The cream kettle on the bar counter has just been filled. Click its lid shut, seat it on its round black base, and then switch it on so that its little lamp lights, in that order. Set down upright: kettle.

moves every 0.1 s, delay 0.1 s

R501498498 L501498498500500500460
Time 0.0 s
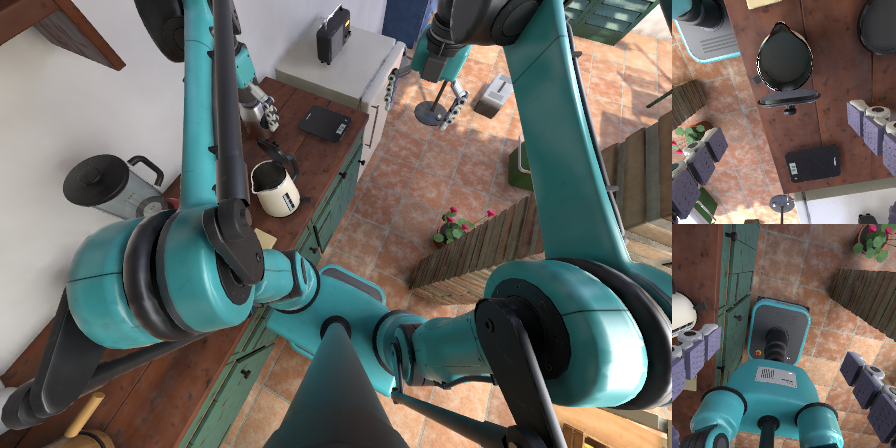C569 R540597357500600500590500456116e543547251 L443608365500600500410500544116e466546260

L502499500500495500460
L503500503500486500460
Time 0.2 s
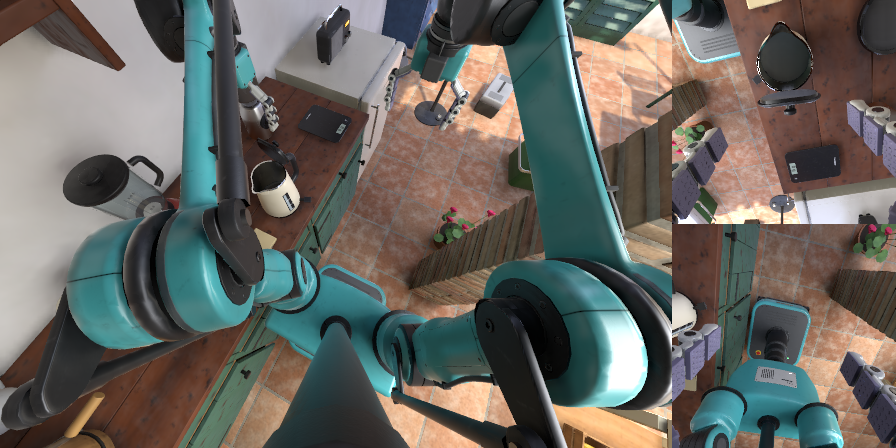C569 R540597357500600500590500456116e543547251 L443608365500600500409500542116e466546260

L505502507500473500500
R500499499 L507503511500459500460
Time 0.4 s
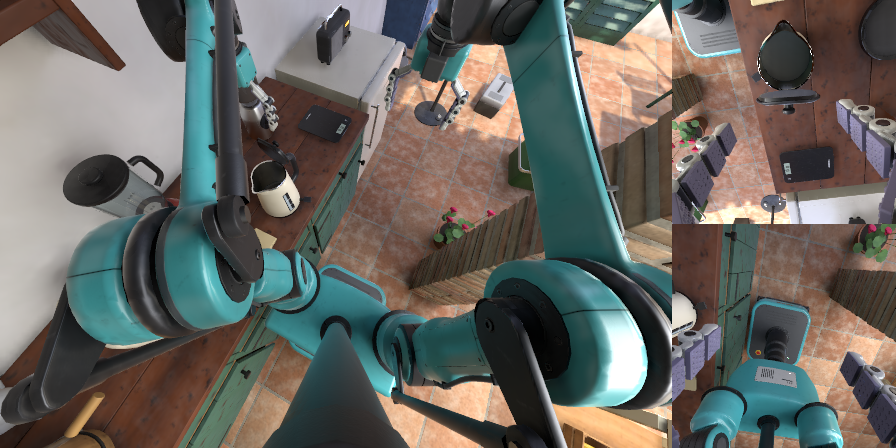C569 R540597357500600500590500456116e543547251 L444608366500600500405500530078e465546261

L509504513500450500460
L510505515500445500460
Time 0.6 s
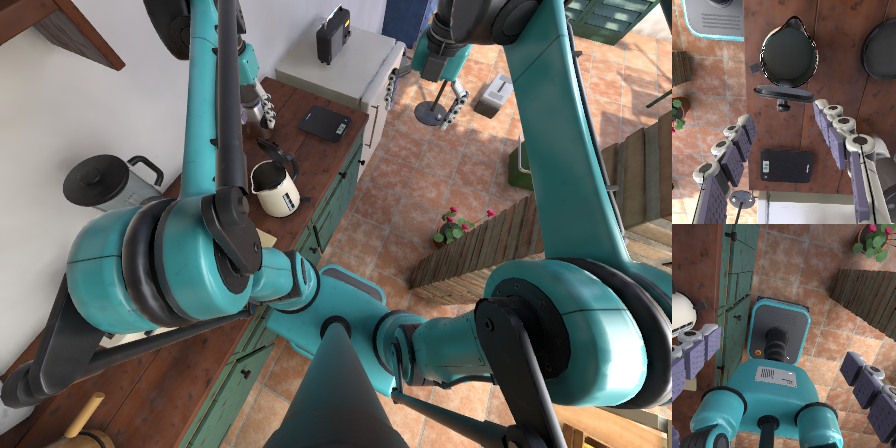C569 R540597357500600500590500456116e543547251 L445609369500600500400500502051e465546264

L510505515501443500460
L510505515501443500473
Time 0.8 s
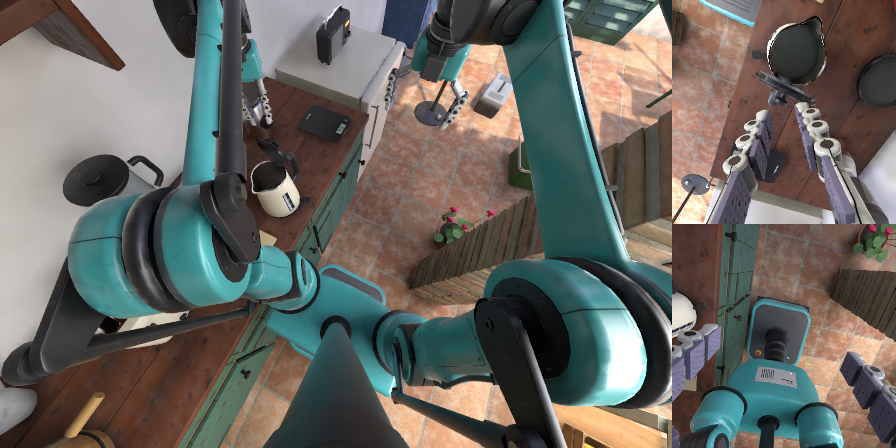C569 R540597357500600500590500456116e543547251 L447610372500600500405500468011e464545266

L510505515501443500500
L510505516500443500500
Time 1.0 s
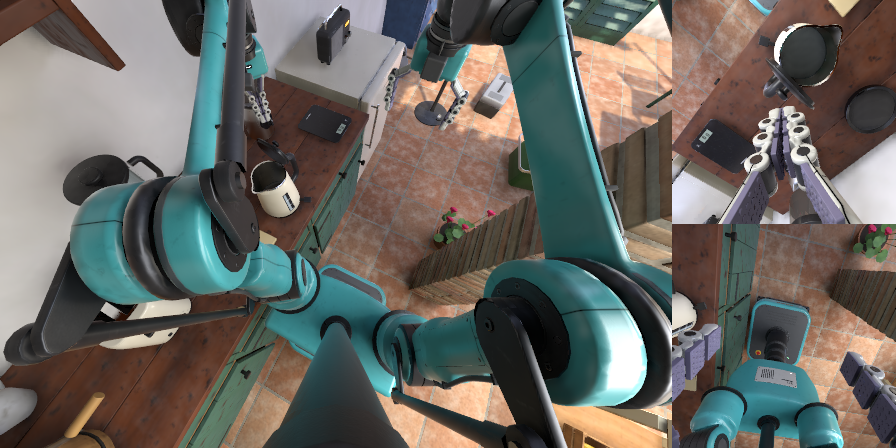C569 R540597357500600500590500456116e543547251 L448612375500600500421500438000e464545268

L510505516500442500500
L510505516500442500500
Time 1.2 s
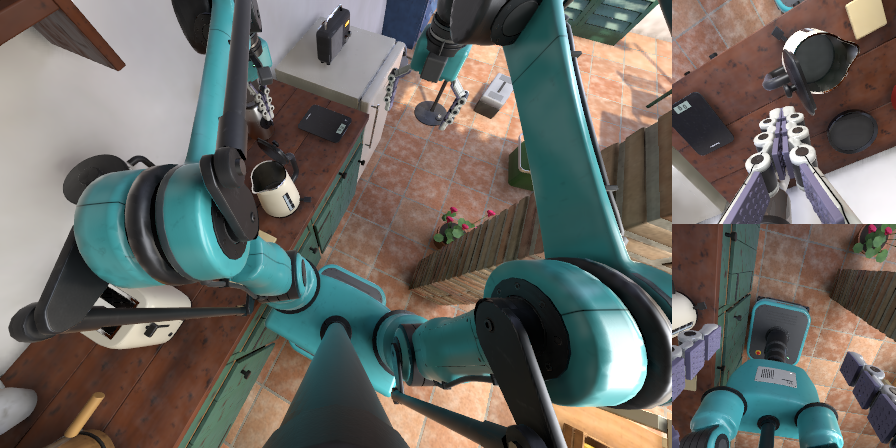C569 R540597357500600500590500456116e543547251 L450613378500600500447499415000e463545272

L510506515501442500500
L510507515501443500500
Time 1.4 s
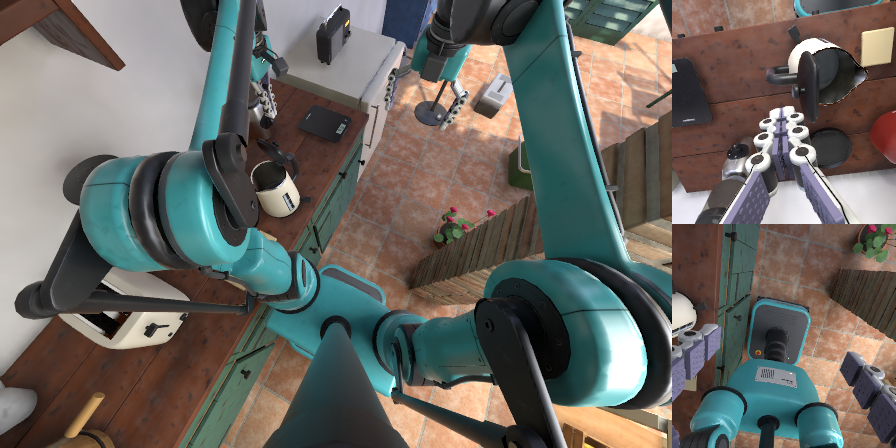C569 R540597357500600500590500456116e543547251 L452614381499600499479499402000e463545274

L510511515501443499500
L510517516501443499500
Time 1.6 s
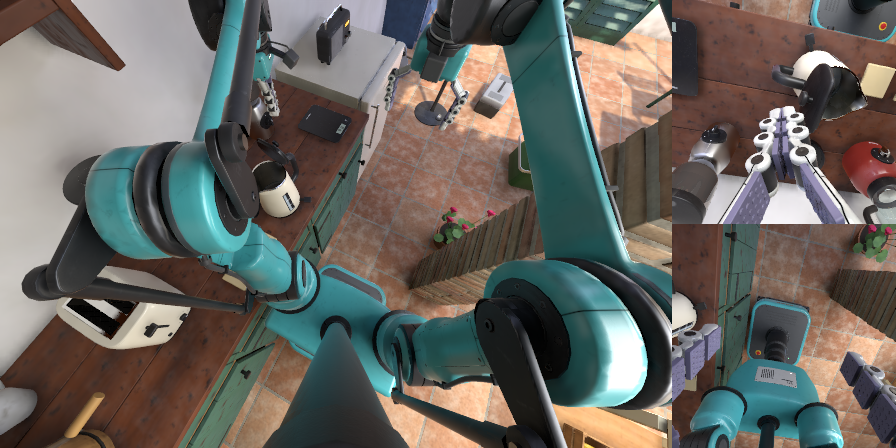C569 R540597357500600500590500456116e543547251 L453616384500600500513500401000e463545277

L510526516501442500500
L510533516500443500500
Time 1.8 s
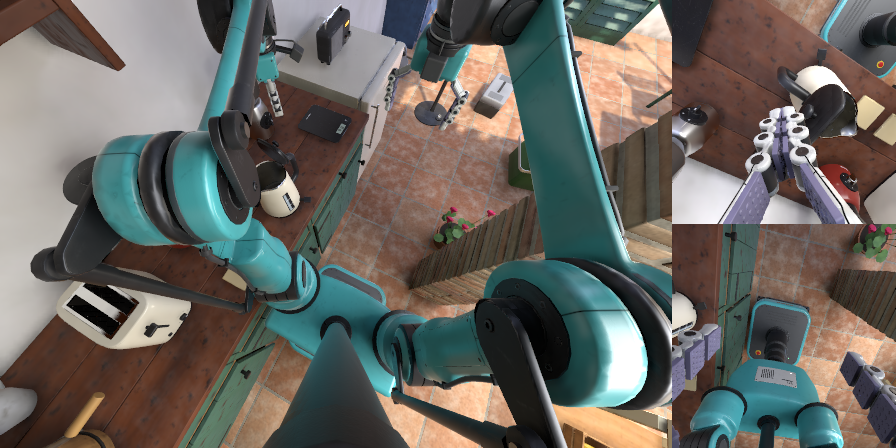C569 R540597357500600500590500456116e543547251 L455620387500600500546500411000e462546280

L509534513500449500500
L507530510500460500500
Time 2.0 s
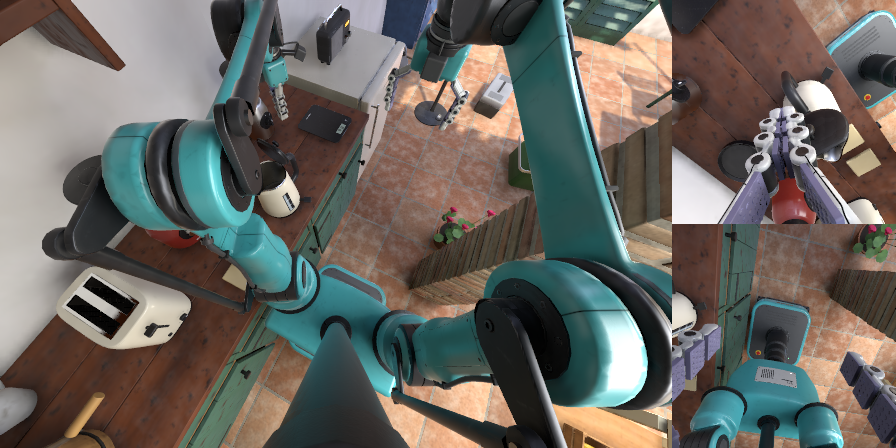C569 R540597357500600500590500456116e543547251 L456627390500600500572500430000e462546284

L505520506501474500500
L503509502501486500500
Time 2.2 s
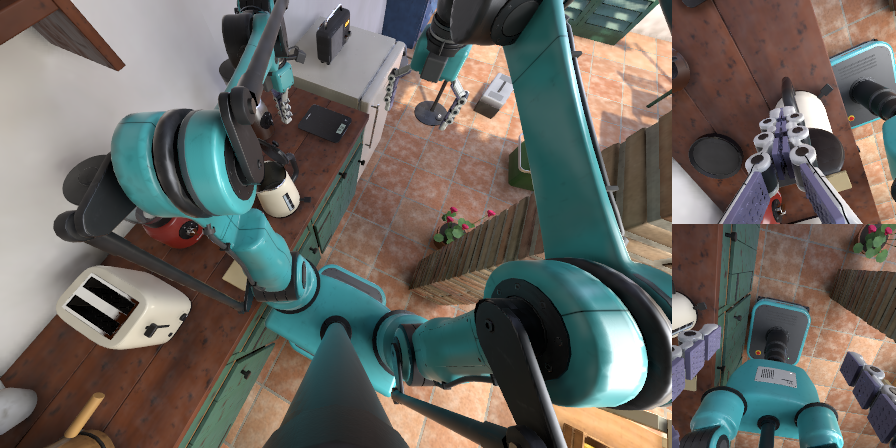C569 R540597357500600500590500456116e543547251 L457632391500600500583500445000e462546286

hold
hold
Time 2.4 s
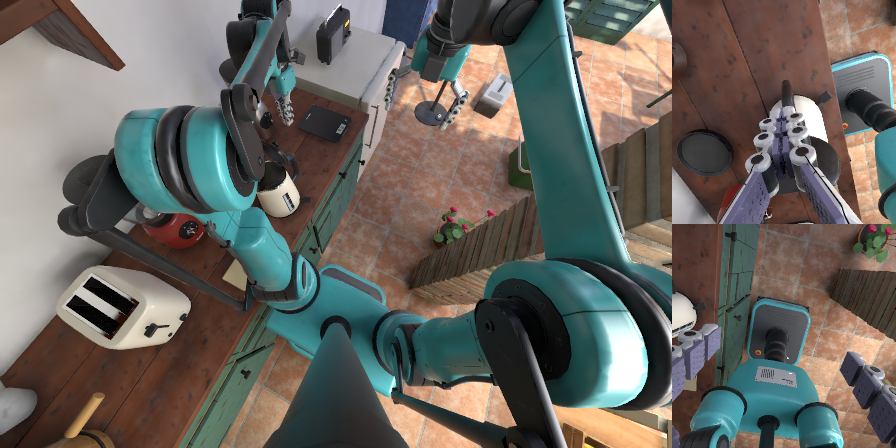C569 R540597357500600500590500456116e543547251 L457632391500600500586500449000e462546287

hold
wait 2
L500498498
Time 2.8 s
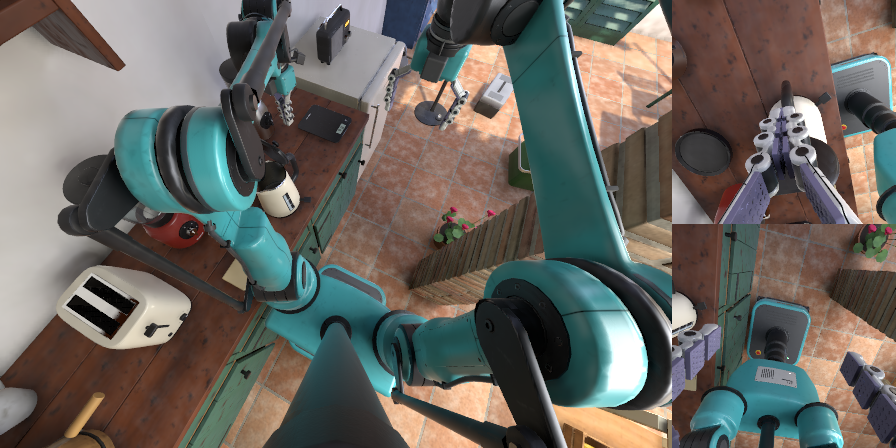C569 R540597357500600500590500456116e543547251 L457632392500600500586500449000e462546287

L500497497
L501496497
hold
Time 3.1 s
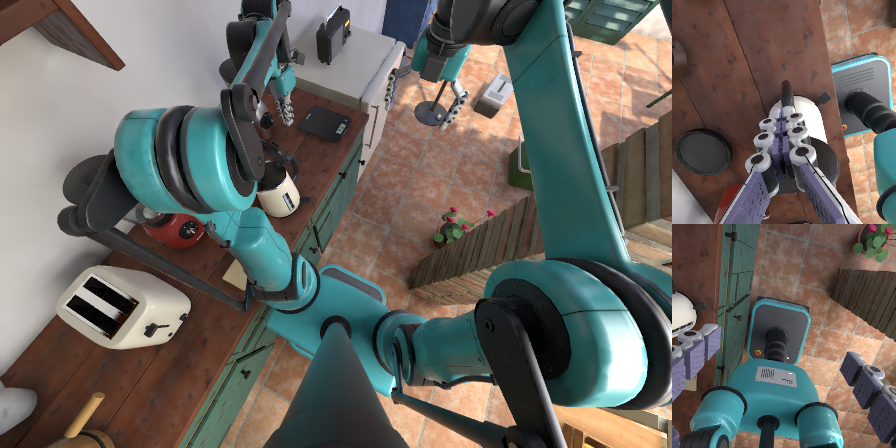C569 R540597357500600500590500456116e543547251 L457632391500600500586500449000e462546287

hold
hold
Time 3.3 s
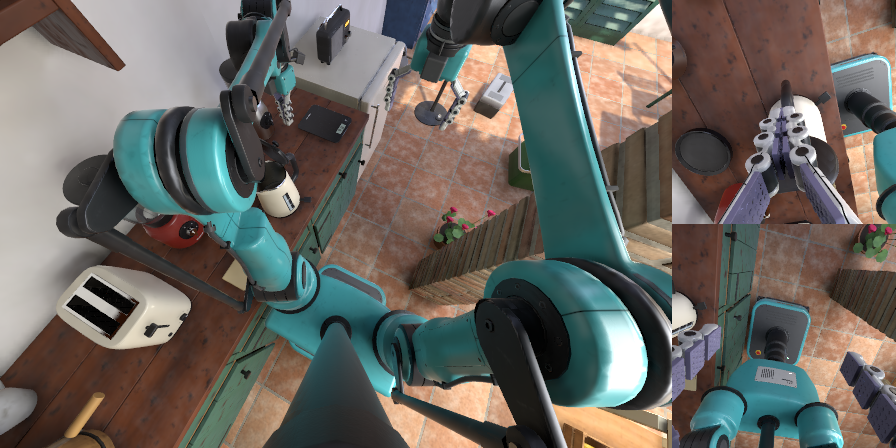C569 R540597357500600500590500456116e543547251 L458632391500600500586500449000e462546286

L496502493
L492506486
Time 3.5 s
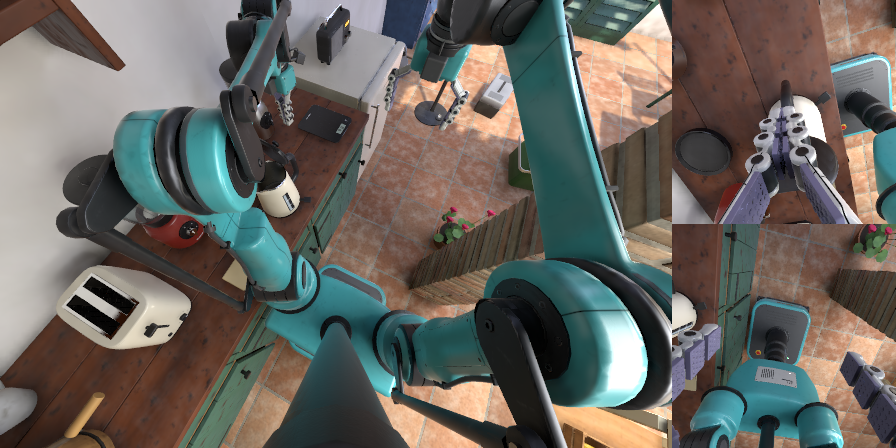C569 R540597357500600500590500456116e543547251 L457632391500600500586500449000e462546286

L486511477
L482513471
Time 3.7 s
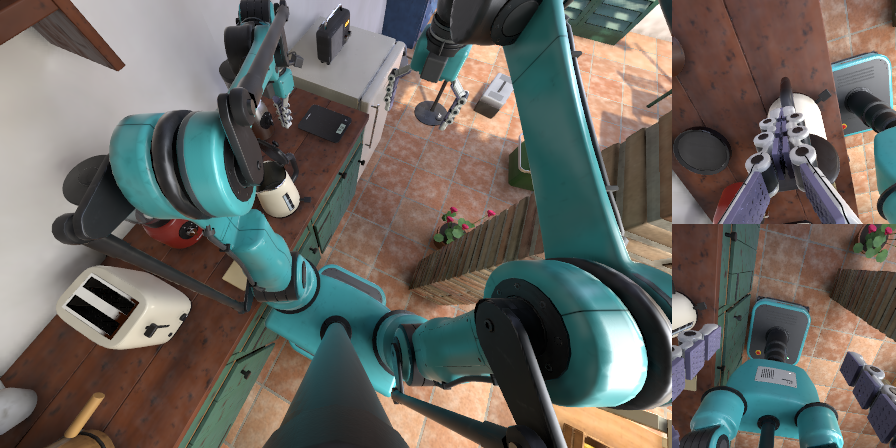C569 R540597357500600500590500456116e543547251 L455634388500600500586500449000e462546284

L481511469
L481505469
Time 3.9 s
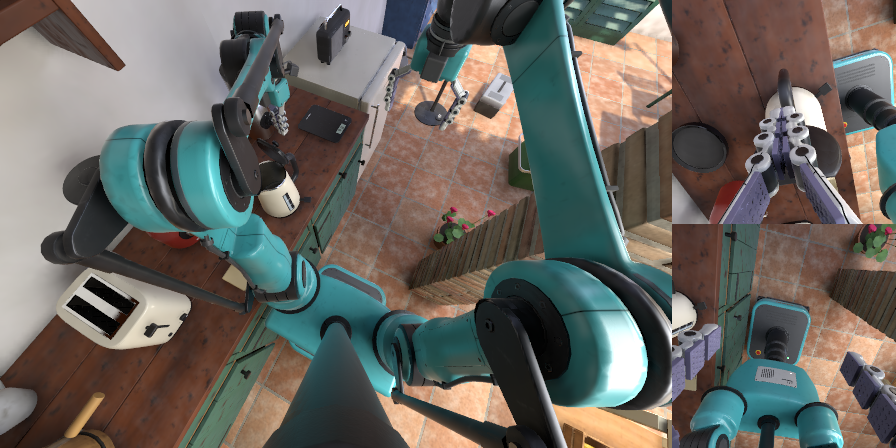C569 R540597357500600500590500456116e543547251 L452637383500600501586500449000e462546280

L483500470499500500500
L483497471
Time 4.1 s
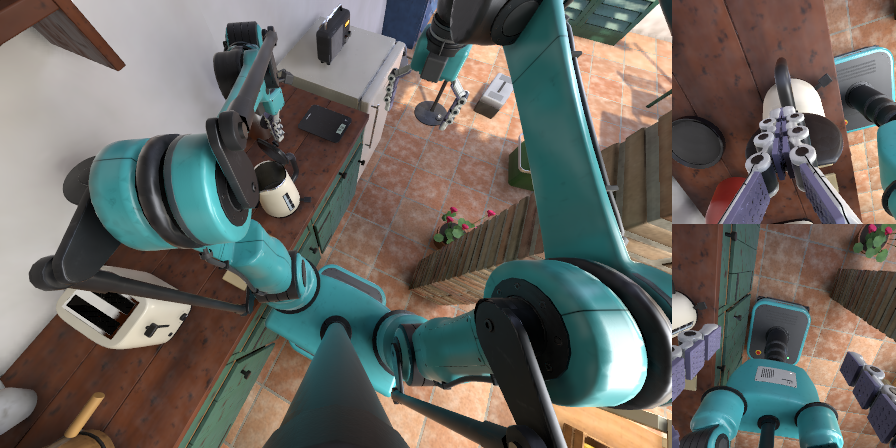C569 R540597357500600500590500456116e543547251 L449637377500600500586500449000e463545276

L484499471
L484502471
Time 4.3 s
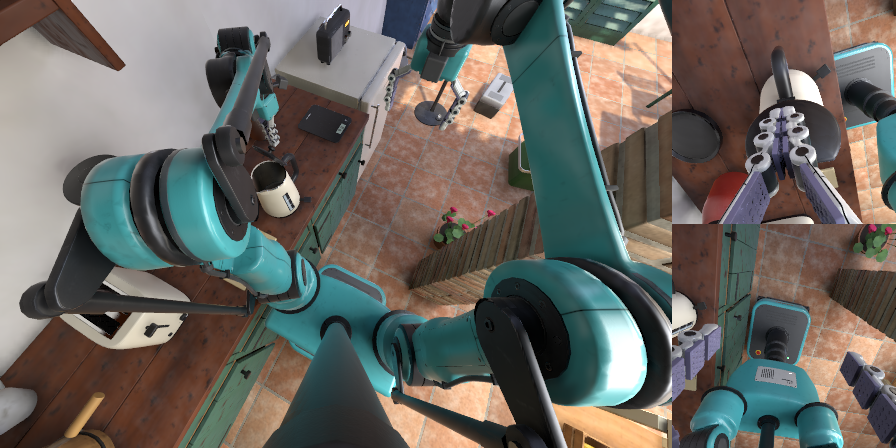C569 R540597357500600500590500456116e543547251 L446637373500600500586500449000e463545272

L484506471
L485510473
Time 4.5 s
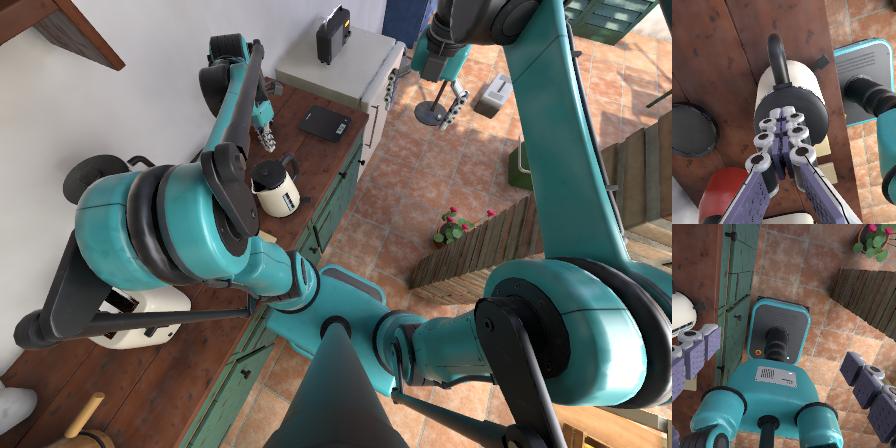C569 R540597357500600500590500456116e543547251 L443638368500600500586500449000e464545268

L486514474
L487516476
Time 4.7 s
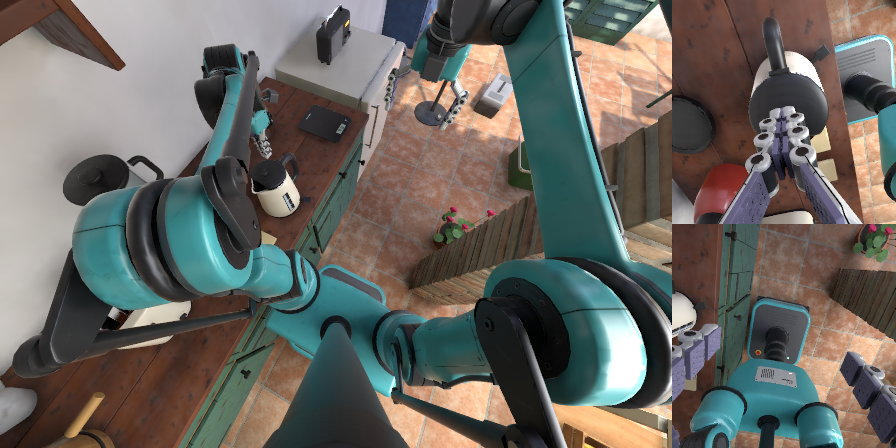C569 R540597357500600500590500456116e543547251 L440641364500600500586500449000e465545266

L488518479
L490518482
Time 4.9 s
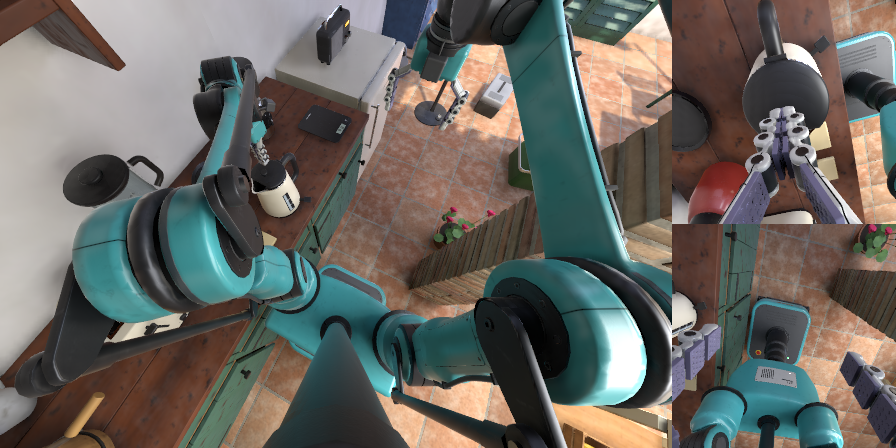C569 R540597357500600500590500456116e543547251 L438644360500600500586500449000e465545264

L494517487
L497516492
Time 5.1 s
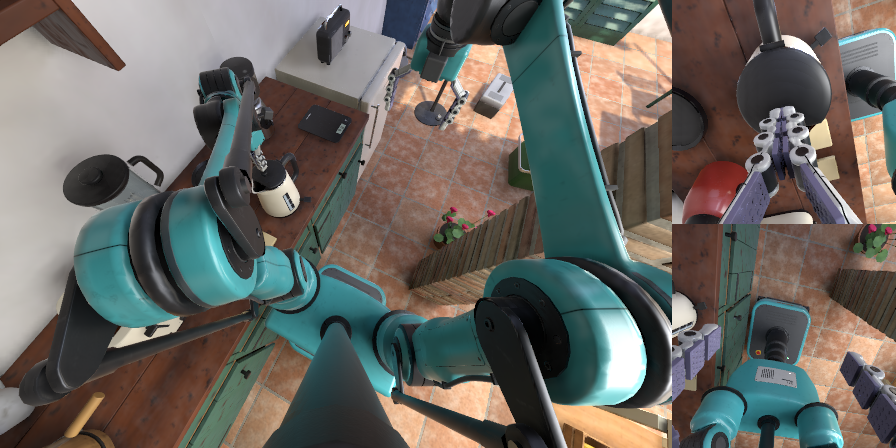C569 R540597357500600500590500456116e543547251 L437648358500600500586500449000e466545264

L499514496
L500512498
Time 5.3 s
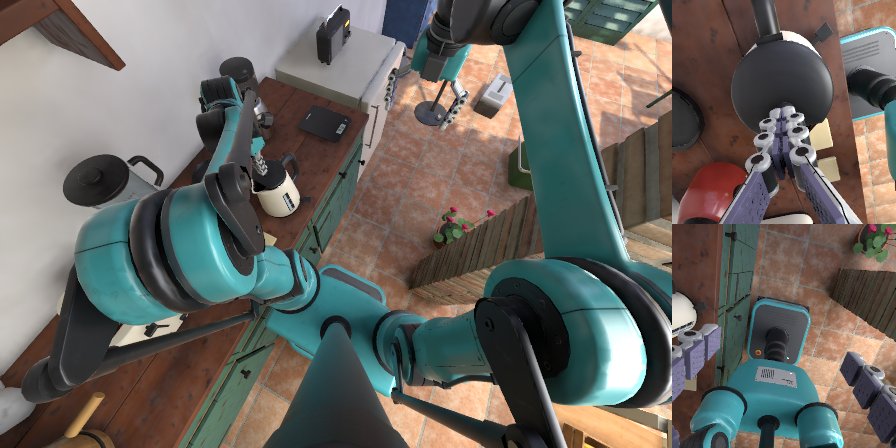C569 R540597357500600500590500456116e543547251 L436650357500600500586500449000e465545265

L501510499
L500500499
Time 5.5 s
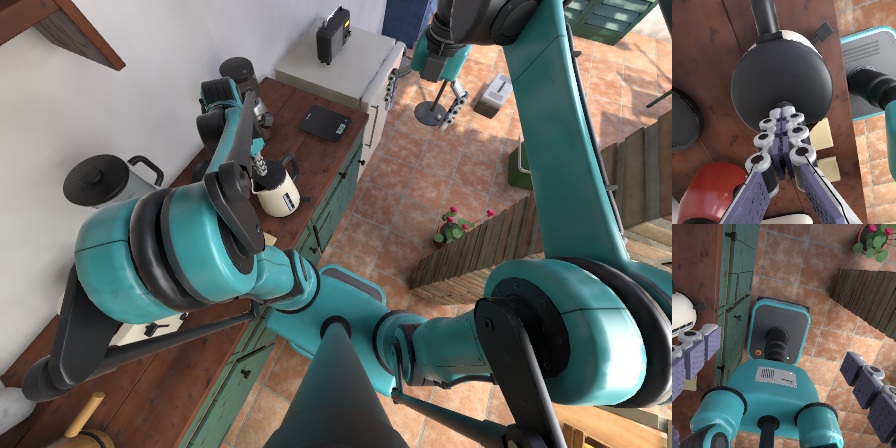C569 R540597357500600500590500456116e543547251 L436650357500600500586500449000e465545265

hold
hold
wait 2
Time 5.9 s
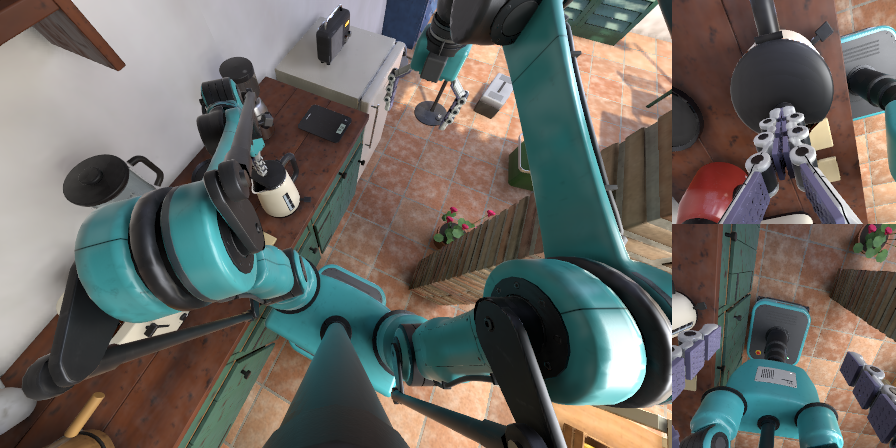C569 R540597357500600500590500456116e543547251 L436650357500600500586500449000e465545265

L502491502
L505485506500500501540
L511483516498500502540
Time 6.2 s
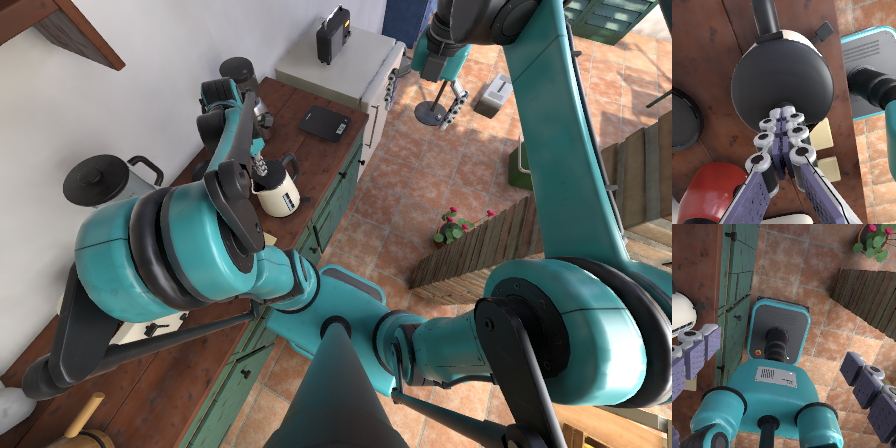C569 R540597357500600500590500456116e543547251 L436649357500600500586500449000e465545265

L518487527496500503540
L525495539493500505540
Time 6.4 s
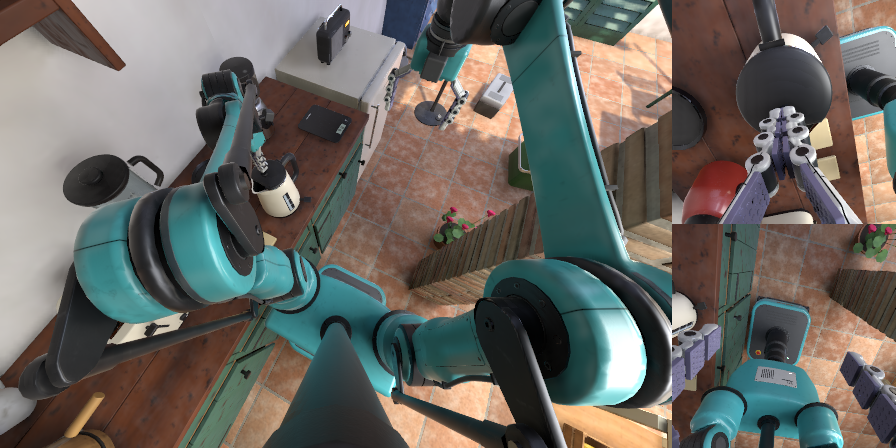C569 R540597357500600500590500456116e543547251 L438646361499600498586500449012e464545268

L530503548491500506532
L532513550489500506500
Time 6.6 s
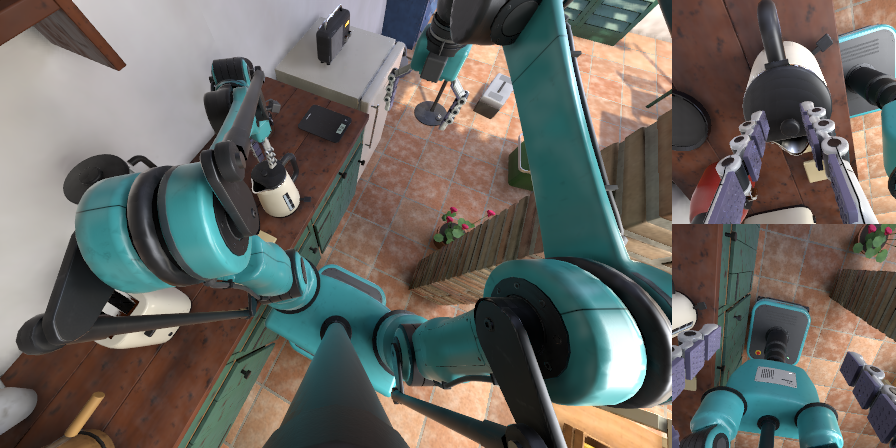C569 R540597357500600500590500456116e543547251 L443646368496600494586501449040e462545278

L530520546490500506500
L523520535492500505500
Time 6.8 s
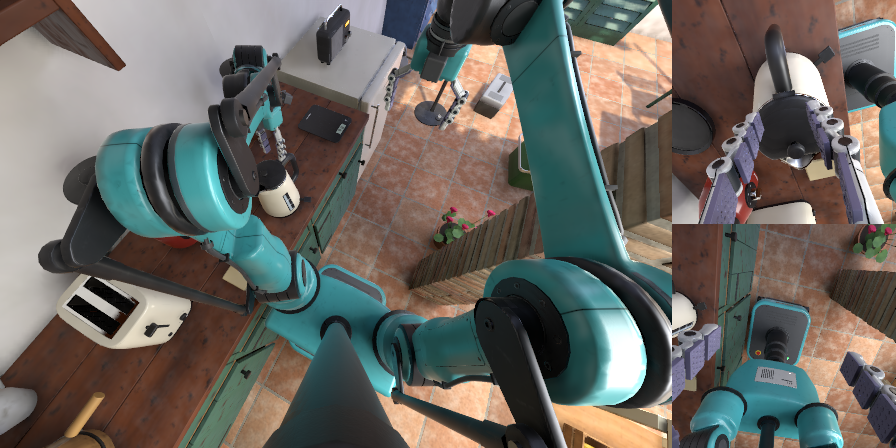C569 R540597357500600500590500456116e543547251 L448648377492599487586500449055e462547291

L516516523495500503500
L509509511
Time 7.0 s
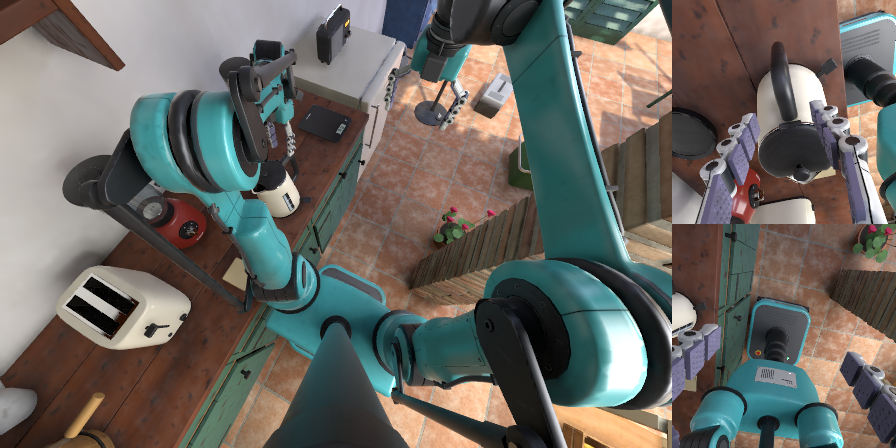C569 R540598357500600500590500456116e543547250 L452652383488598482586501449055e462549299

L504503503499500500500
hold
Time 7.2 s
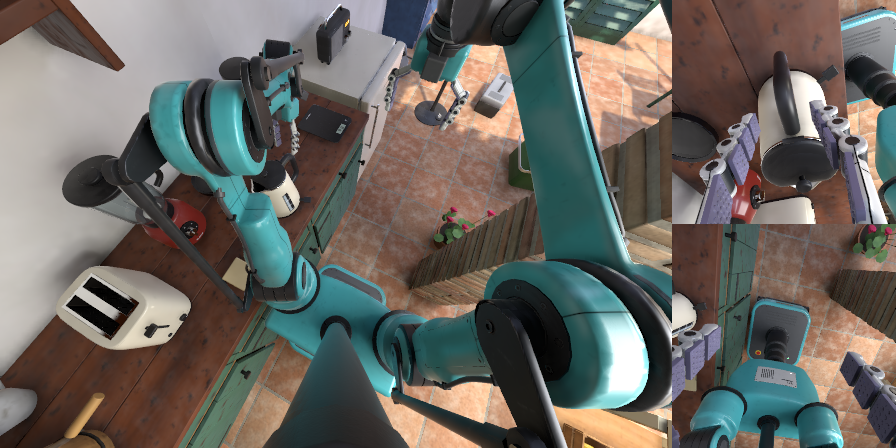C569 R540597357500600500590500456116e543547250 L453654385488597480586500449055e462550301

hold
hold
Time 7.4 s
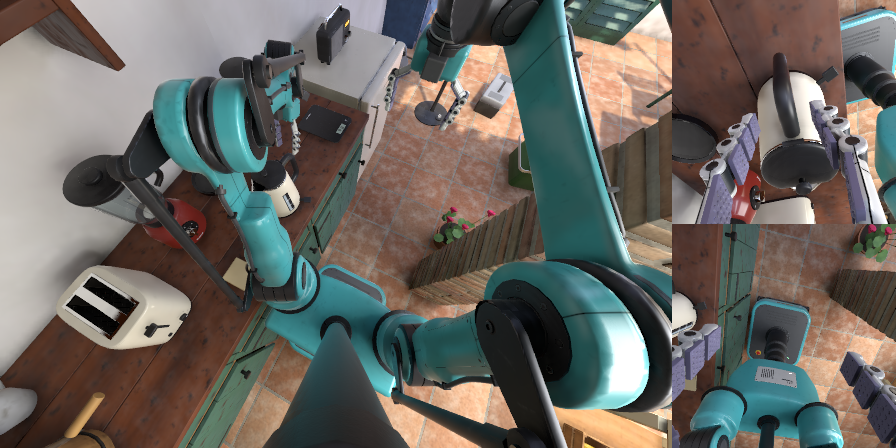C569 R540597357500600500590500456116e543547251 L453654385488597480586500449055e462550302

L500506498
L498516496
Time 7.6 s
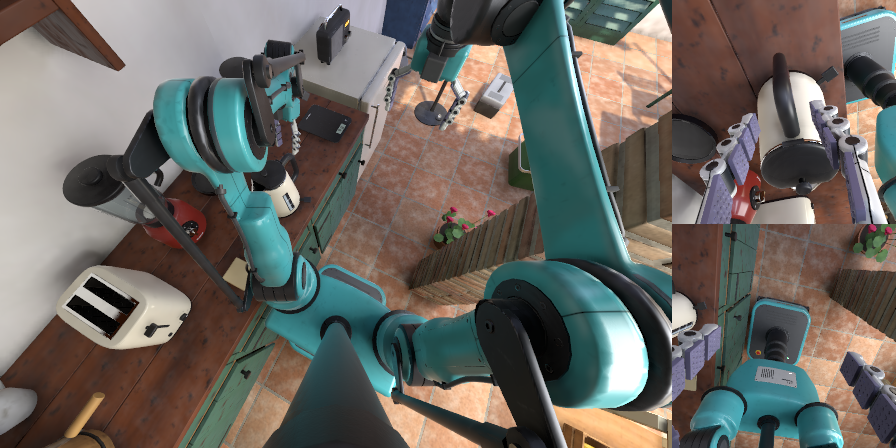C569 R540597357500600500590500456116e543547251 L453654385488597480586500449055e462550302

L497531493
L495543490
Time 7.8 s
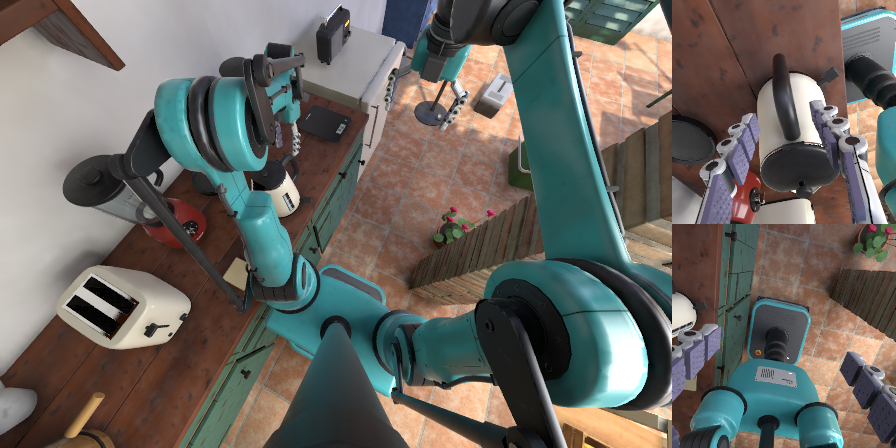C569 R540597357500600500590500456116e543547251 L453658385488597480586500449055e462551304

L494550489
L494551488
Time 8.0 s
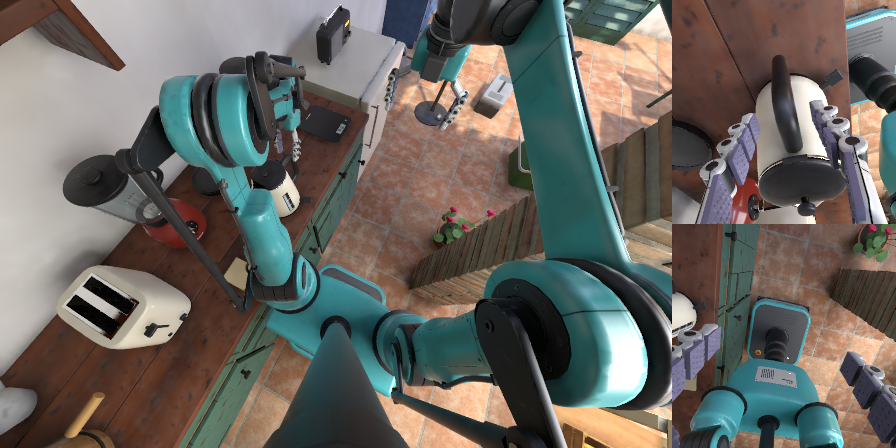C569 R540597357500600500590500456116e543547251 L452666383488597480586500449055e462553308

L495545489
L495538490
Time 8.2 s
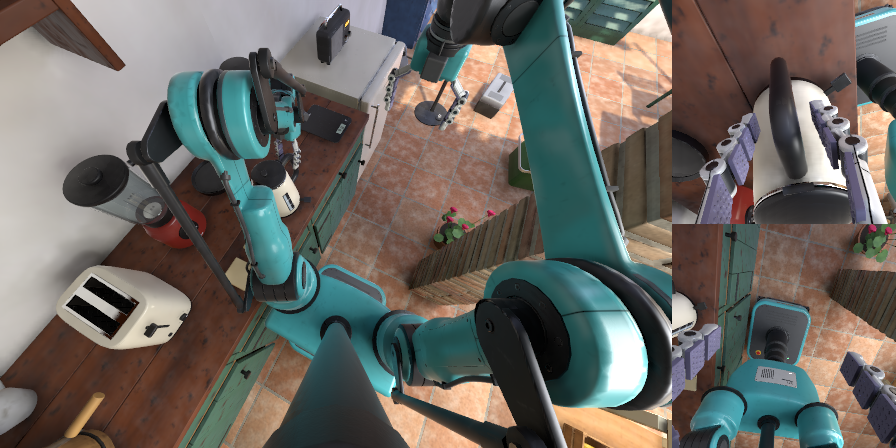C569 R540597357500600500590500456116e543547251 L451675381488597480586500449055e461555312

L496529492
L497522494
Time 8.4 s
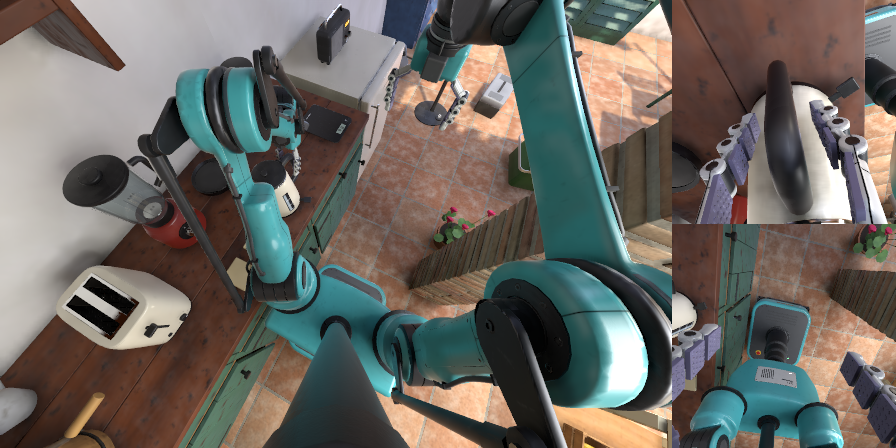C569 R540597357500600500590500456116e543547251 L450682380488597480586500449055e461557316

L499512496
hold
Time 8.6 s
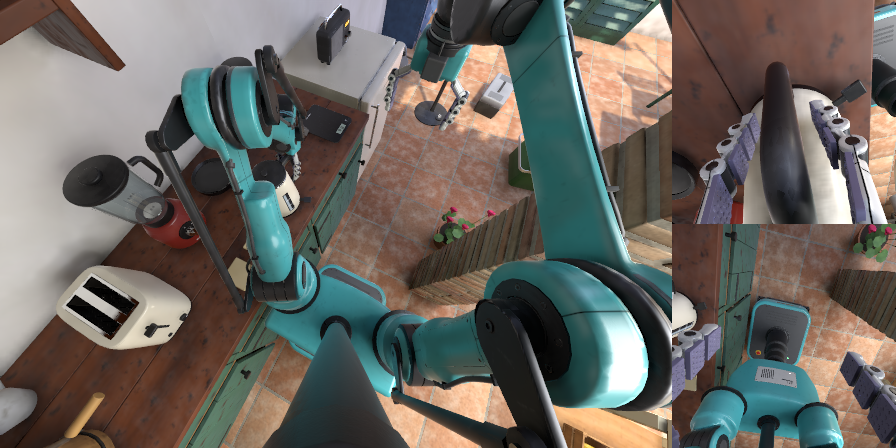C569 R540597357500600500590500456116e543547251 L449686379488597480586500449055e461558318

hold
hold
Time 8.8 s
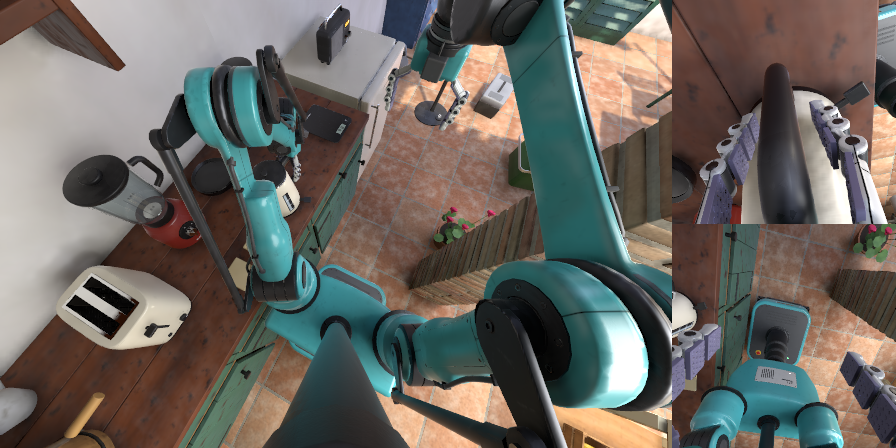C569 R540597357500600500590500456116e543547251 L449687379488597480586500449055e461558318

L500498499500500500460
L500498499500500500460
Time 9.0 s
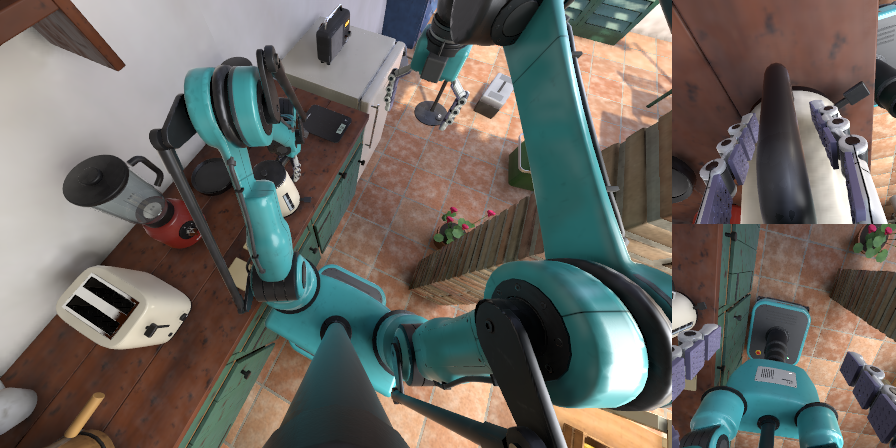C569 R540597357500600500590500456116e543547251 L449687379488597480586500449055e461558318

L500498499500500500460
L501498498501500500460
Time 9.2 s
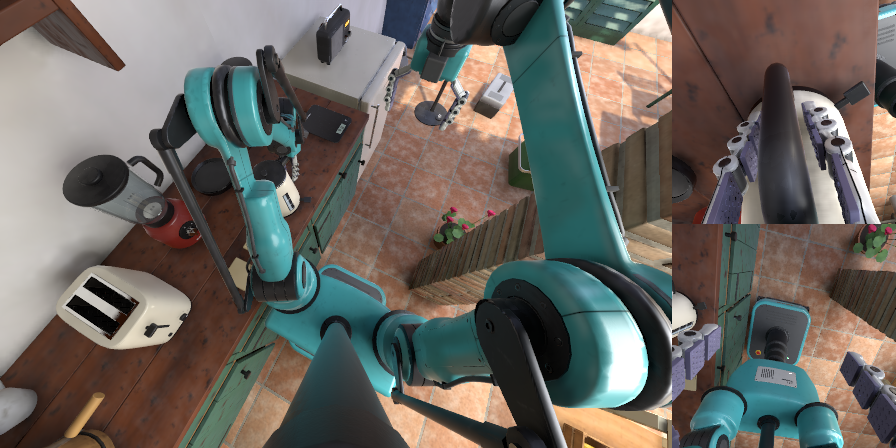C569 R540597357500600500590500456116e543547251 L449687379488597480586500449016e461558318

hold
hold
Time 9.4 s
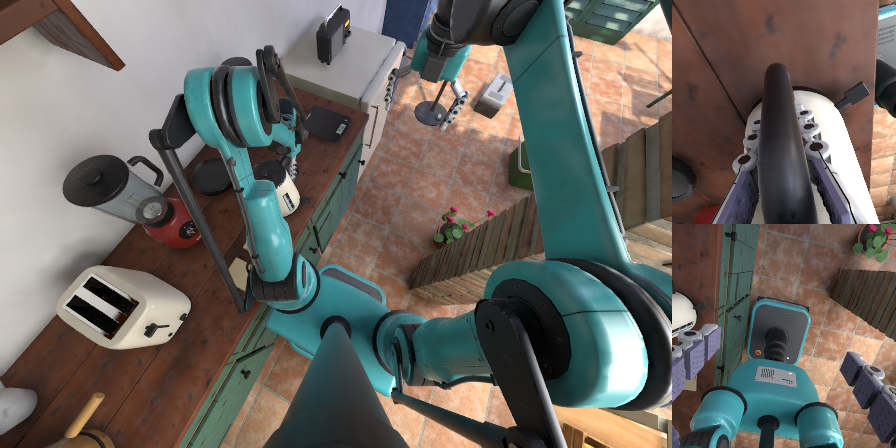C569 R540597357500600500590500456116e543547251 L449687379488597480586500449003e461558318

L500498499500500500500
hold
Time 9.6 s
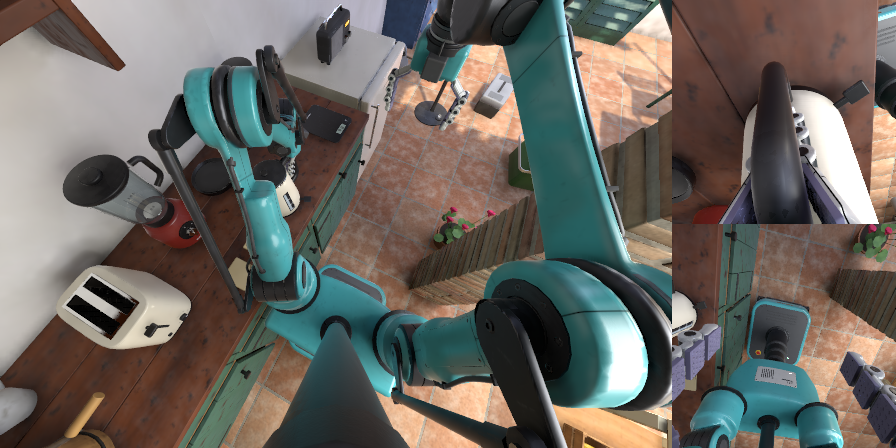C569 R540597357500600500590500456116e543547251 L449687379488597481586500449000e461558318

hold
L499493499
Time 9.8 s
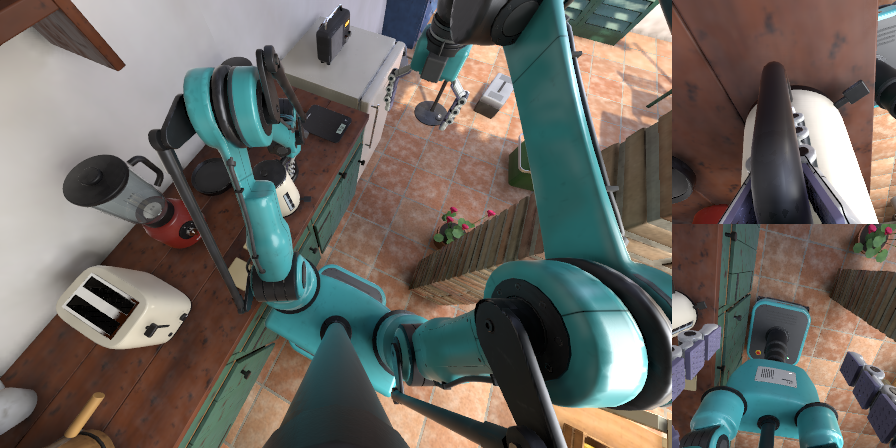C569 R540597357500600500590500456116e543547251 L449687379488597481586500449000e461558318

L499487498499500500500
L499475497
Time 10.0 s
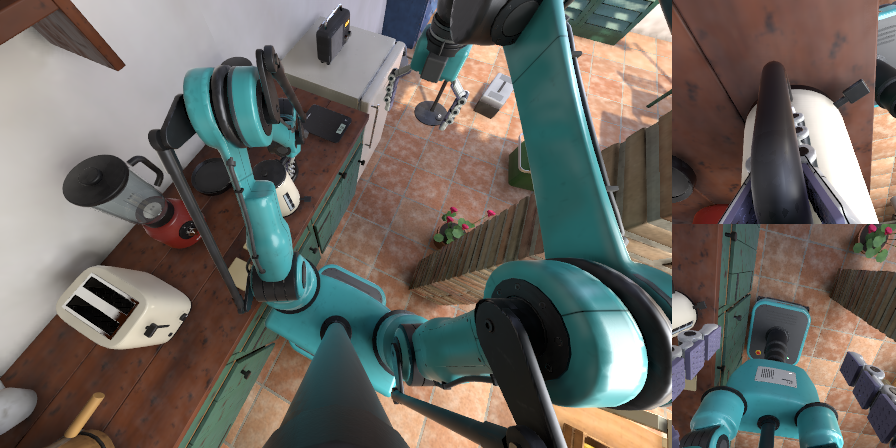C569 R540597357500600500590500456116e543547250 L449686378488597480586500449000e461558317

L500465496
L500463495
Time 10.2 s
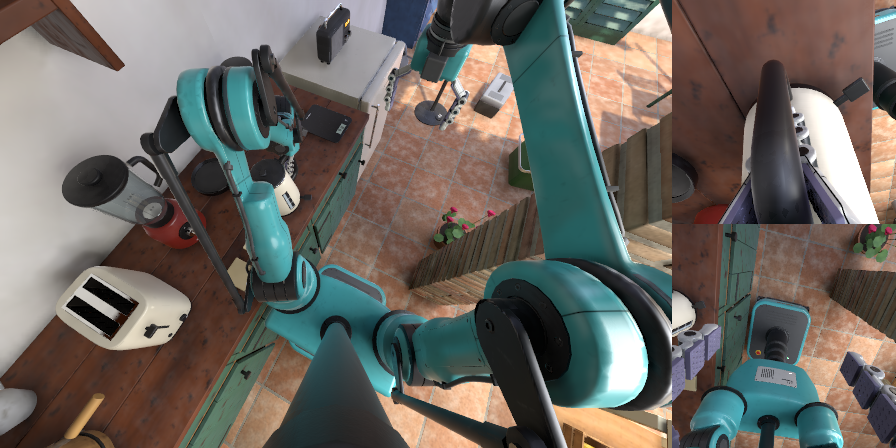C569 R540597356500600499590500456116e543547250 L449682378490598482586500449000e461555312

L501464497
L501475499
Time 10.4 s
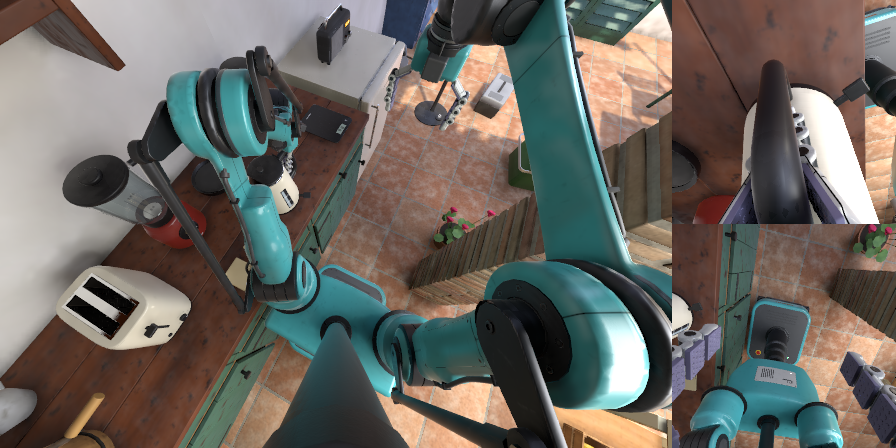C569 R540597357500600500590500456116e543547250 L449676378489598482586500449000e461553309

hold
hold
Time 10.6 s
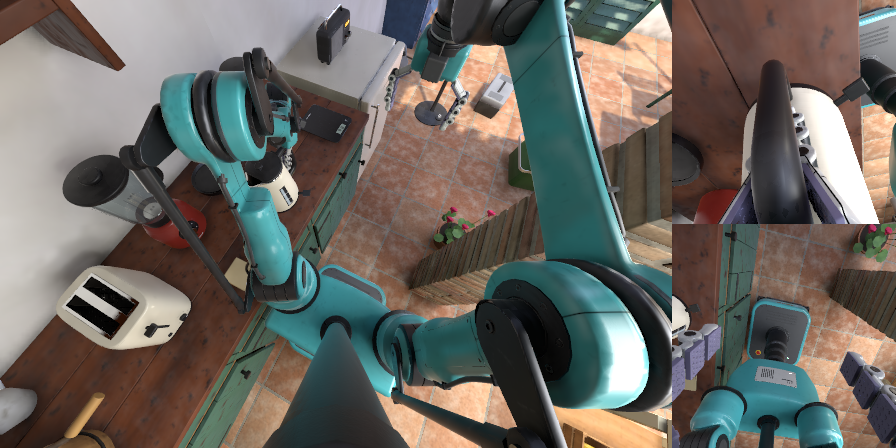C569 R540597357500600500590500456116e543547250 L449674378489598482586500449000e461552307

hold
hold
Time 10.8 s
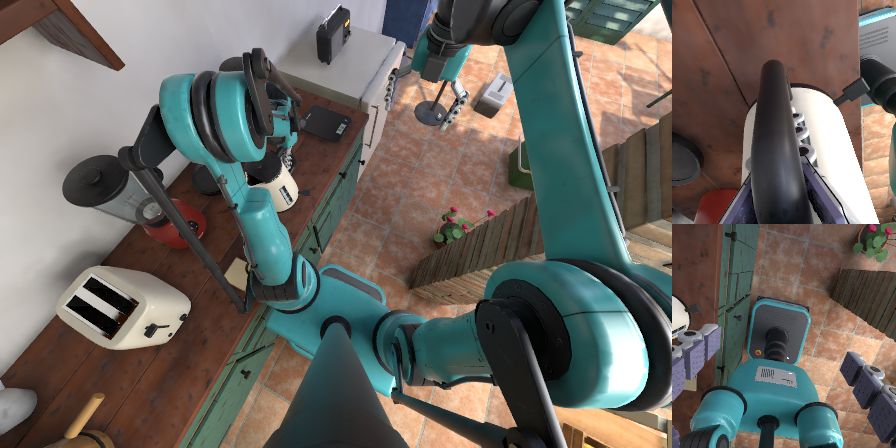C569 R540597357500600500590500456116e543547250 L449674378490598482586500449000e461552306

L501494498496500503500
hold
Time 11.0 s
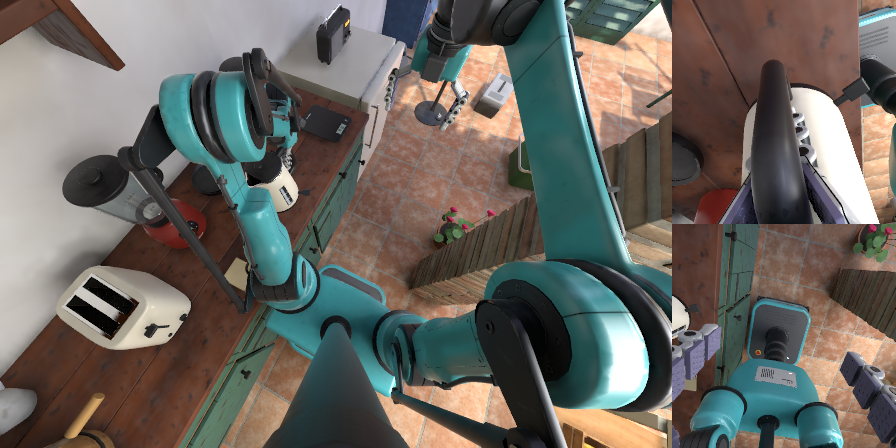C569 R540597357500600500590500456116e543547250 L449674378489598482586500449000e461552307

L501494499496500503500
hold
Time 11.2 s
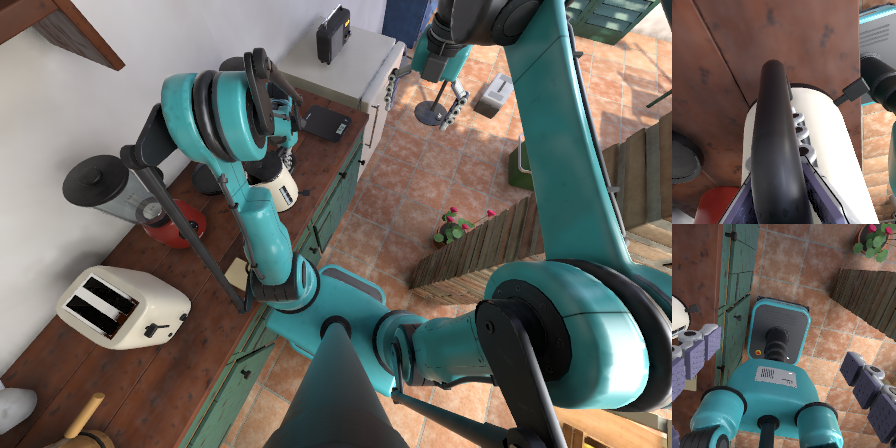C569 R540597357500600500590500456116e543547250 L449674378488597481586500449000e461553307

hold
L492494500496503502500
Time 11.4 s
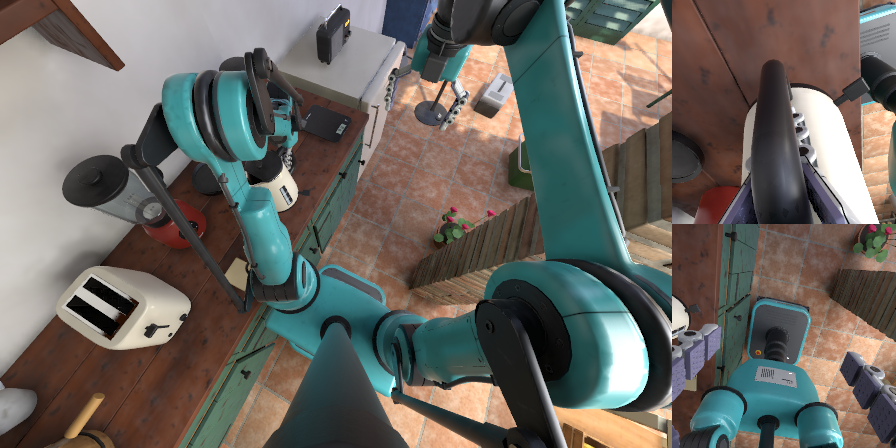C569 R540597357500600500590500456116e543547250 L449674378488597481586500449000e461553307

L482495503497506502500
L464495508497512501500
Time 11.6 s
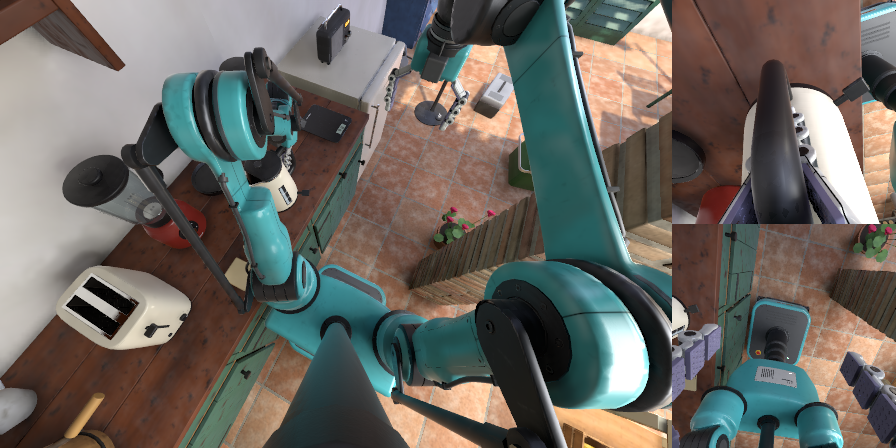C569 R540597357500600500590500456116e543547250 L446674379487597481584500446000e460553308

L450495511498516501500
L439495513497519501500
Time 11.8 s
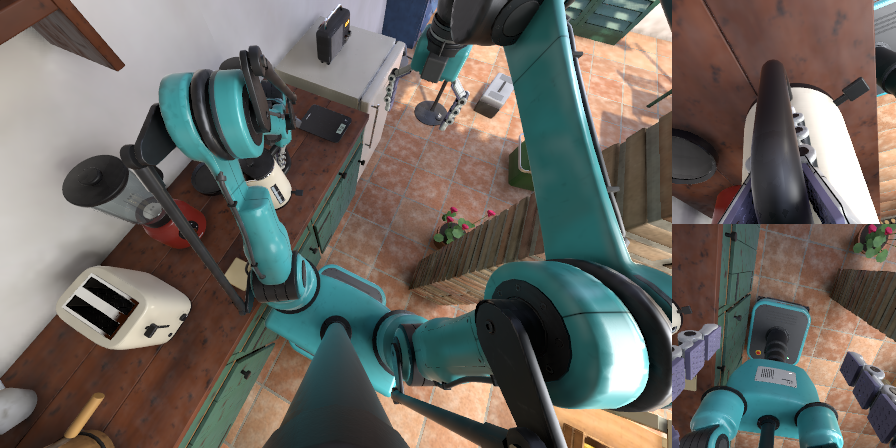C569 R540597357500600500590500456116e543547250 L438674381487597482579500439000e458554309

L436495514497520502500
L434495515498521502500
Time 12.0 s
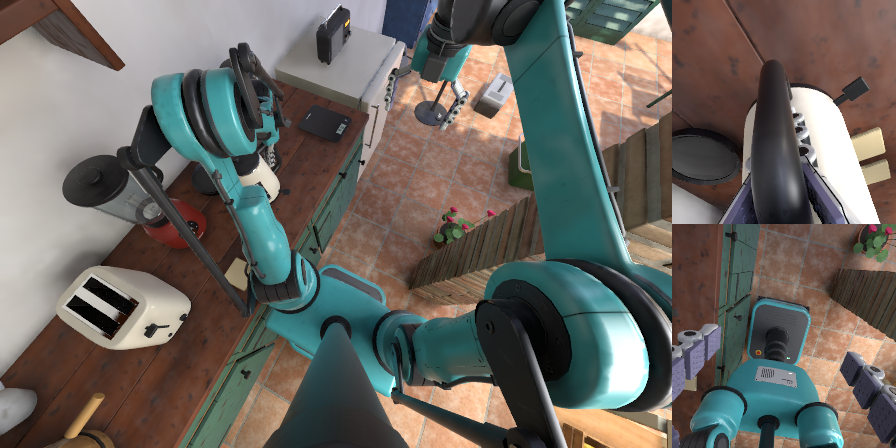C569 R540597357500600500590500456116e543547250 L428675383485598484571499429000e455555311

L434494515498522503500
L434494515498522503500
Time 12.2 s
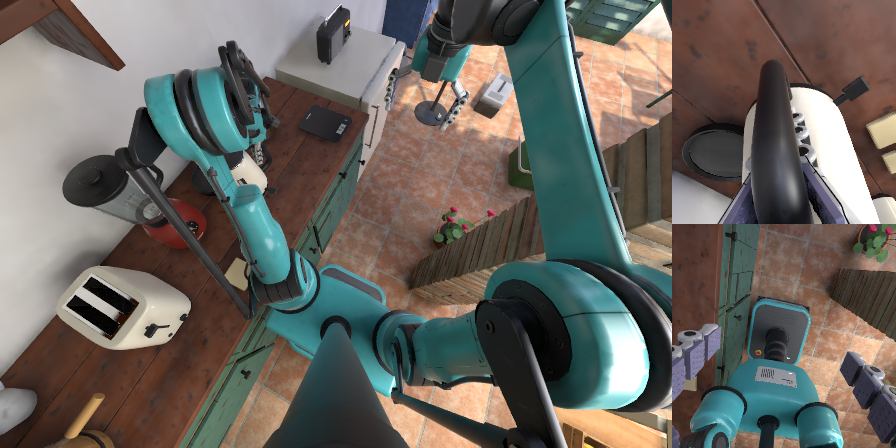C569 R541597357500600500590500456116e543547250 L416675386484598486561499421000e451556312

L434494514497521504500
L435494514497521504500
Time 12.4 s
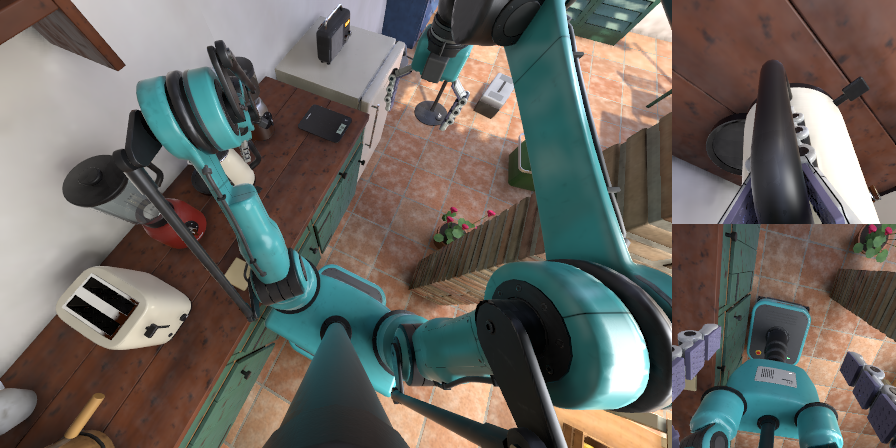C569 R541597356500600500590500456116e543547250 L405675389482598488550499413000e447558314

L438494514498520504500
L450494511498516504500
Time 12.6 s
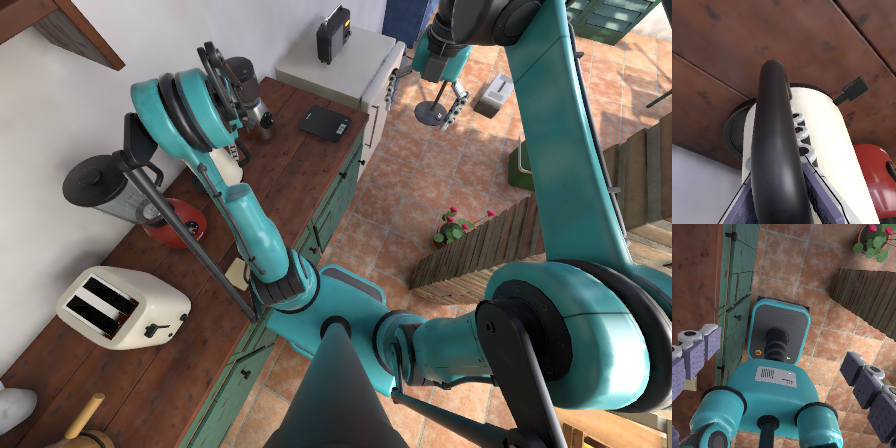C569 R541597356500600500590500456116e544547250 L394675391480598490538498408000e443560316

L464494508498512504500
L481493504
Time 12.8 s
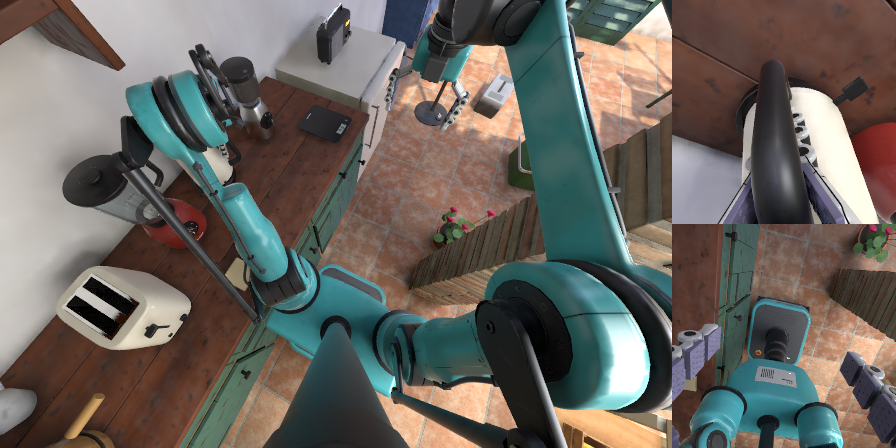C569 R541597356500600500590500456116e544547250 L386675393480598491530498405000e441562317

L493493501
L499493499
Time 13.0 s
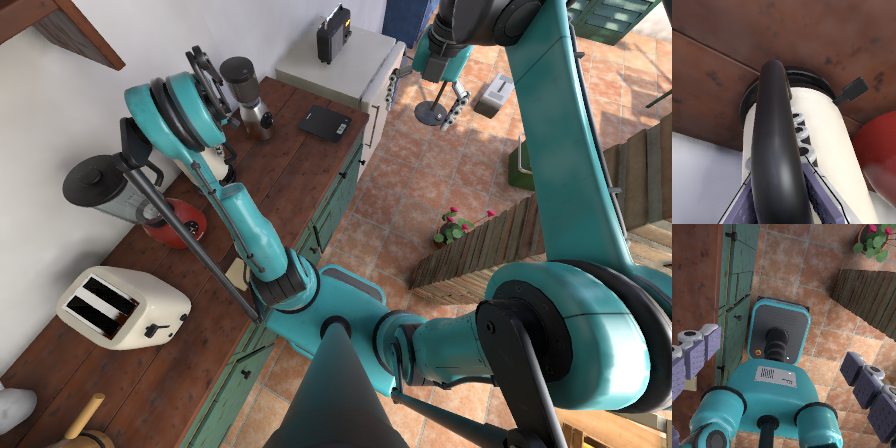C569 R541597356500600500590500456116e544547250 L384675393479597491528497404000e440563318

hold
L501494499500500504500
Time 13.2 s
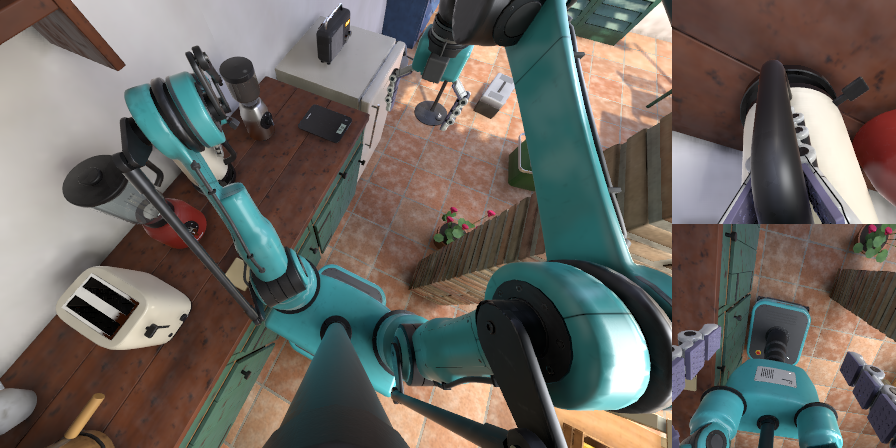C569 R541597356500600500590500456116e543547250 L384675393479597491528498404000e439563318

hold
L501493498500500505500
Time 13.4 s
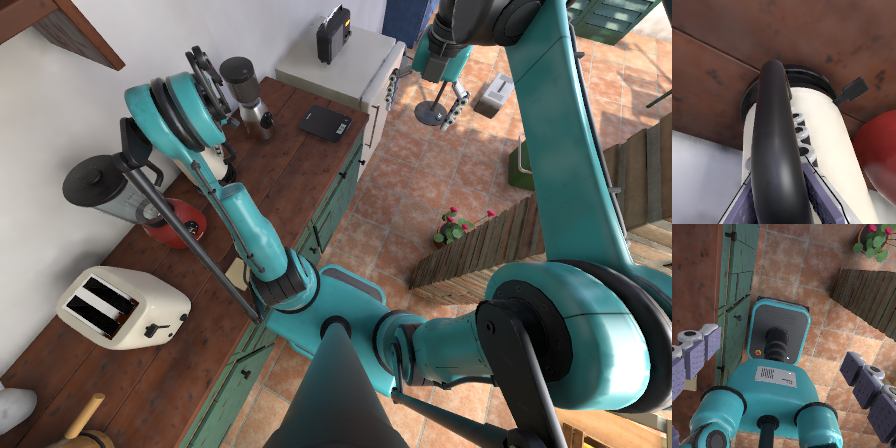C569 R541597356500600500590500456116e544547250 L384675394478597492528498404000e440562318

L501493498
L501493498500500504500
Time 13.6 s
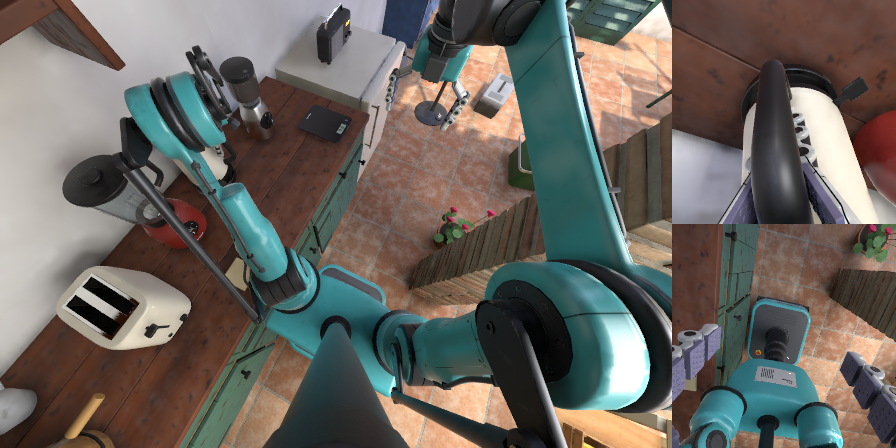C569 R541597356500600500590500456116e544547250 L384675393477597492528499404000e440562318

hold
hold
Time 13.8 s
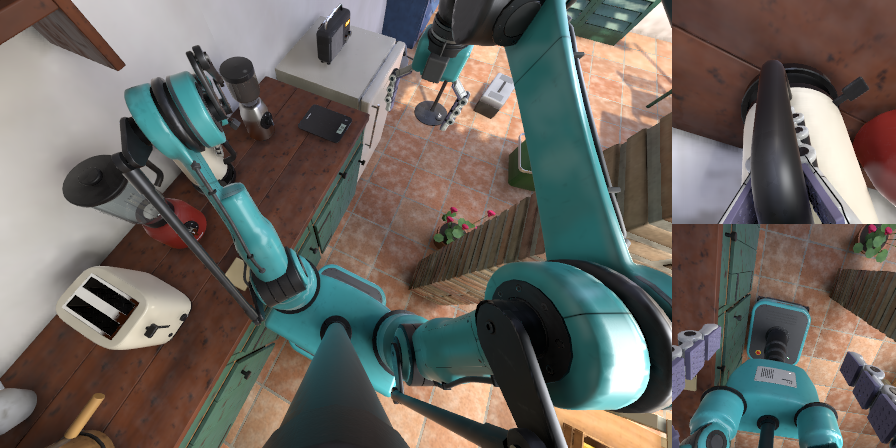C569 R541597356500600500590500456116e544547250 L384675393478597493528499404000e440562317

L501500499
L501506500
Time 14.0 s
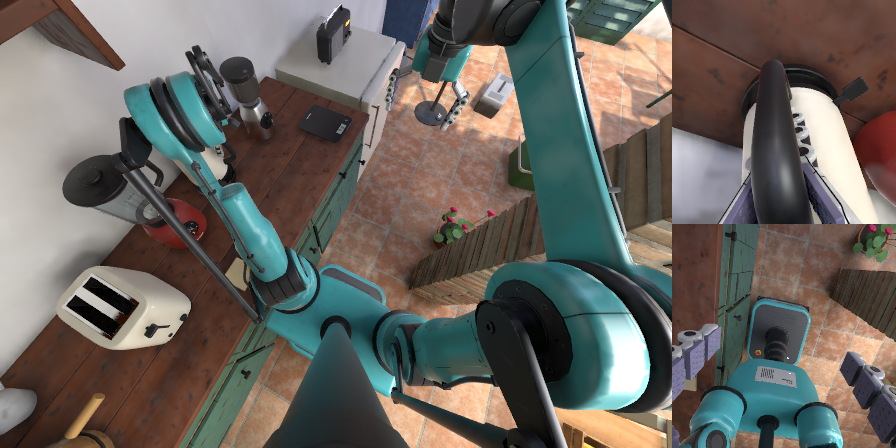C569 R541597356500600500590500456116e544547250 L384676394477597493528499404000e440562318

L502510500
L501510500
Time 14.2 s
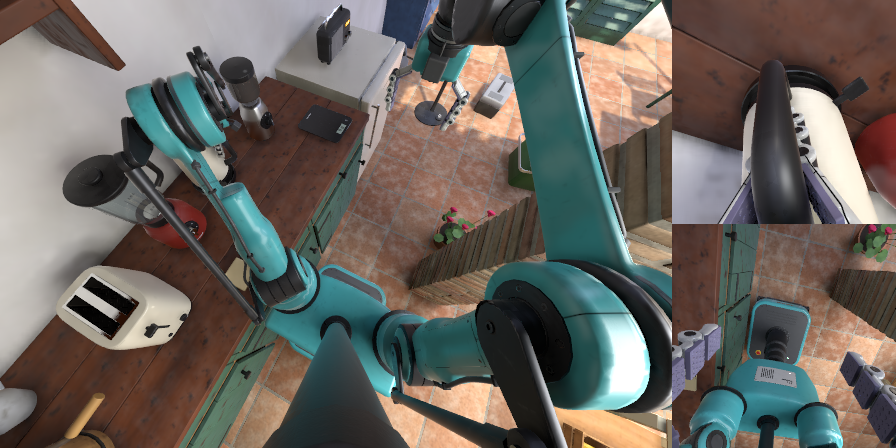C569 R541597356500600500590500456116e544547250 L384678394478597493528499404000e439563319

L501508499
L501506498
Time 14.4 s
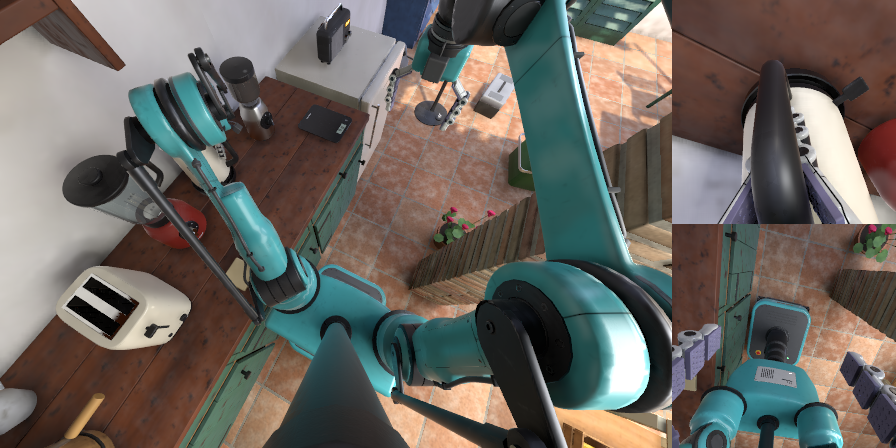C569 R541597356500600500590500456116e544547250 L384681394478597493528499404000e439565320

L501502498
hold
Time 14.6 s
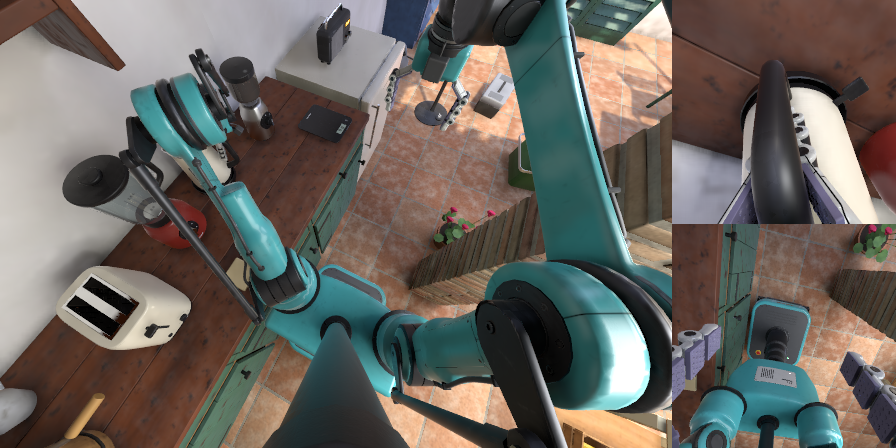C569 R541597356500600500590500456116e544547250 L384683394476597493528499404000e438565321

hold
hold
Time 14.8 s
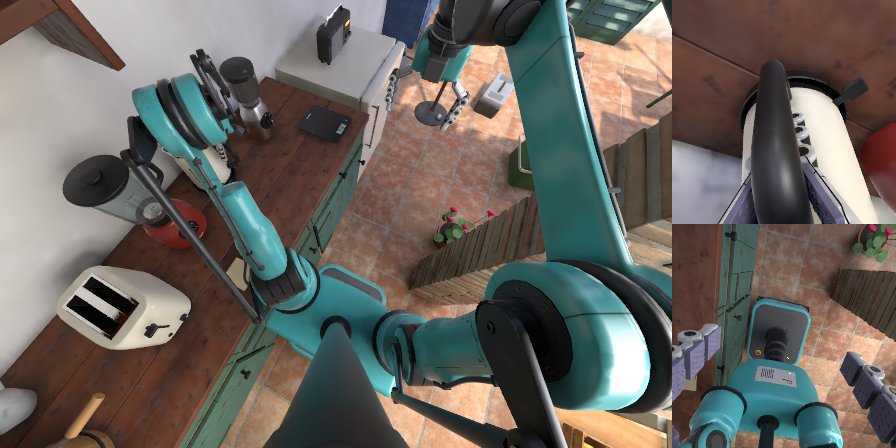C569 R541597357500600500590500456116e543547250 L384683394477597493528499404000e438565322

L501500499501500499540
L501500498501500499540
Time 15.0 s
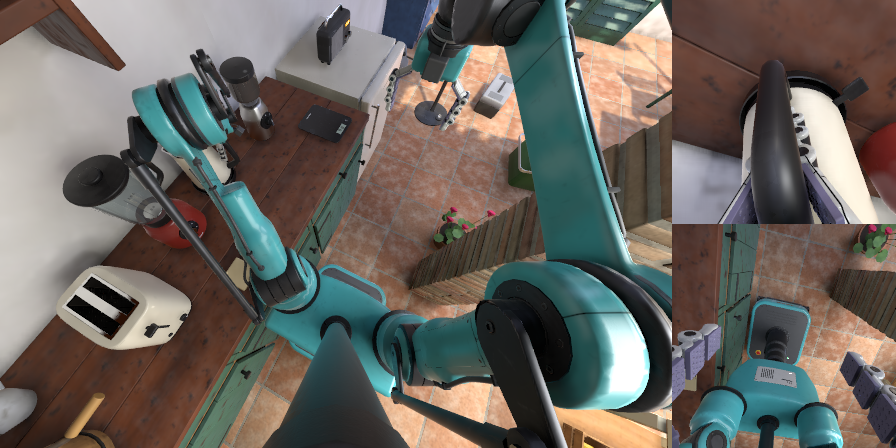C569 R541597357500600500590500456116e543547250 L384683394477597493528500404000e438565322

L500500498500500500540
L500499498500500501540
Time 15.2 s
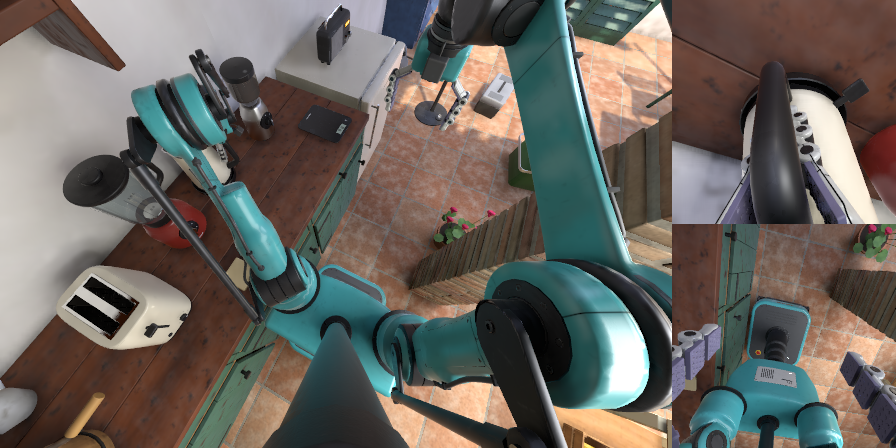C569 R541597357500600500590500456116e543547251 L384683394478597493528500404027e437566322

L500498499500500501529
hold
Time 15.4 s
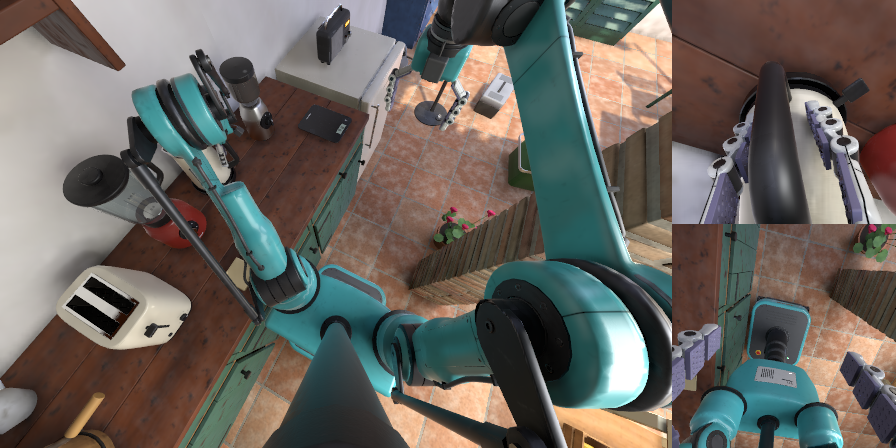C569 R541598357500600500590500456116e543547250 L384683394477597493528500404044e438566322

hold
hold
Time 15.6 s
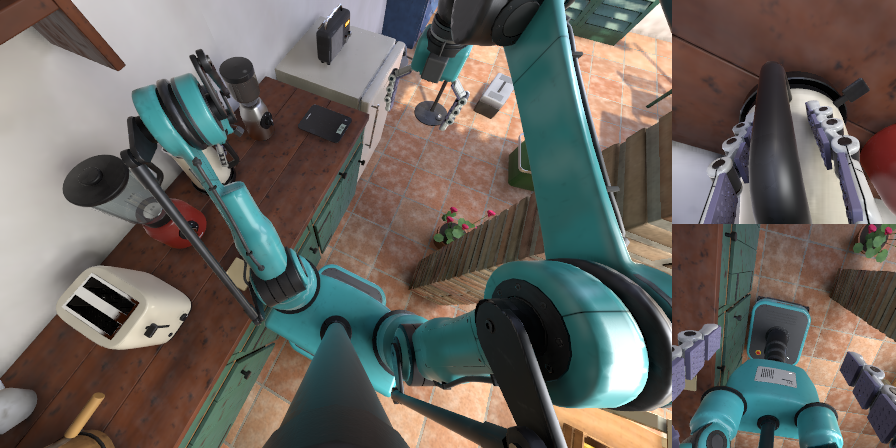C569 R541597357500600500590500456116e543547251 L384683394477597493528500404056e438566322

L502498499
L509496502
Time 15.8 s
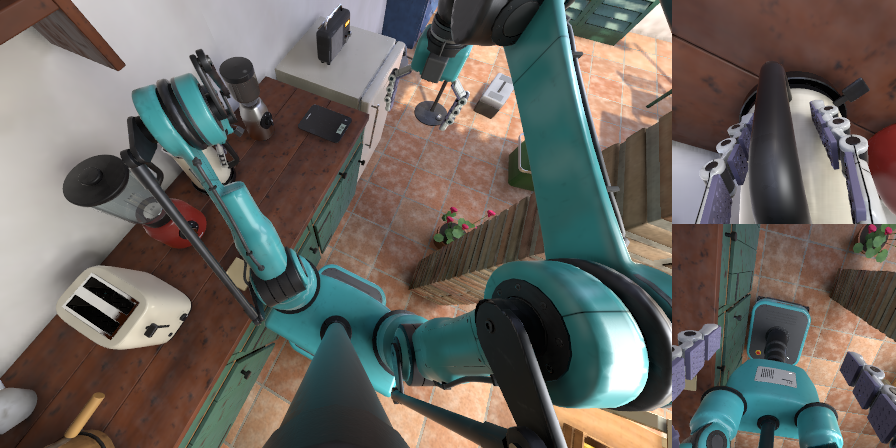C569 R541597357500600500590500456116e543547250 L384683394477597493528500404056e438566322

L518494504
L535490509
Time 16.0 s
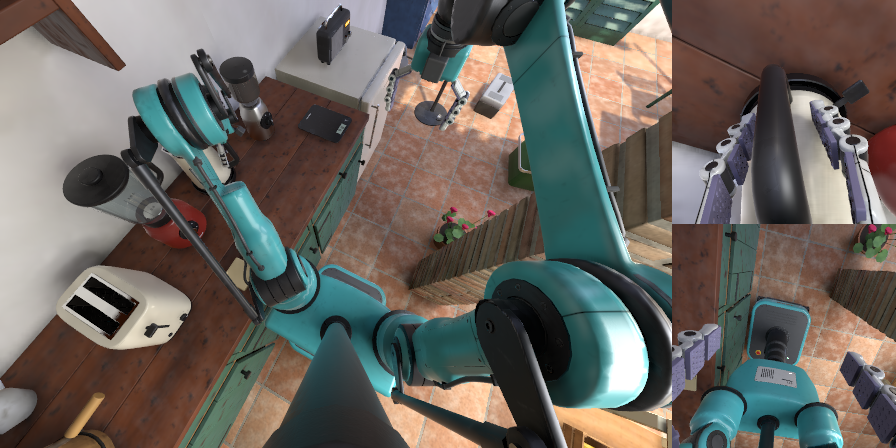C569 R541597357500600500590500456116e543547250 L386683395477597493528500404056e439565322

L548487512
L551486512
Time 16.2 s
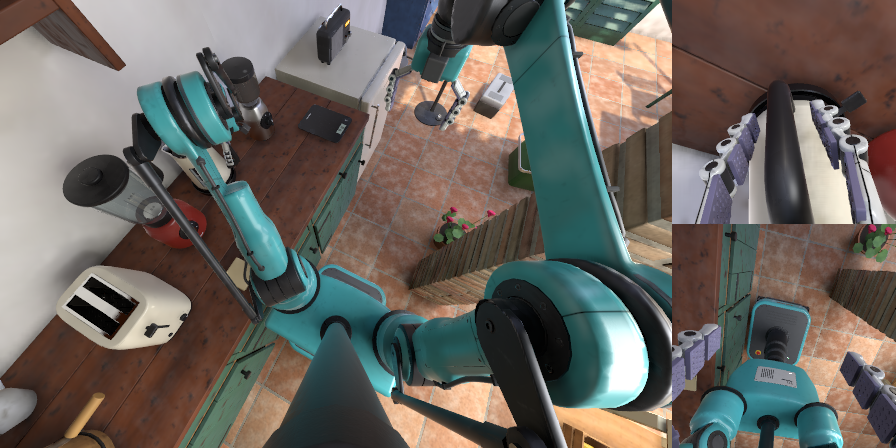C569 R541597357500600500590500456116e543547251 L394681397477597493528500404056e442564322

L545488506501500500460
L532493490503501500460
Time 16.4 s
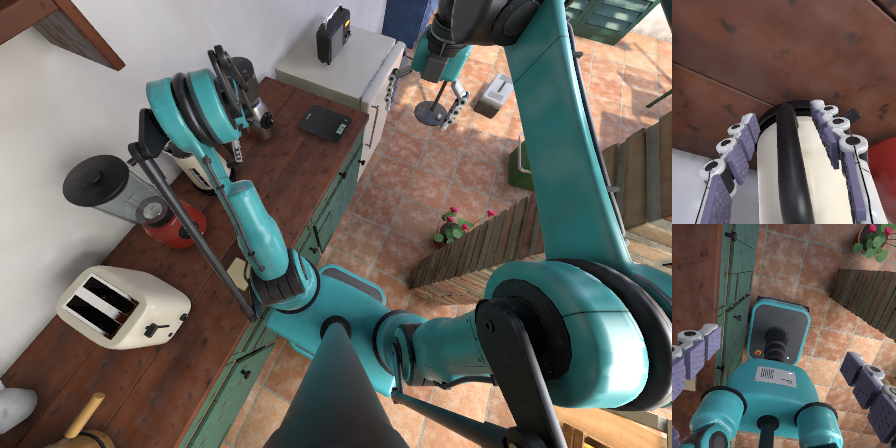C569 R541598357500600500590500456116e543547250 L402679399476597493528500404056e446563321

L520497472505501500460
L508502455508501500460
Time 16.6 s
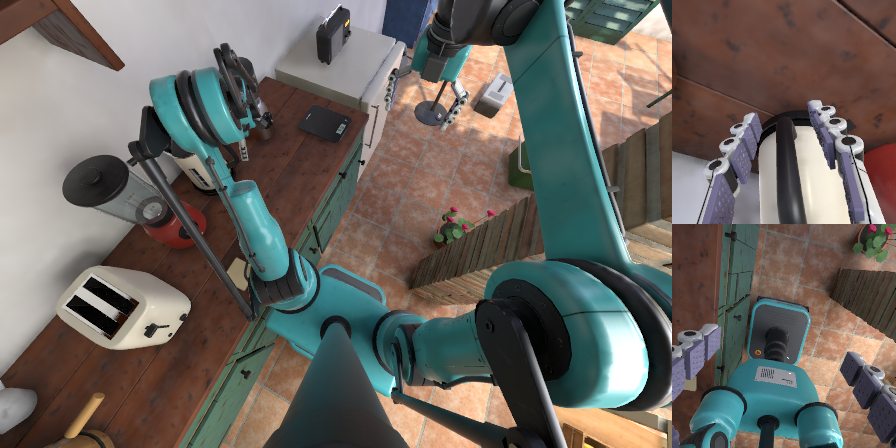C569 R540598357500600499590500456116e543547250 L406679396476597496527503404031e448560317

L498505445510501500469
L481510447510501499500
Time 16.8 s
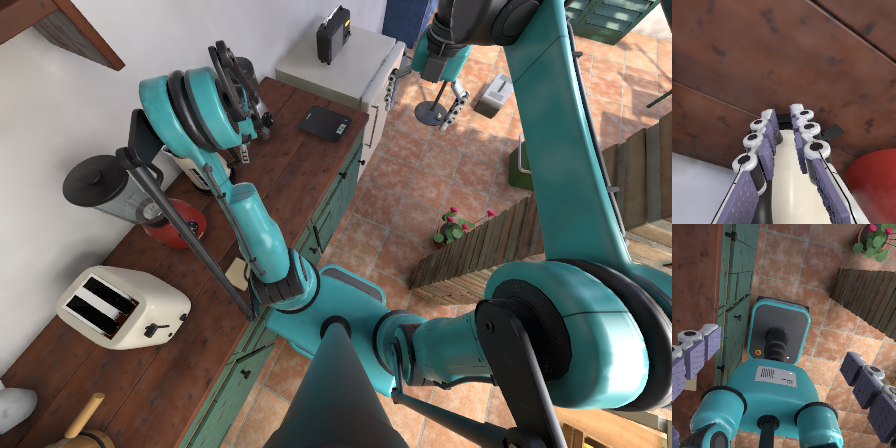C569 R540597357500600500590500456116e543547250 L406680387476597502527508404006e449556311

L466513454510501498500
L453516462509501497500
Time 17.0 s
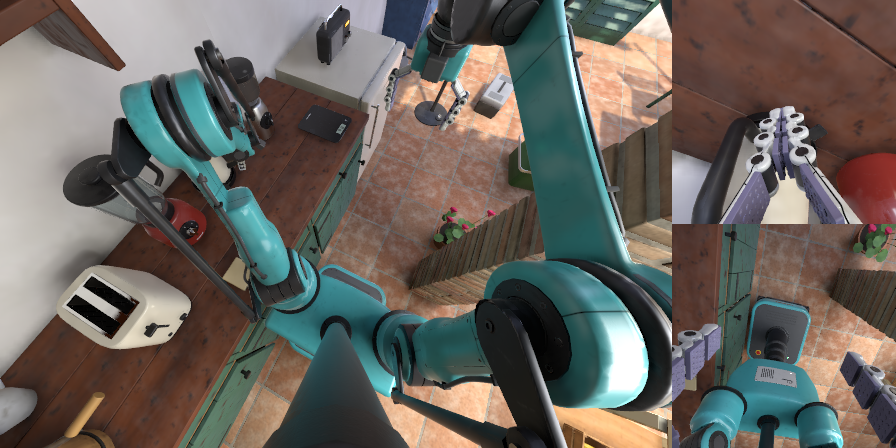C569 R540597357500600500590500456116e543547251 L401682379477597508526514405000e447554307

L449516468509501496500
L457513475507501497500
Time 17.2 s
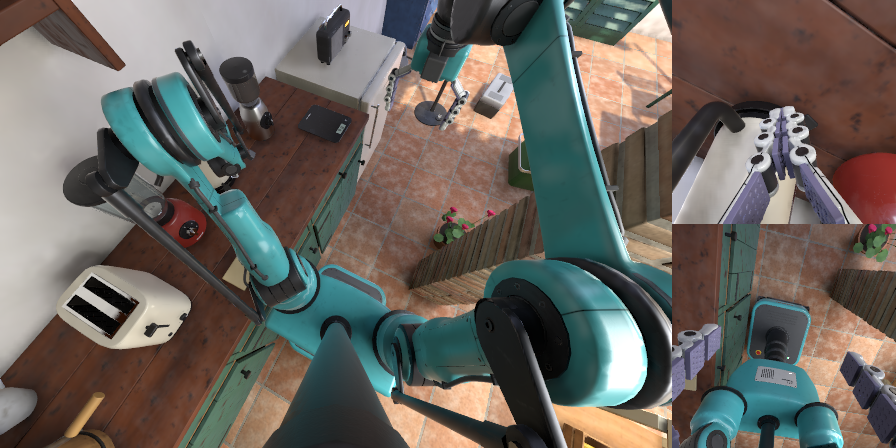C569 R540597357500600500590500456116e543547251 L393685373479597513526519405000e442554305

L469508482505501498500
L484503489
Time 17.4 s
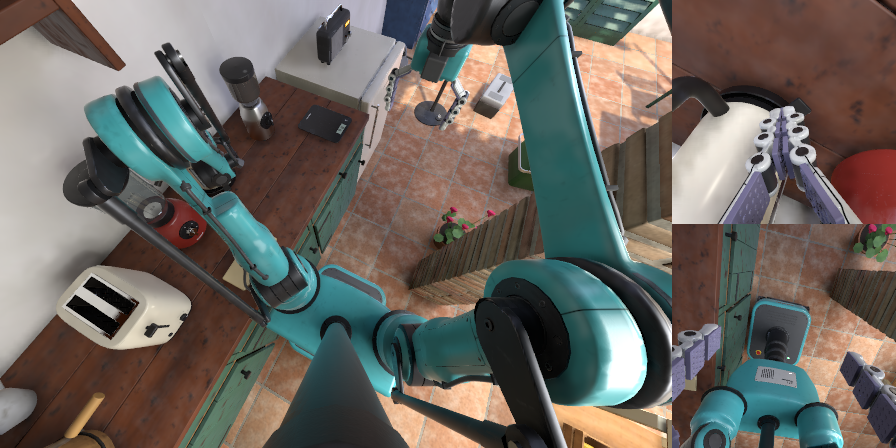C569 R541597357500600500590500456116e543547251 L387688370481597517526522406000e439555305

L493500494
hold
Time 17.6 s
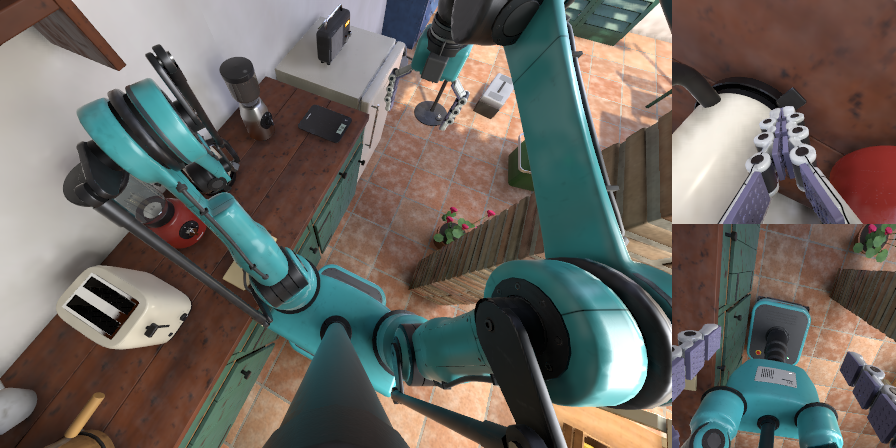C569 R541597357500600500590500456116e543547251 L385688369481597518525523406000e438555304

hold
hold
L501504499
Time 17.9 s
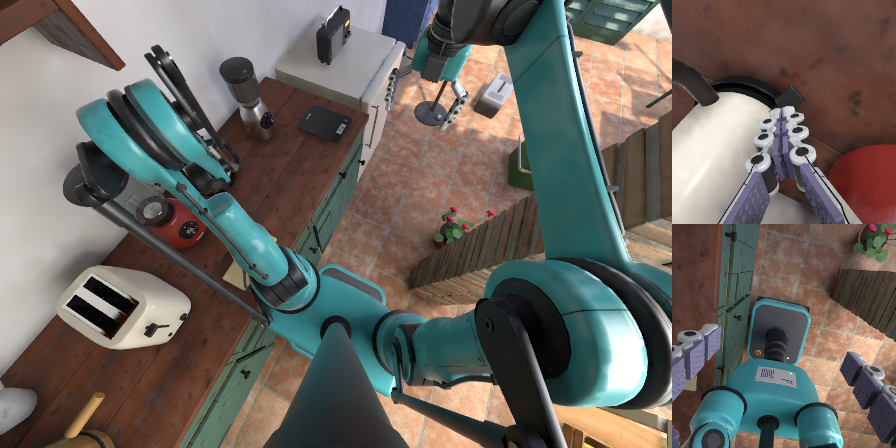C569 R541597357500600500590500456116e543547251 L384688368481597518525522406000e438556304

L501509499
L501514499
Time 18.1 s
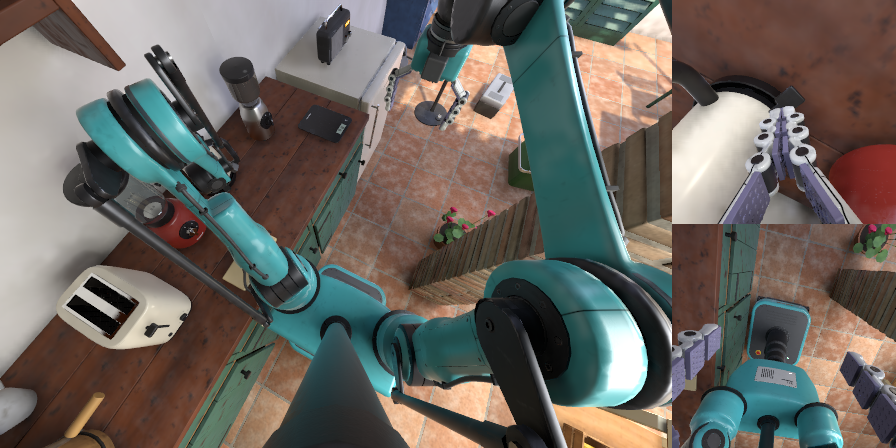C569 R541597357500600500590500456116e543547251 L385689369481597518525522406000e437556306

L501515499
L501513499
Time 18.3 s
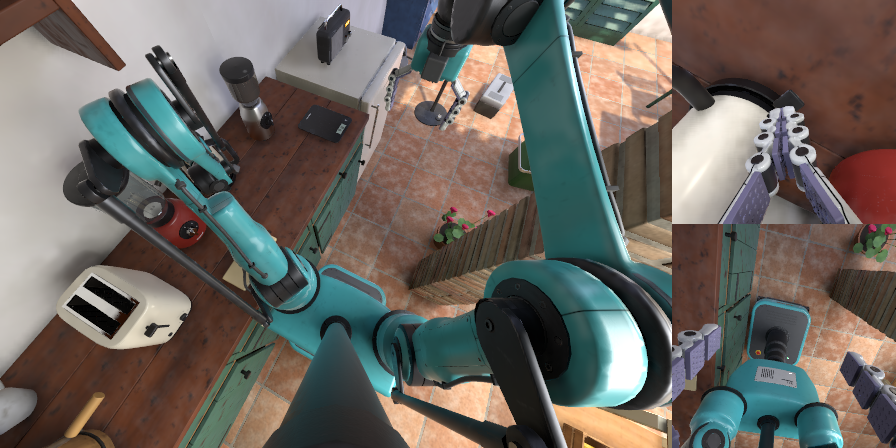C569 R541597357500600500590500456116e543547251 L385692369481597518525522406000e435558308

L501510499499499501500
L501508499
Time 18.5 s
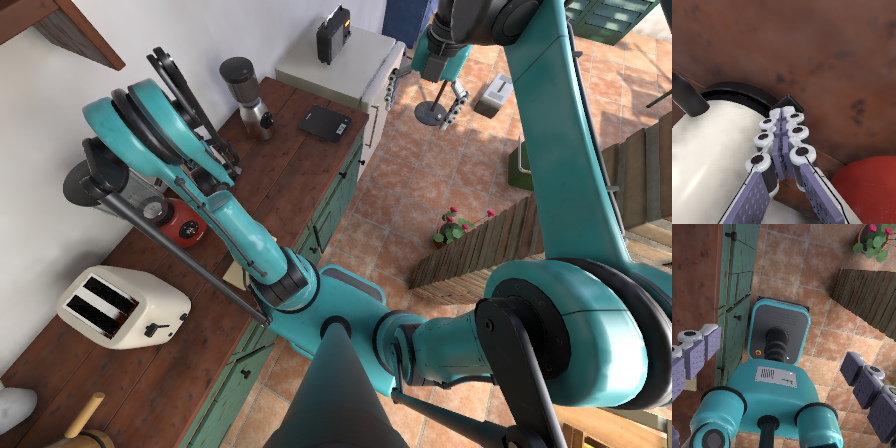C569 R541597357500600500590500456116e543547251 L385695369481597518525522406000e434559309

L501507499500500500500
L501507499
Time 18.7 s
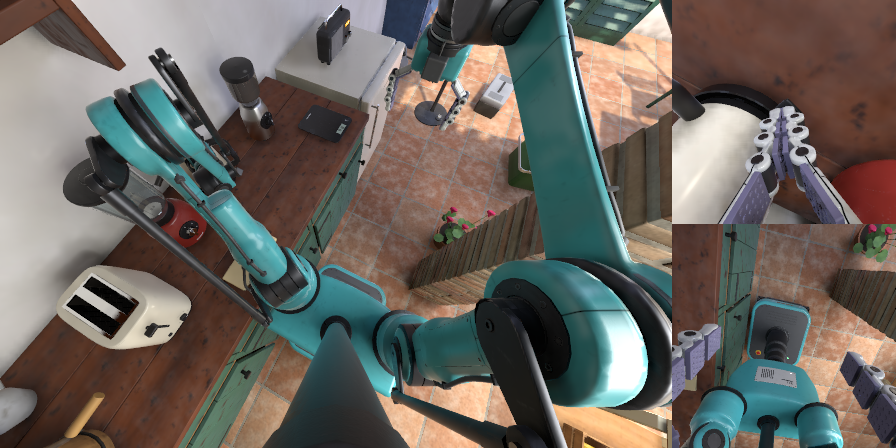C569 R541597357500600500590500456116e543547251 L385696369480596517526522406000e433560311

L500506499
L500503499500500500500
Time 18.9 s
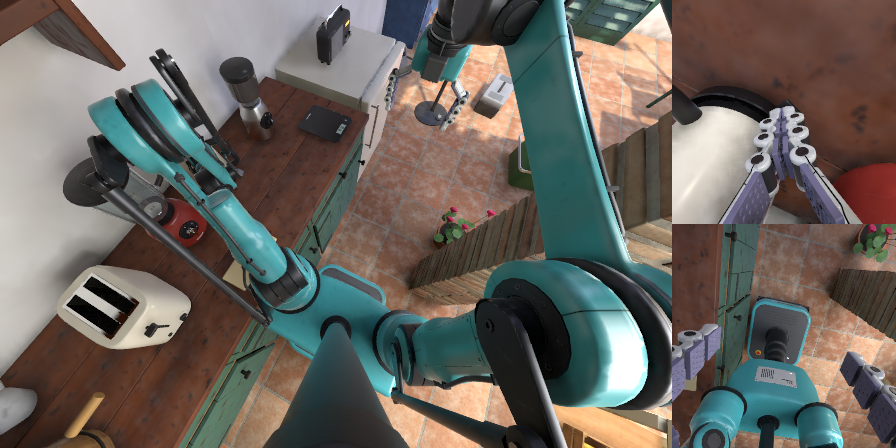C569 R541597357500600500590500456116e543547251 L385698369481597518526522406000e432561312

hold
hold
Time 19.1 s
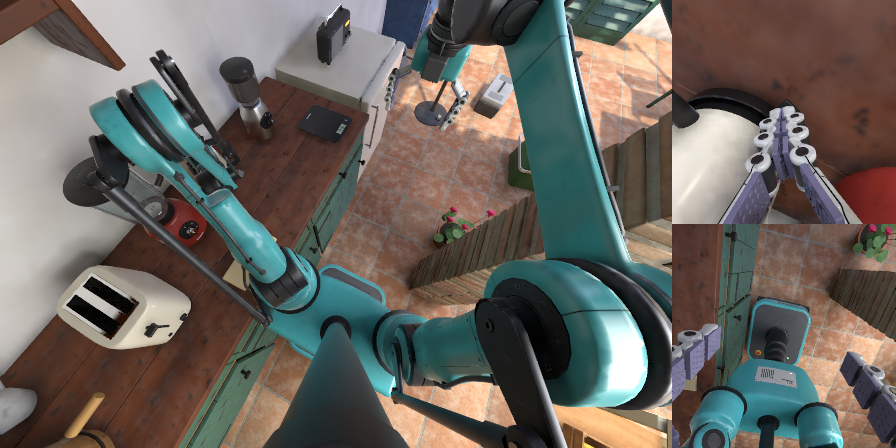C569 R541597357500600500590500456116e543547251 L385699369481597517526522406000e432561312

hold
L500491499
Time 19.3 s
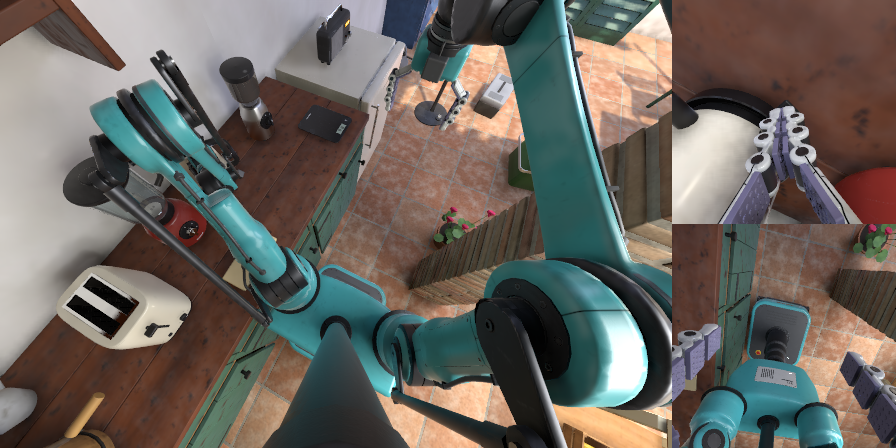C569 R541597357500600500590500456116e543547251 L385699369480597517526522406000e432561312

L500482499
L501471498
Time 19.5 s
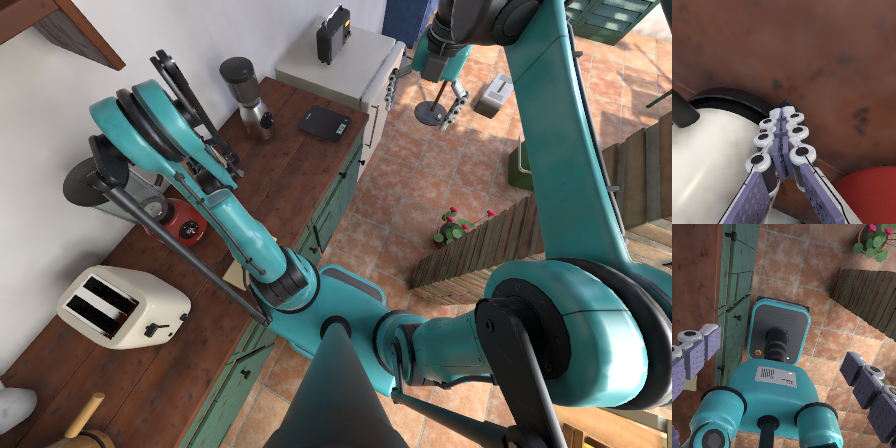C569 R541597357500600500590500456116e543547251 L385697369481597517526522406000e433560310

L504464495
L509457491
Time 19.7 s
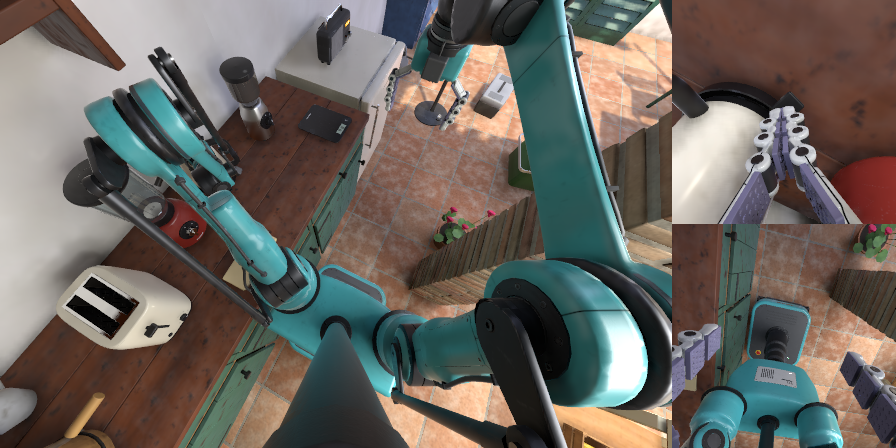C569 R541597357500600500590500456116e543547251 L385691368481597517526522406000e437557306

L515452486
L521448481
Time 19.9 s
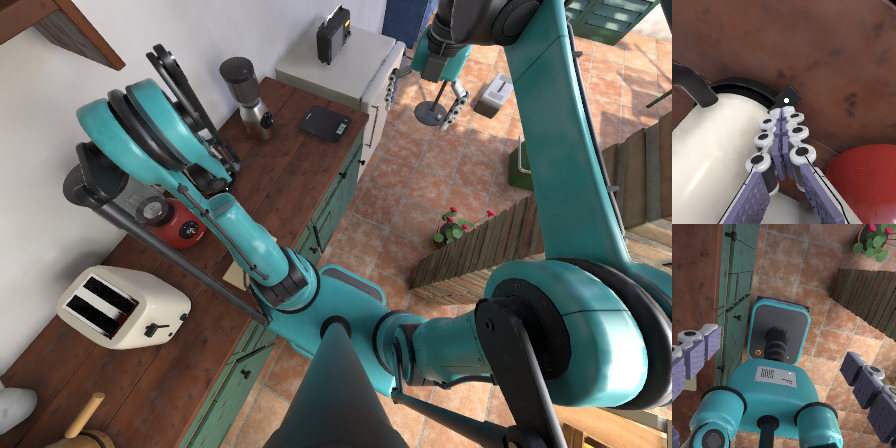C569 R541597357500600500590500456116e543547251 L387683367481597517526522406000e442552300

L525447477500500500540
L526447475500500500540
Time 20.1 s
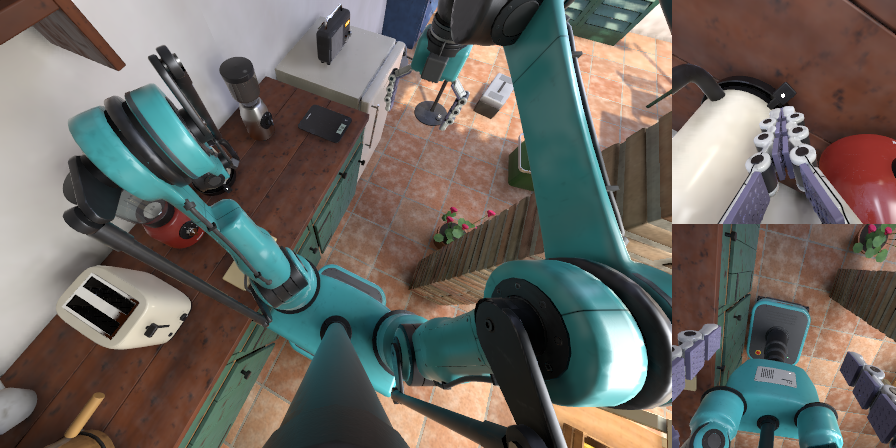C569 R541597357500600500590500456116e543547251 L391674363481597517526522406000e449548290

L525450476500500500540
L520459480501500500540
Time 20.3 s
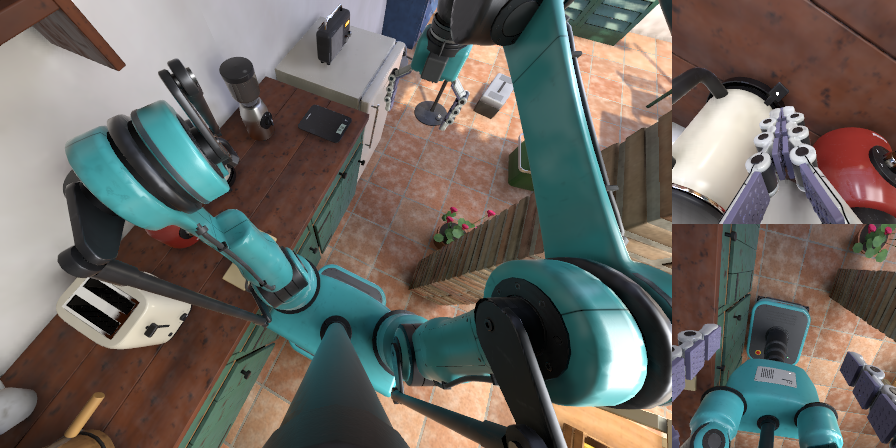C569 R541597357500600500590500456116e543547251 L395665359481597517526521406009e457546281

L514471486501500500540
L508483492500500500540
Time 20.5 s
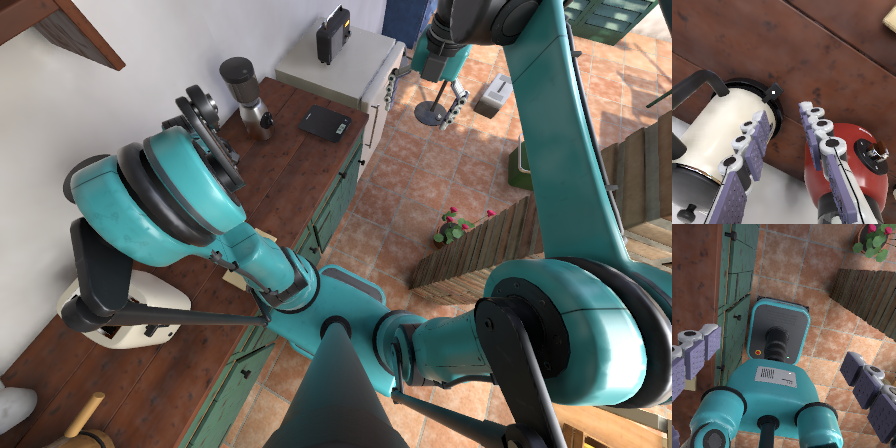C569 R540597357500600500590500456116e543547251 L398660357481597517526522406050e461545274

L504492496500500500540
L502496498500500500540
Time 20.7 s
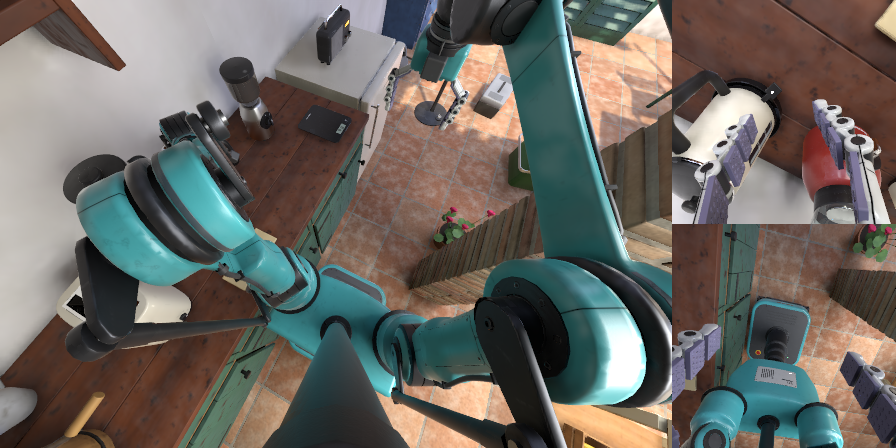C569 R540597357500600500590500456116e543547251 L399658356481597517526522406084e463545272

L501498498500500500531
hold
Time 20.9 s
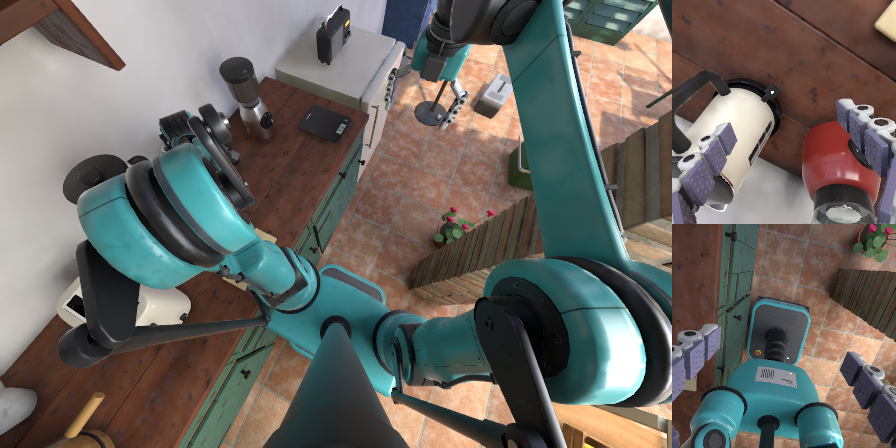C569 R540597357500600500590500456116e543547251 L399658356481597517526522406111e463545272

hold
hold
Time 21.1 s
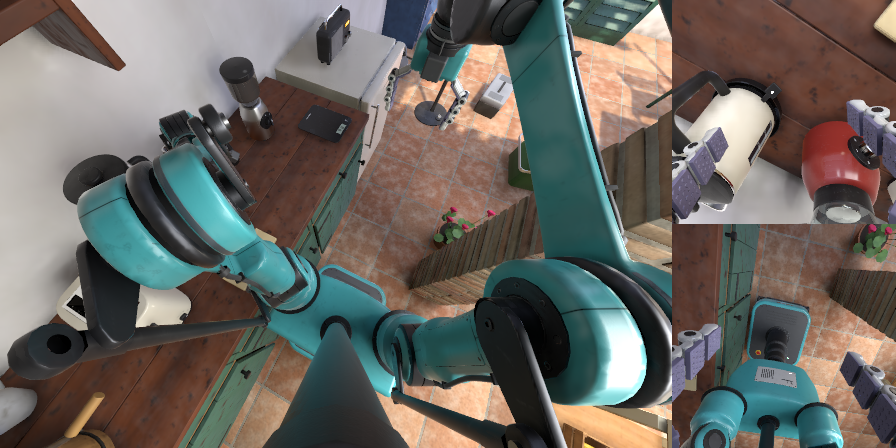C569 R540597357500600500590500456116e543547251 L399658356481597517526522406115e463545272

hold
hold
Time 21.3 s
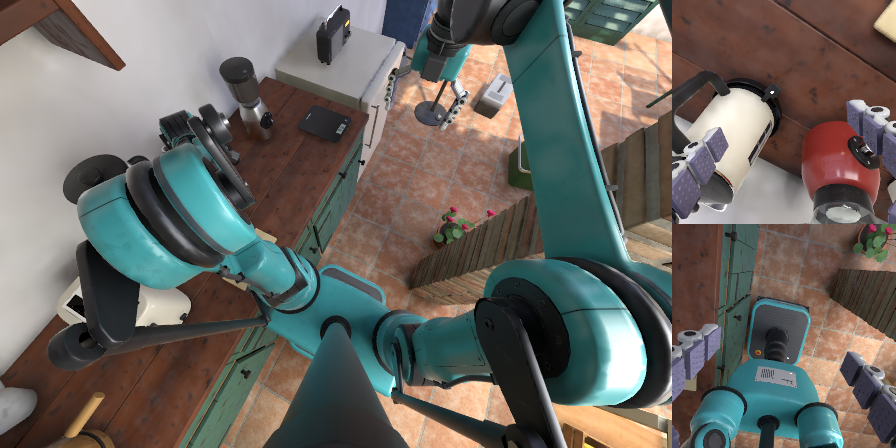C569 R540597357500600500590500456116e543547251 L399658356481597517526522406115e463545272

hold
hold
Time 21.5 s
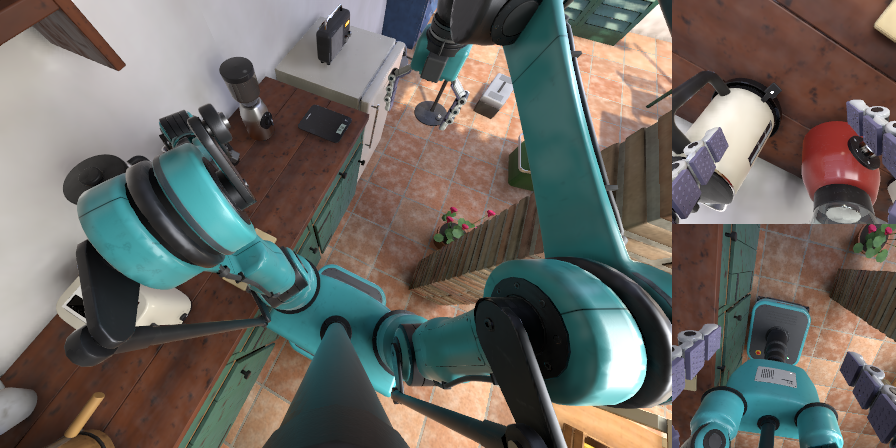C569 R540597357500600500590500456116e543547251 L399658356481597517526522406115e463545272

hold
hold
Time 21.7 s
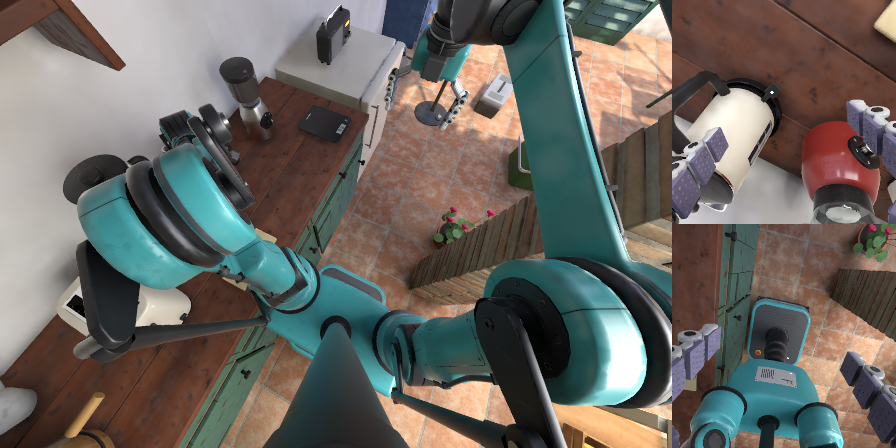C569 R540597357500600500590500456116e543547251 L399658356481597517526522406115e463545272

done
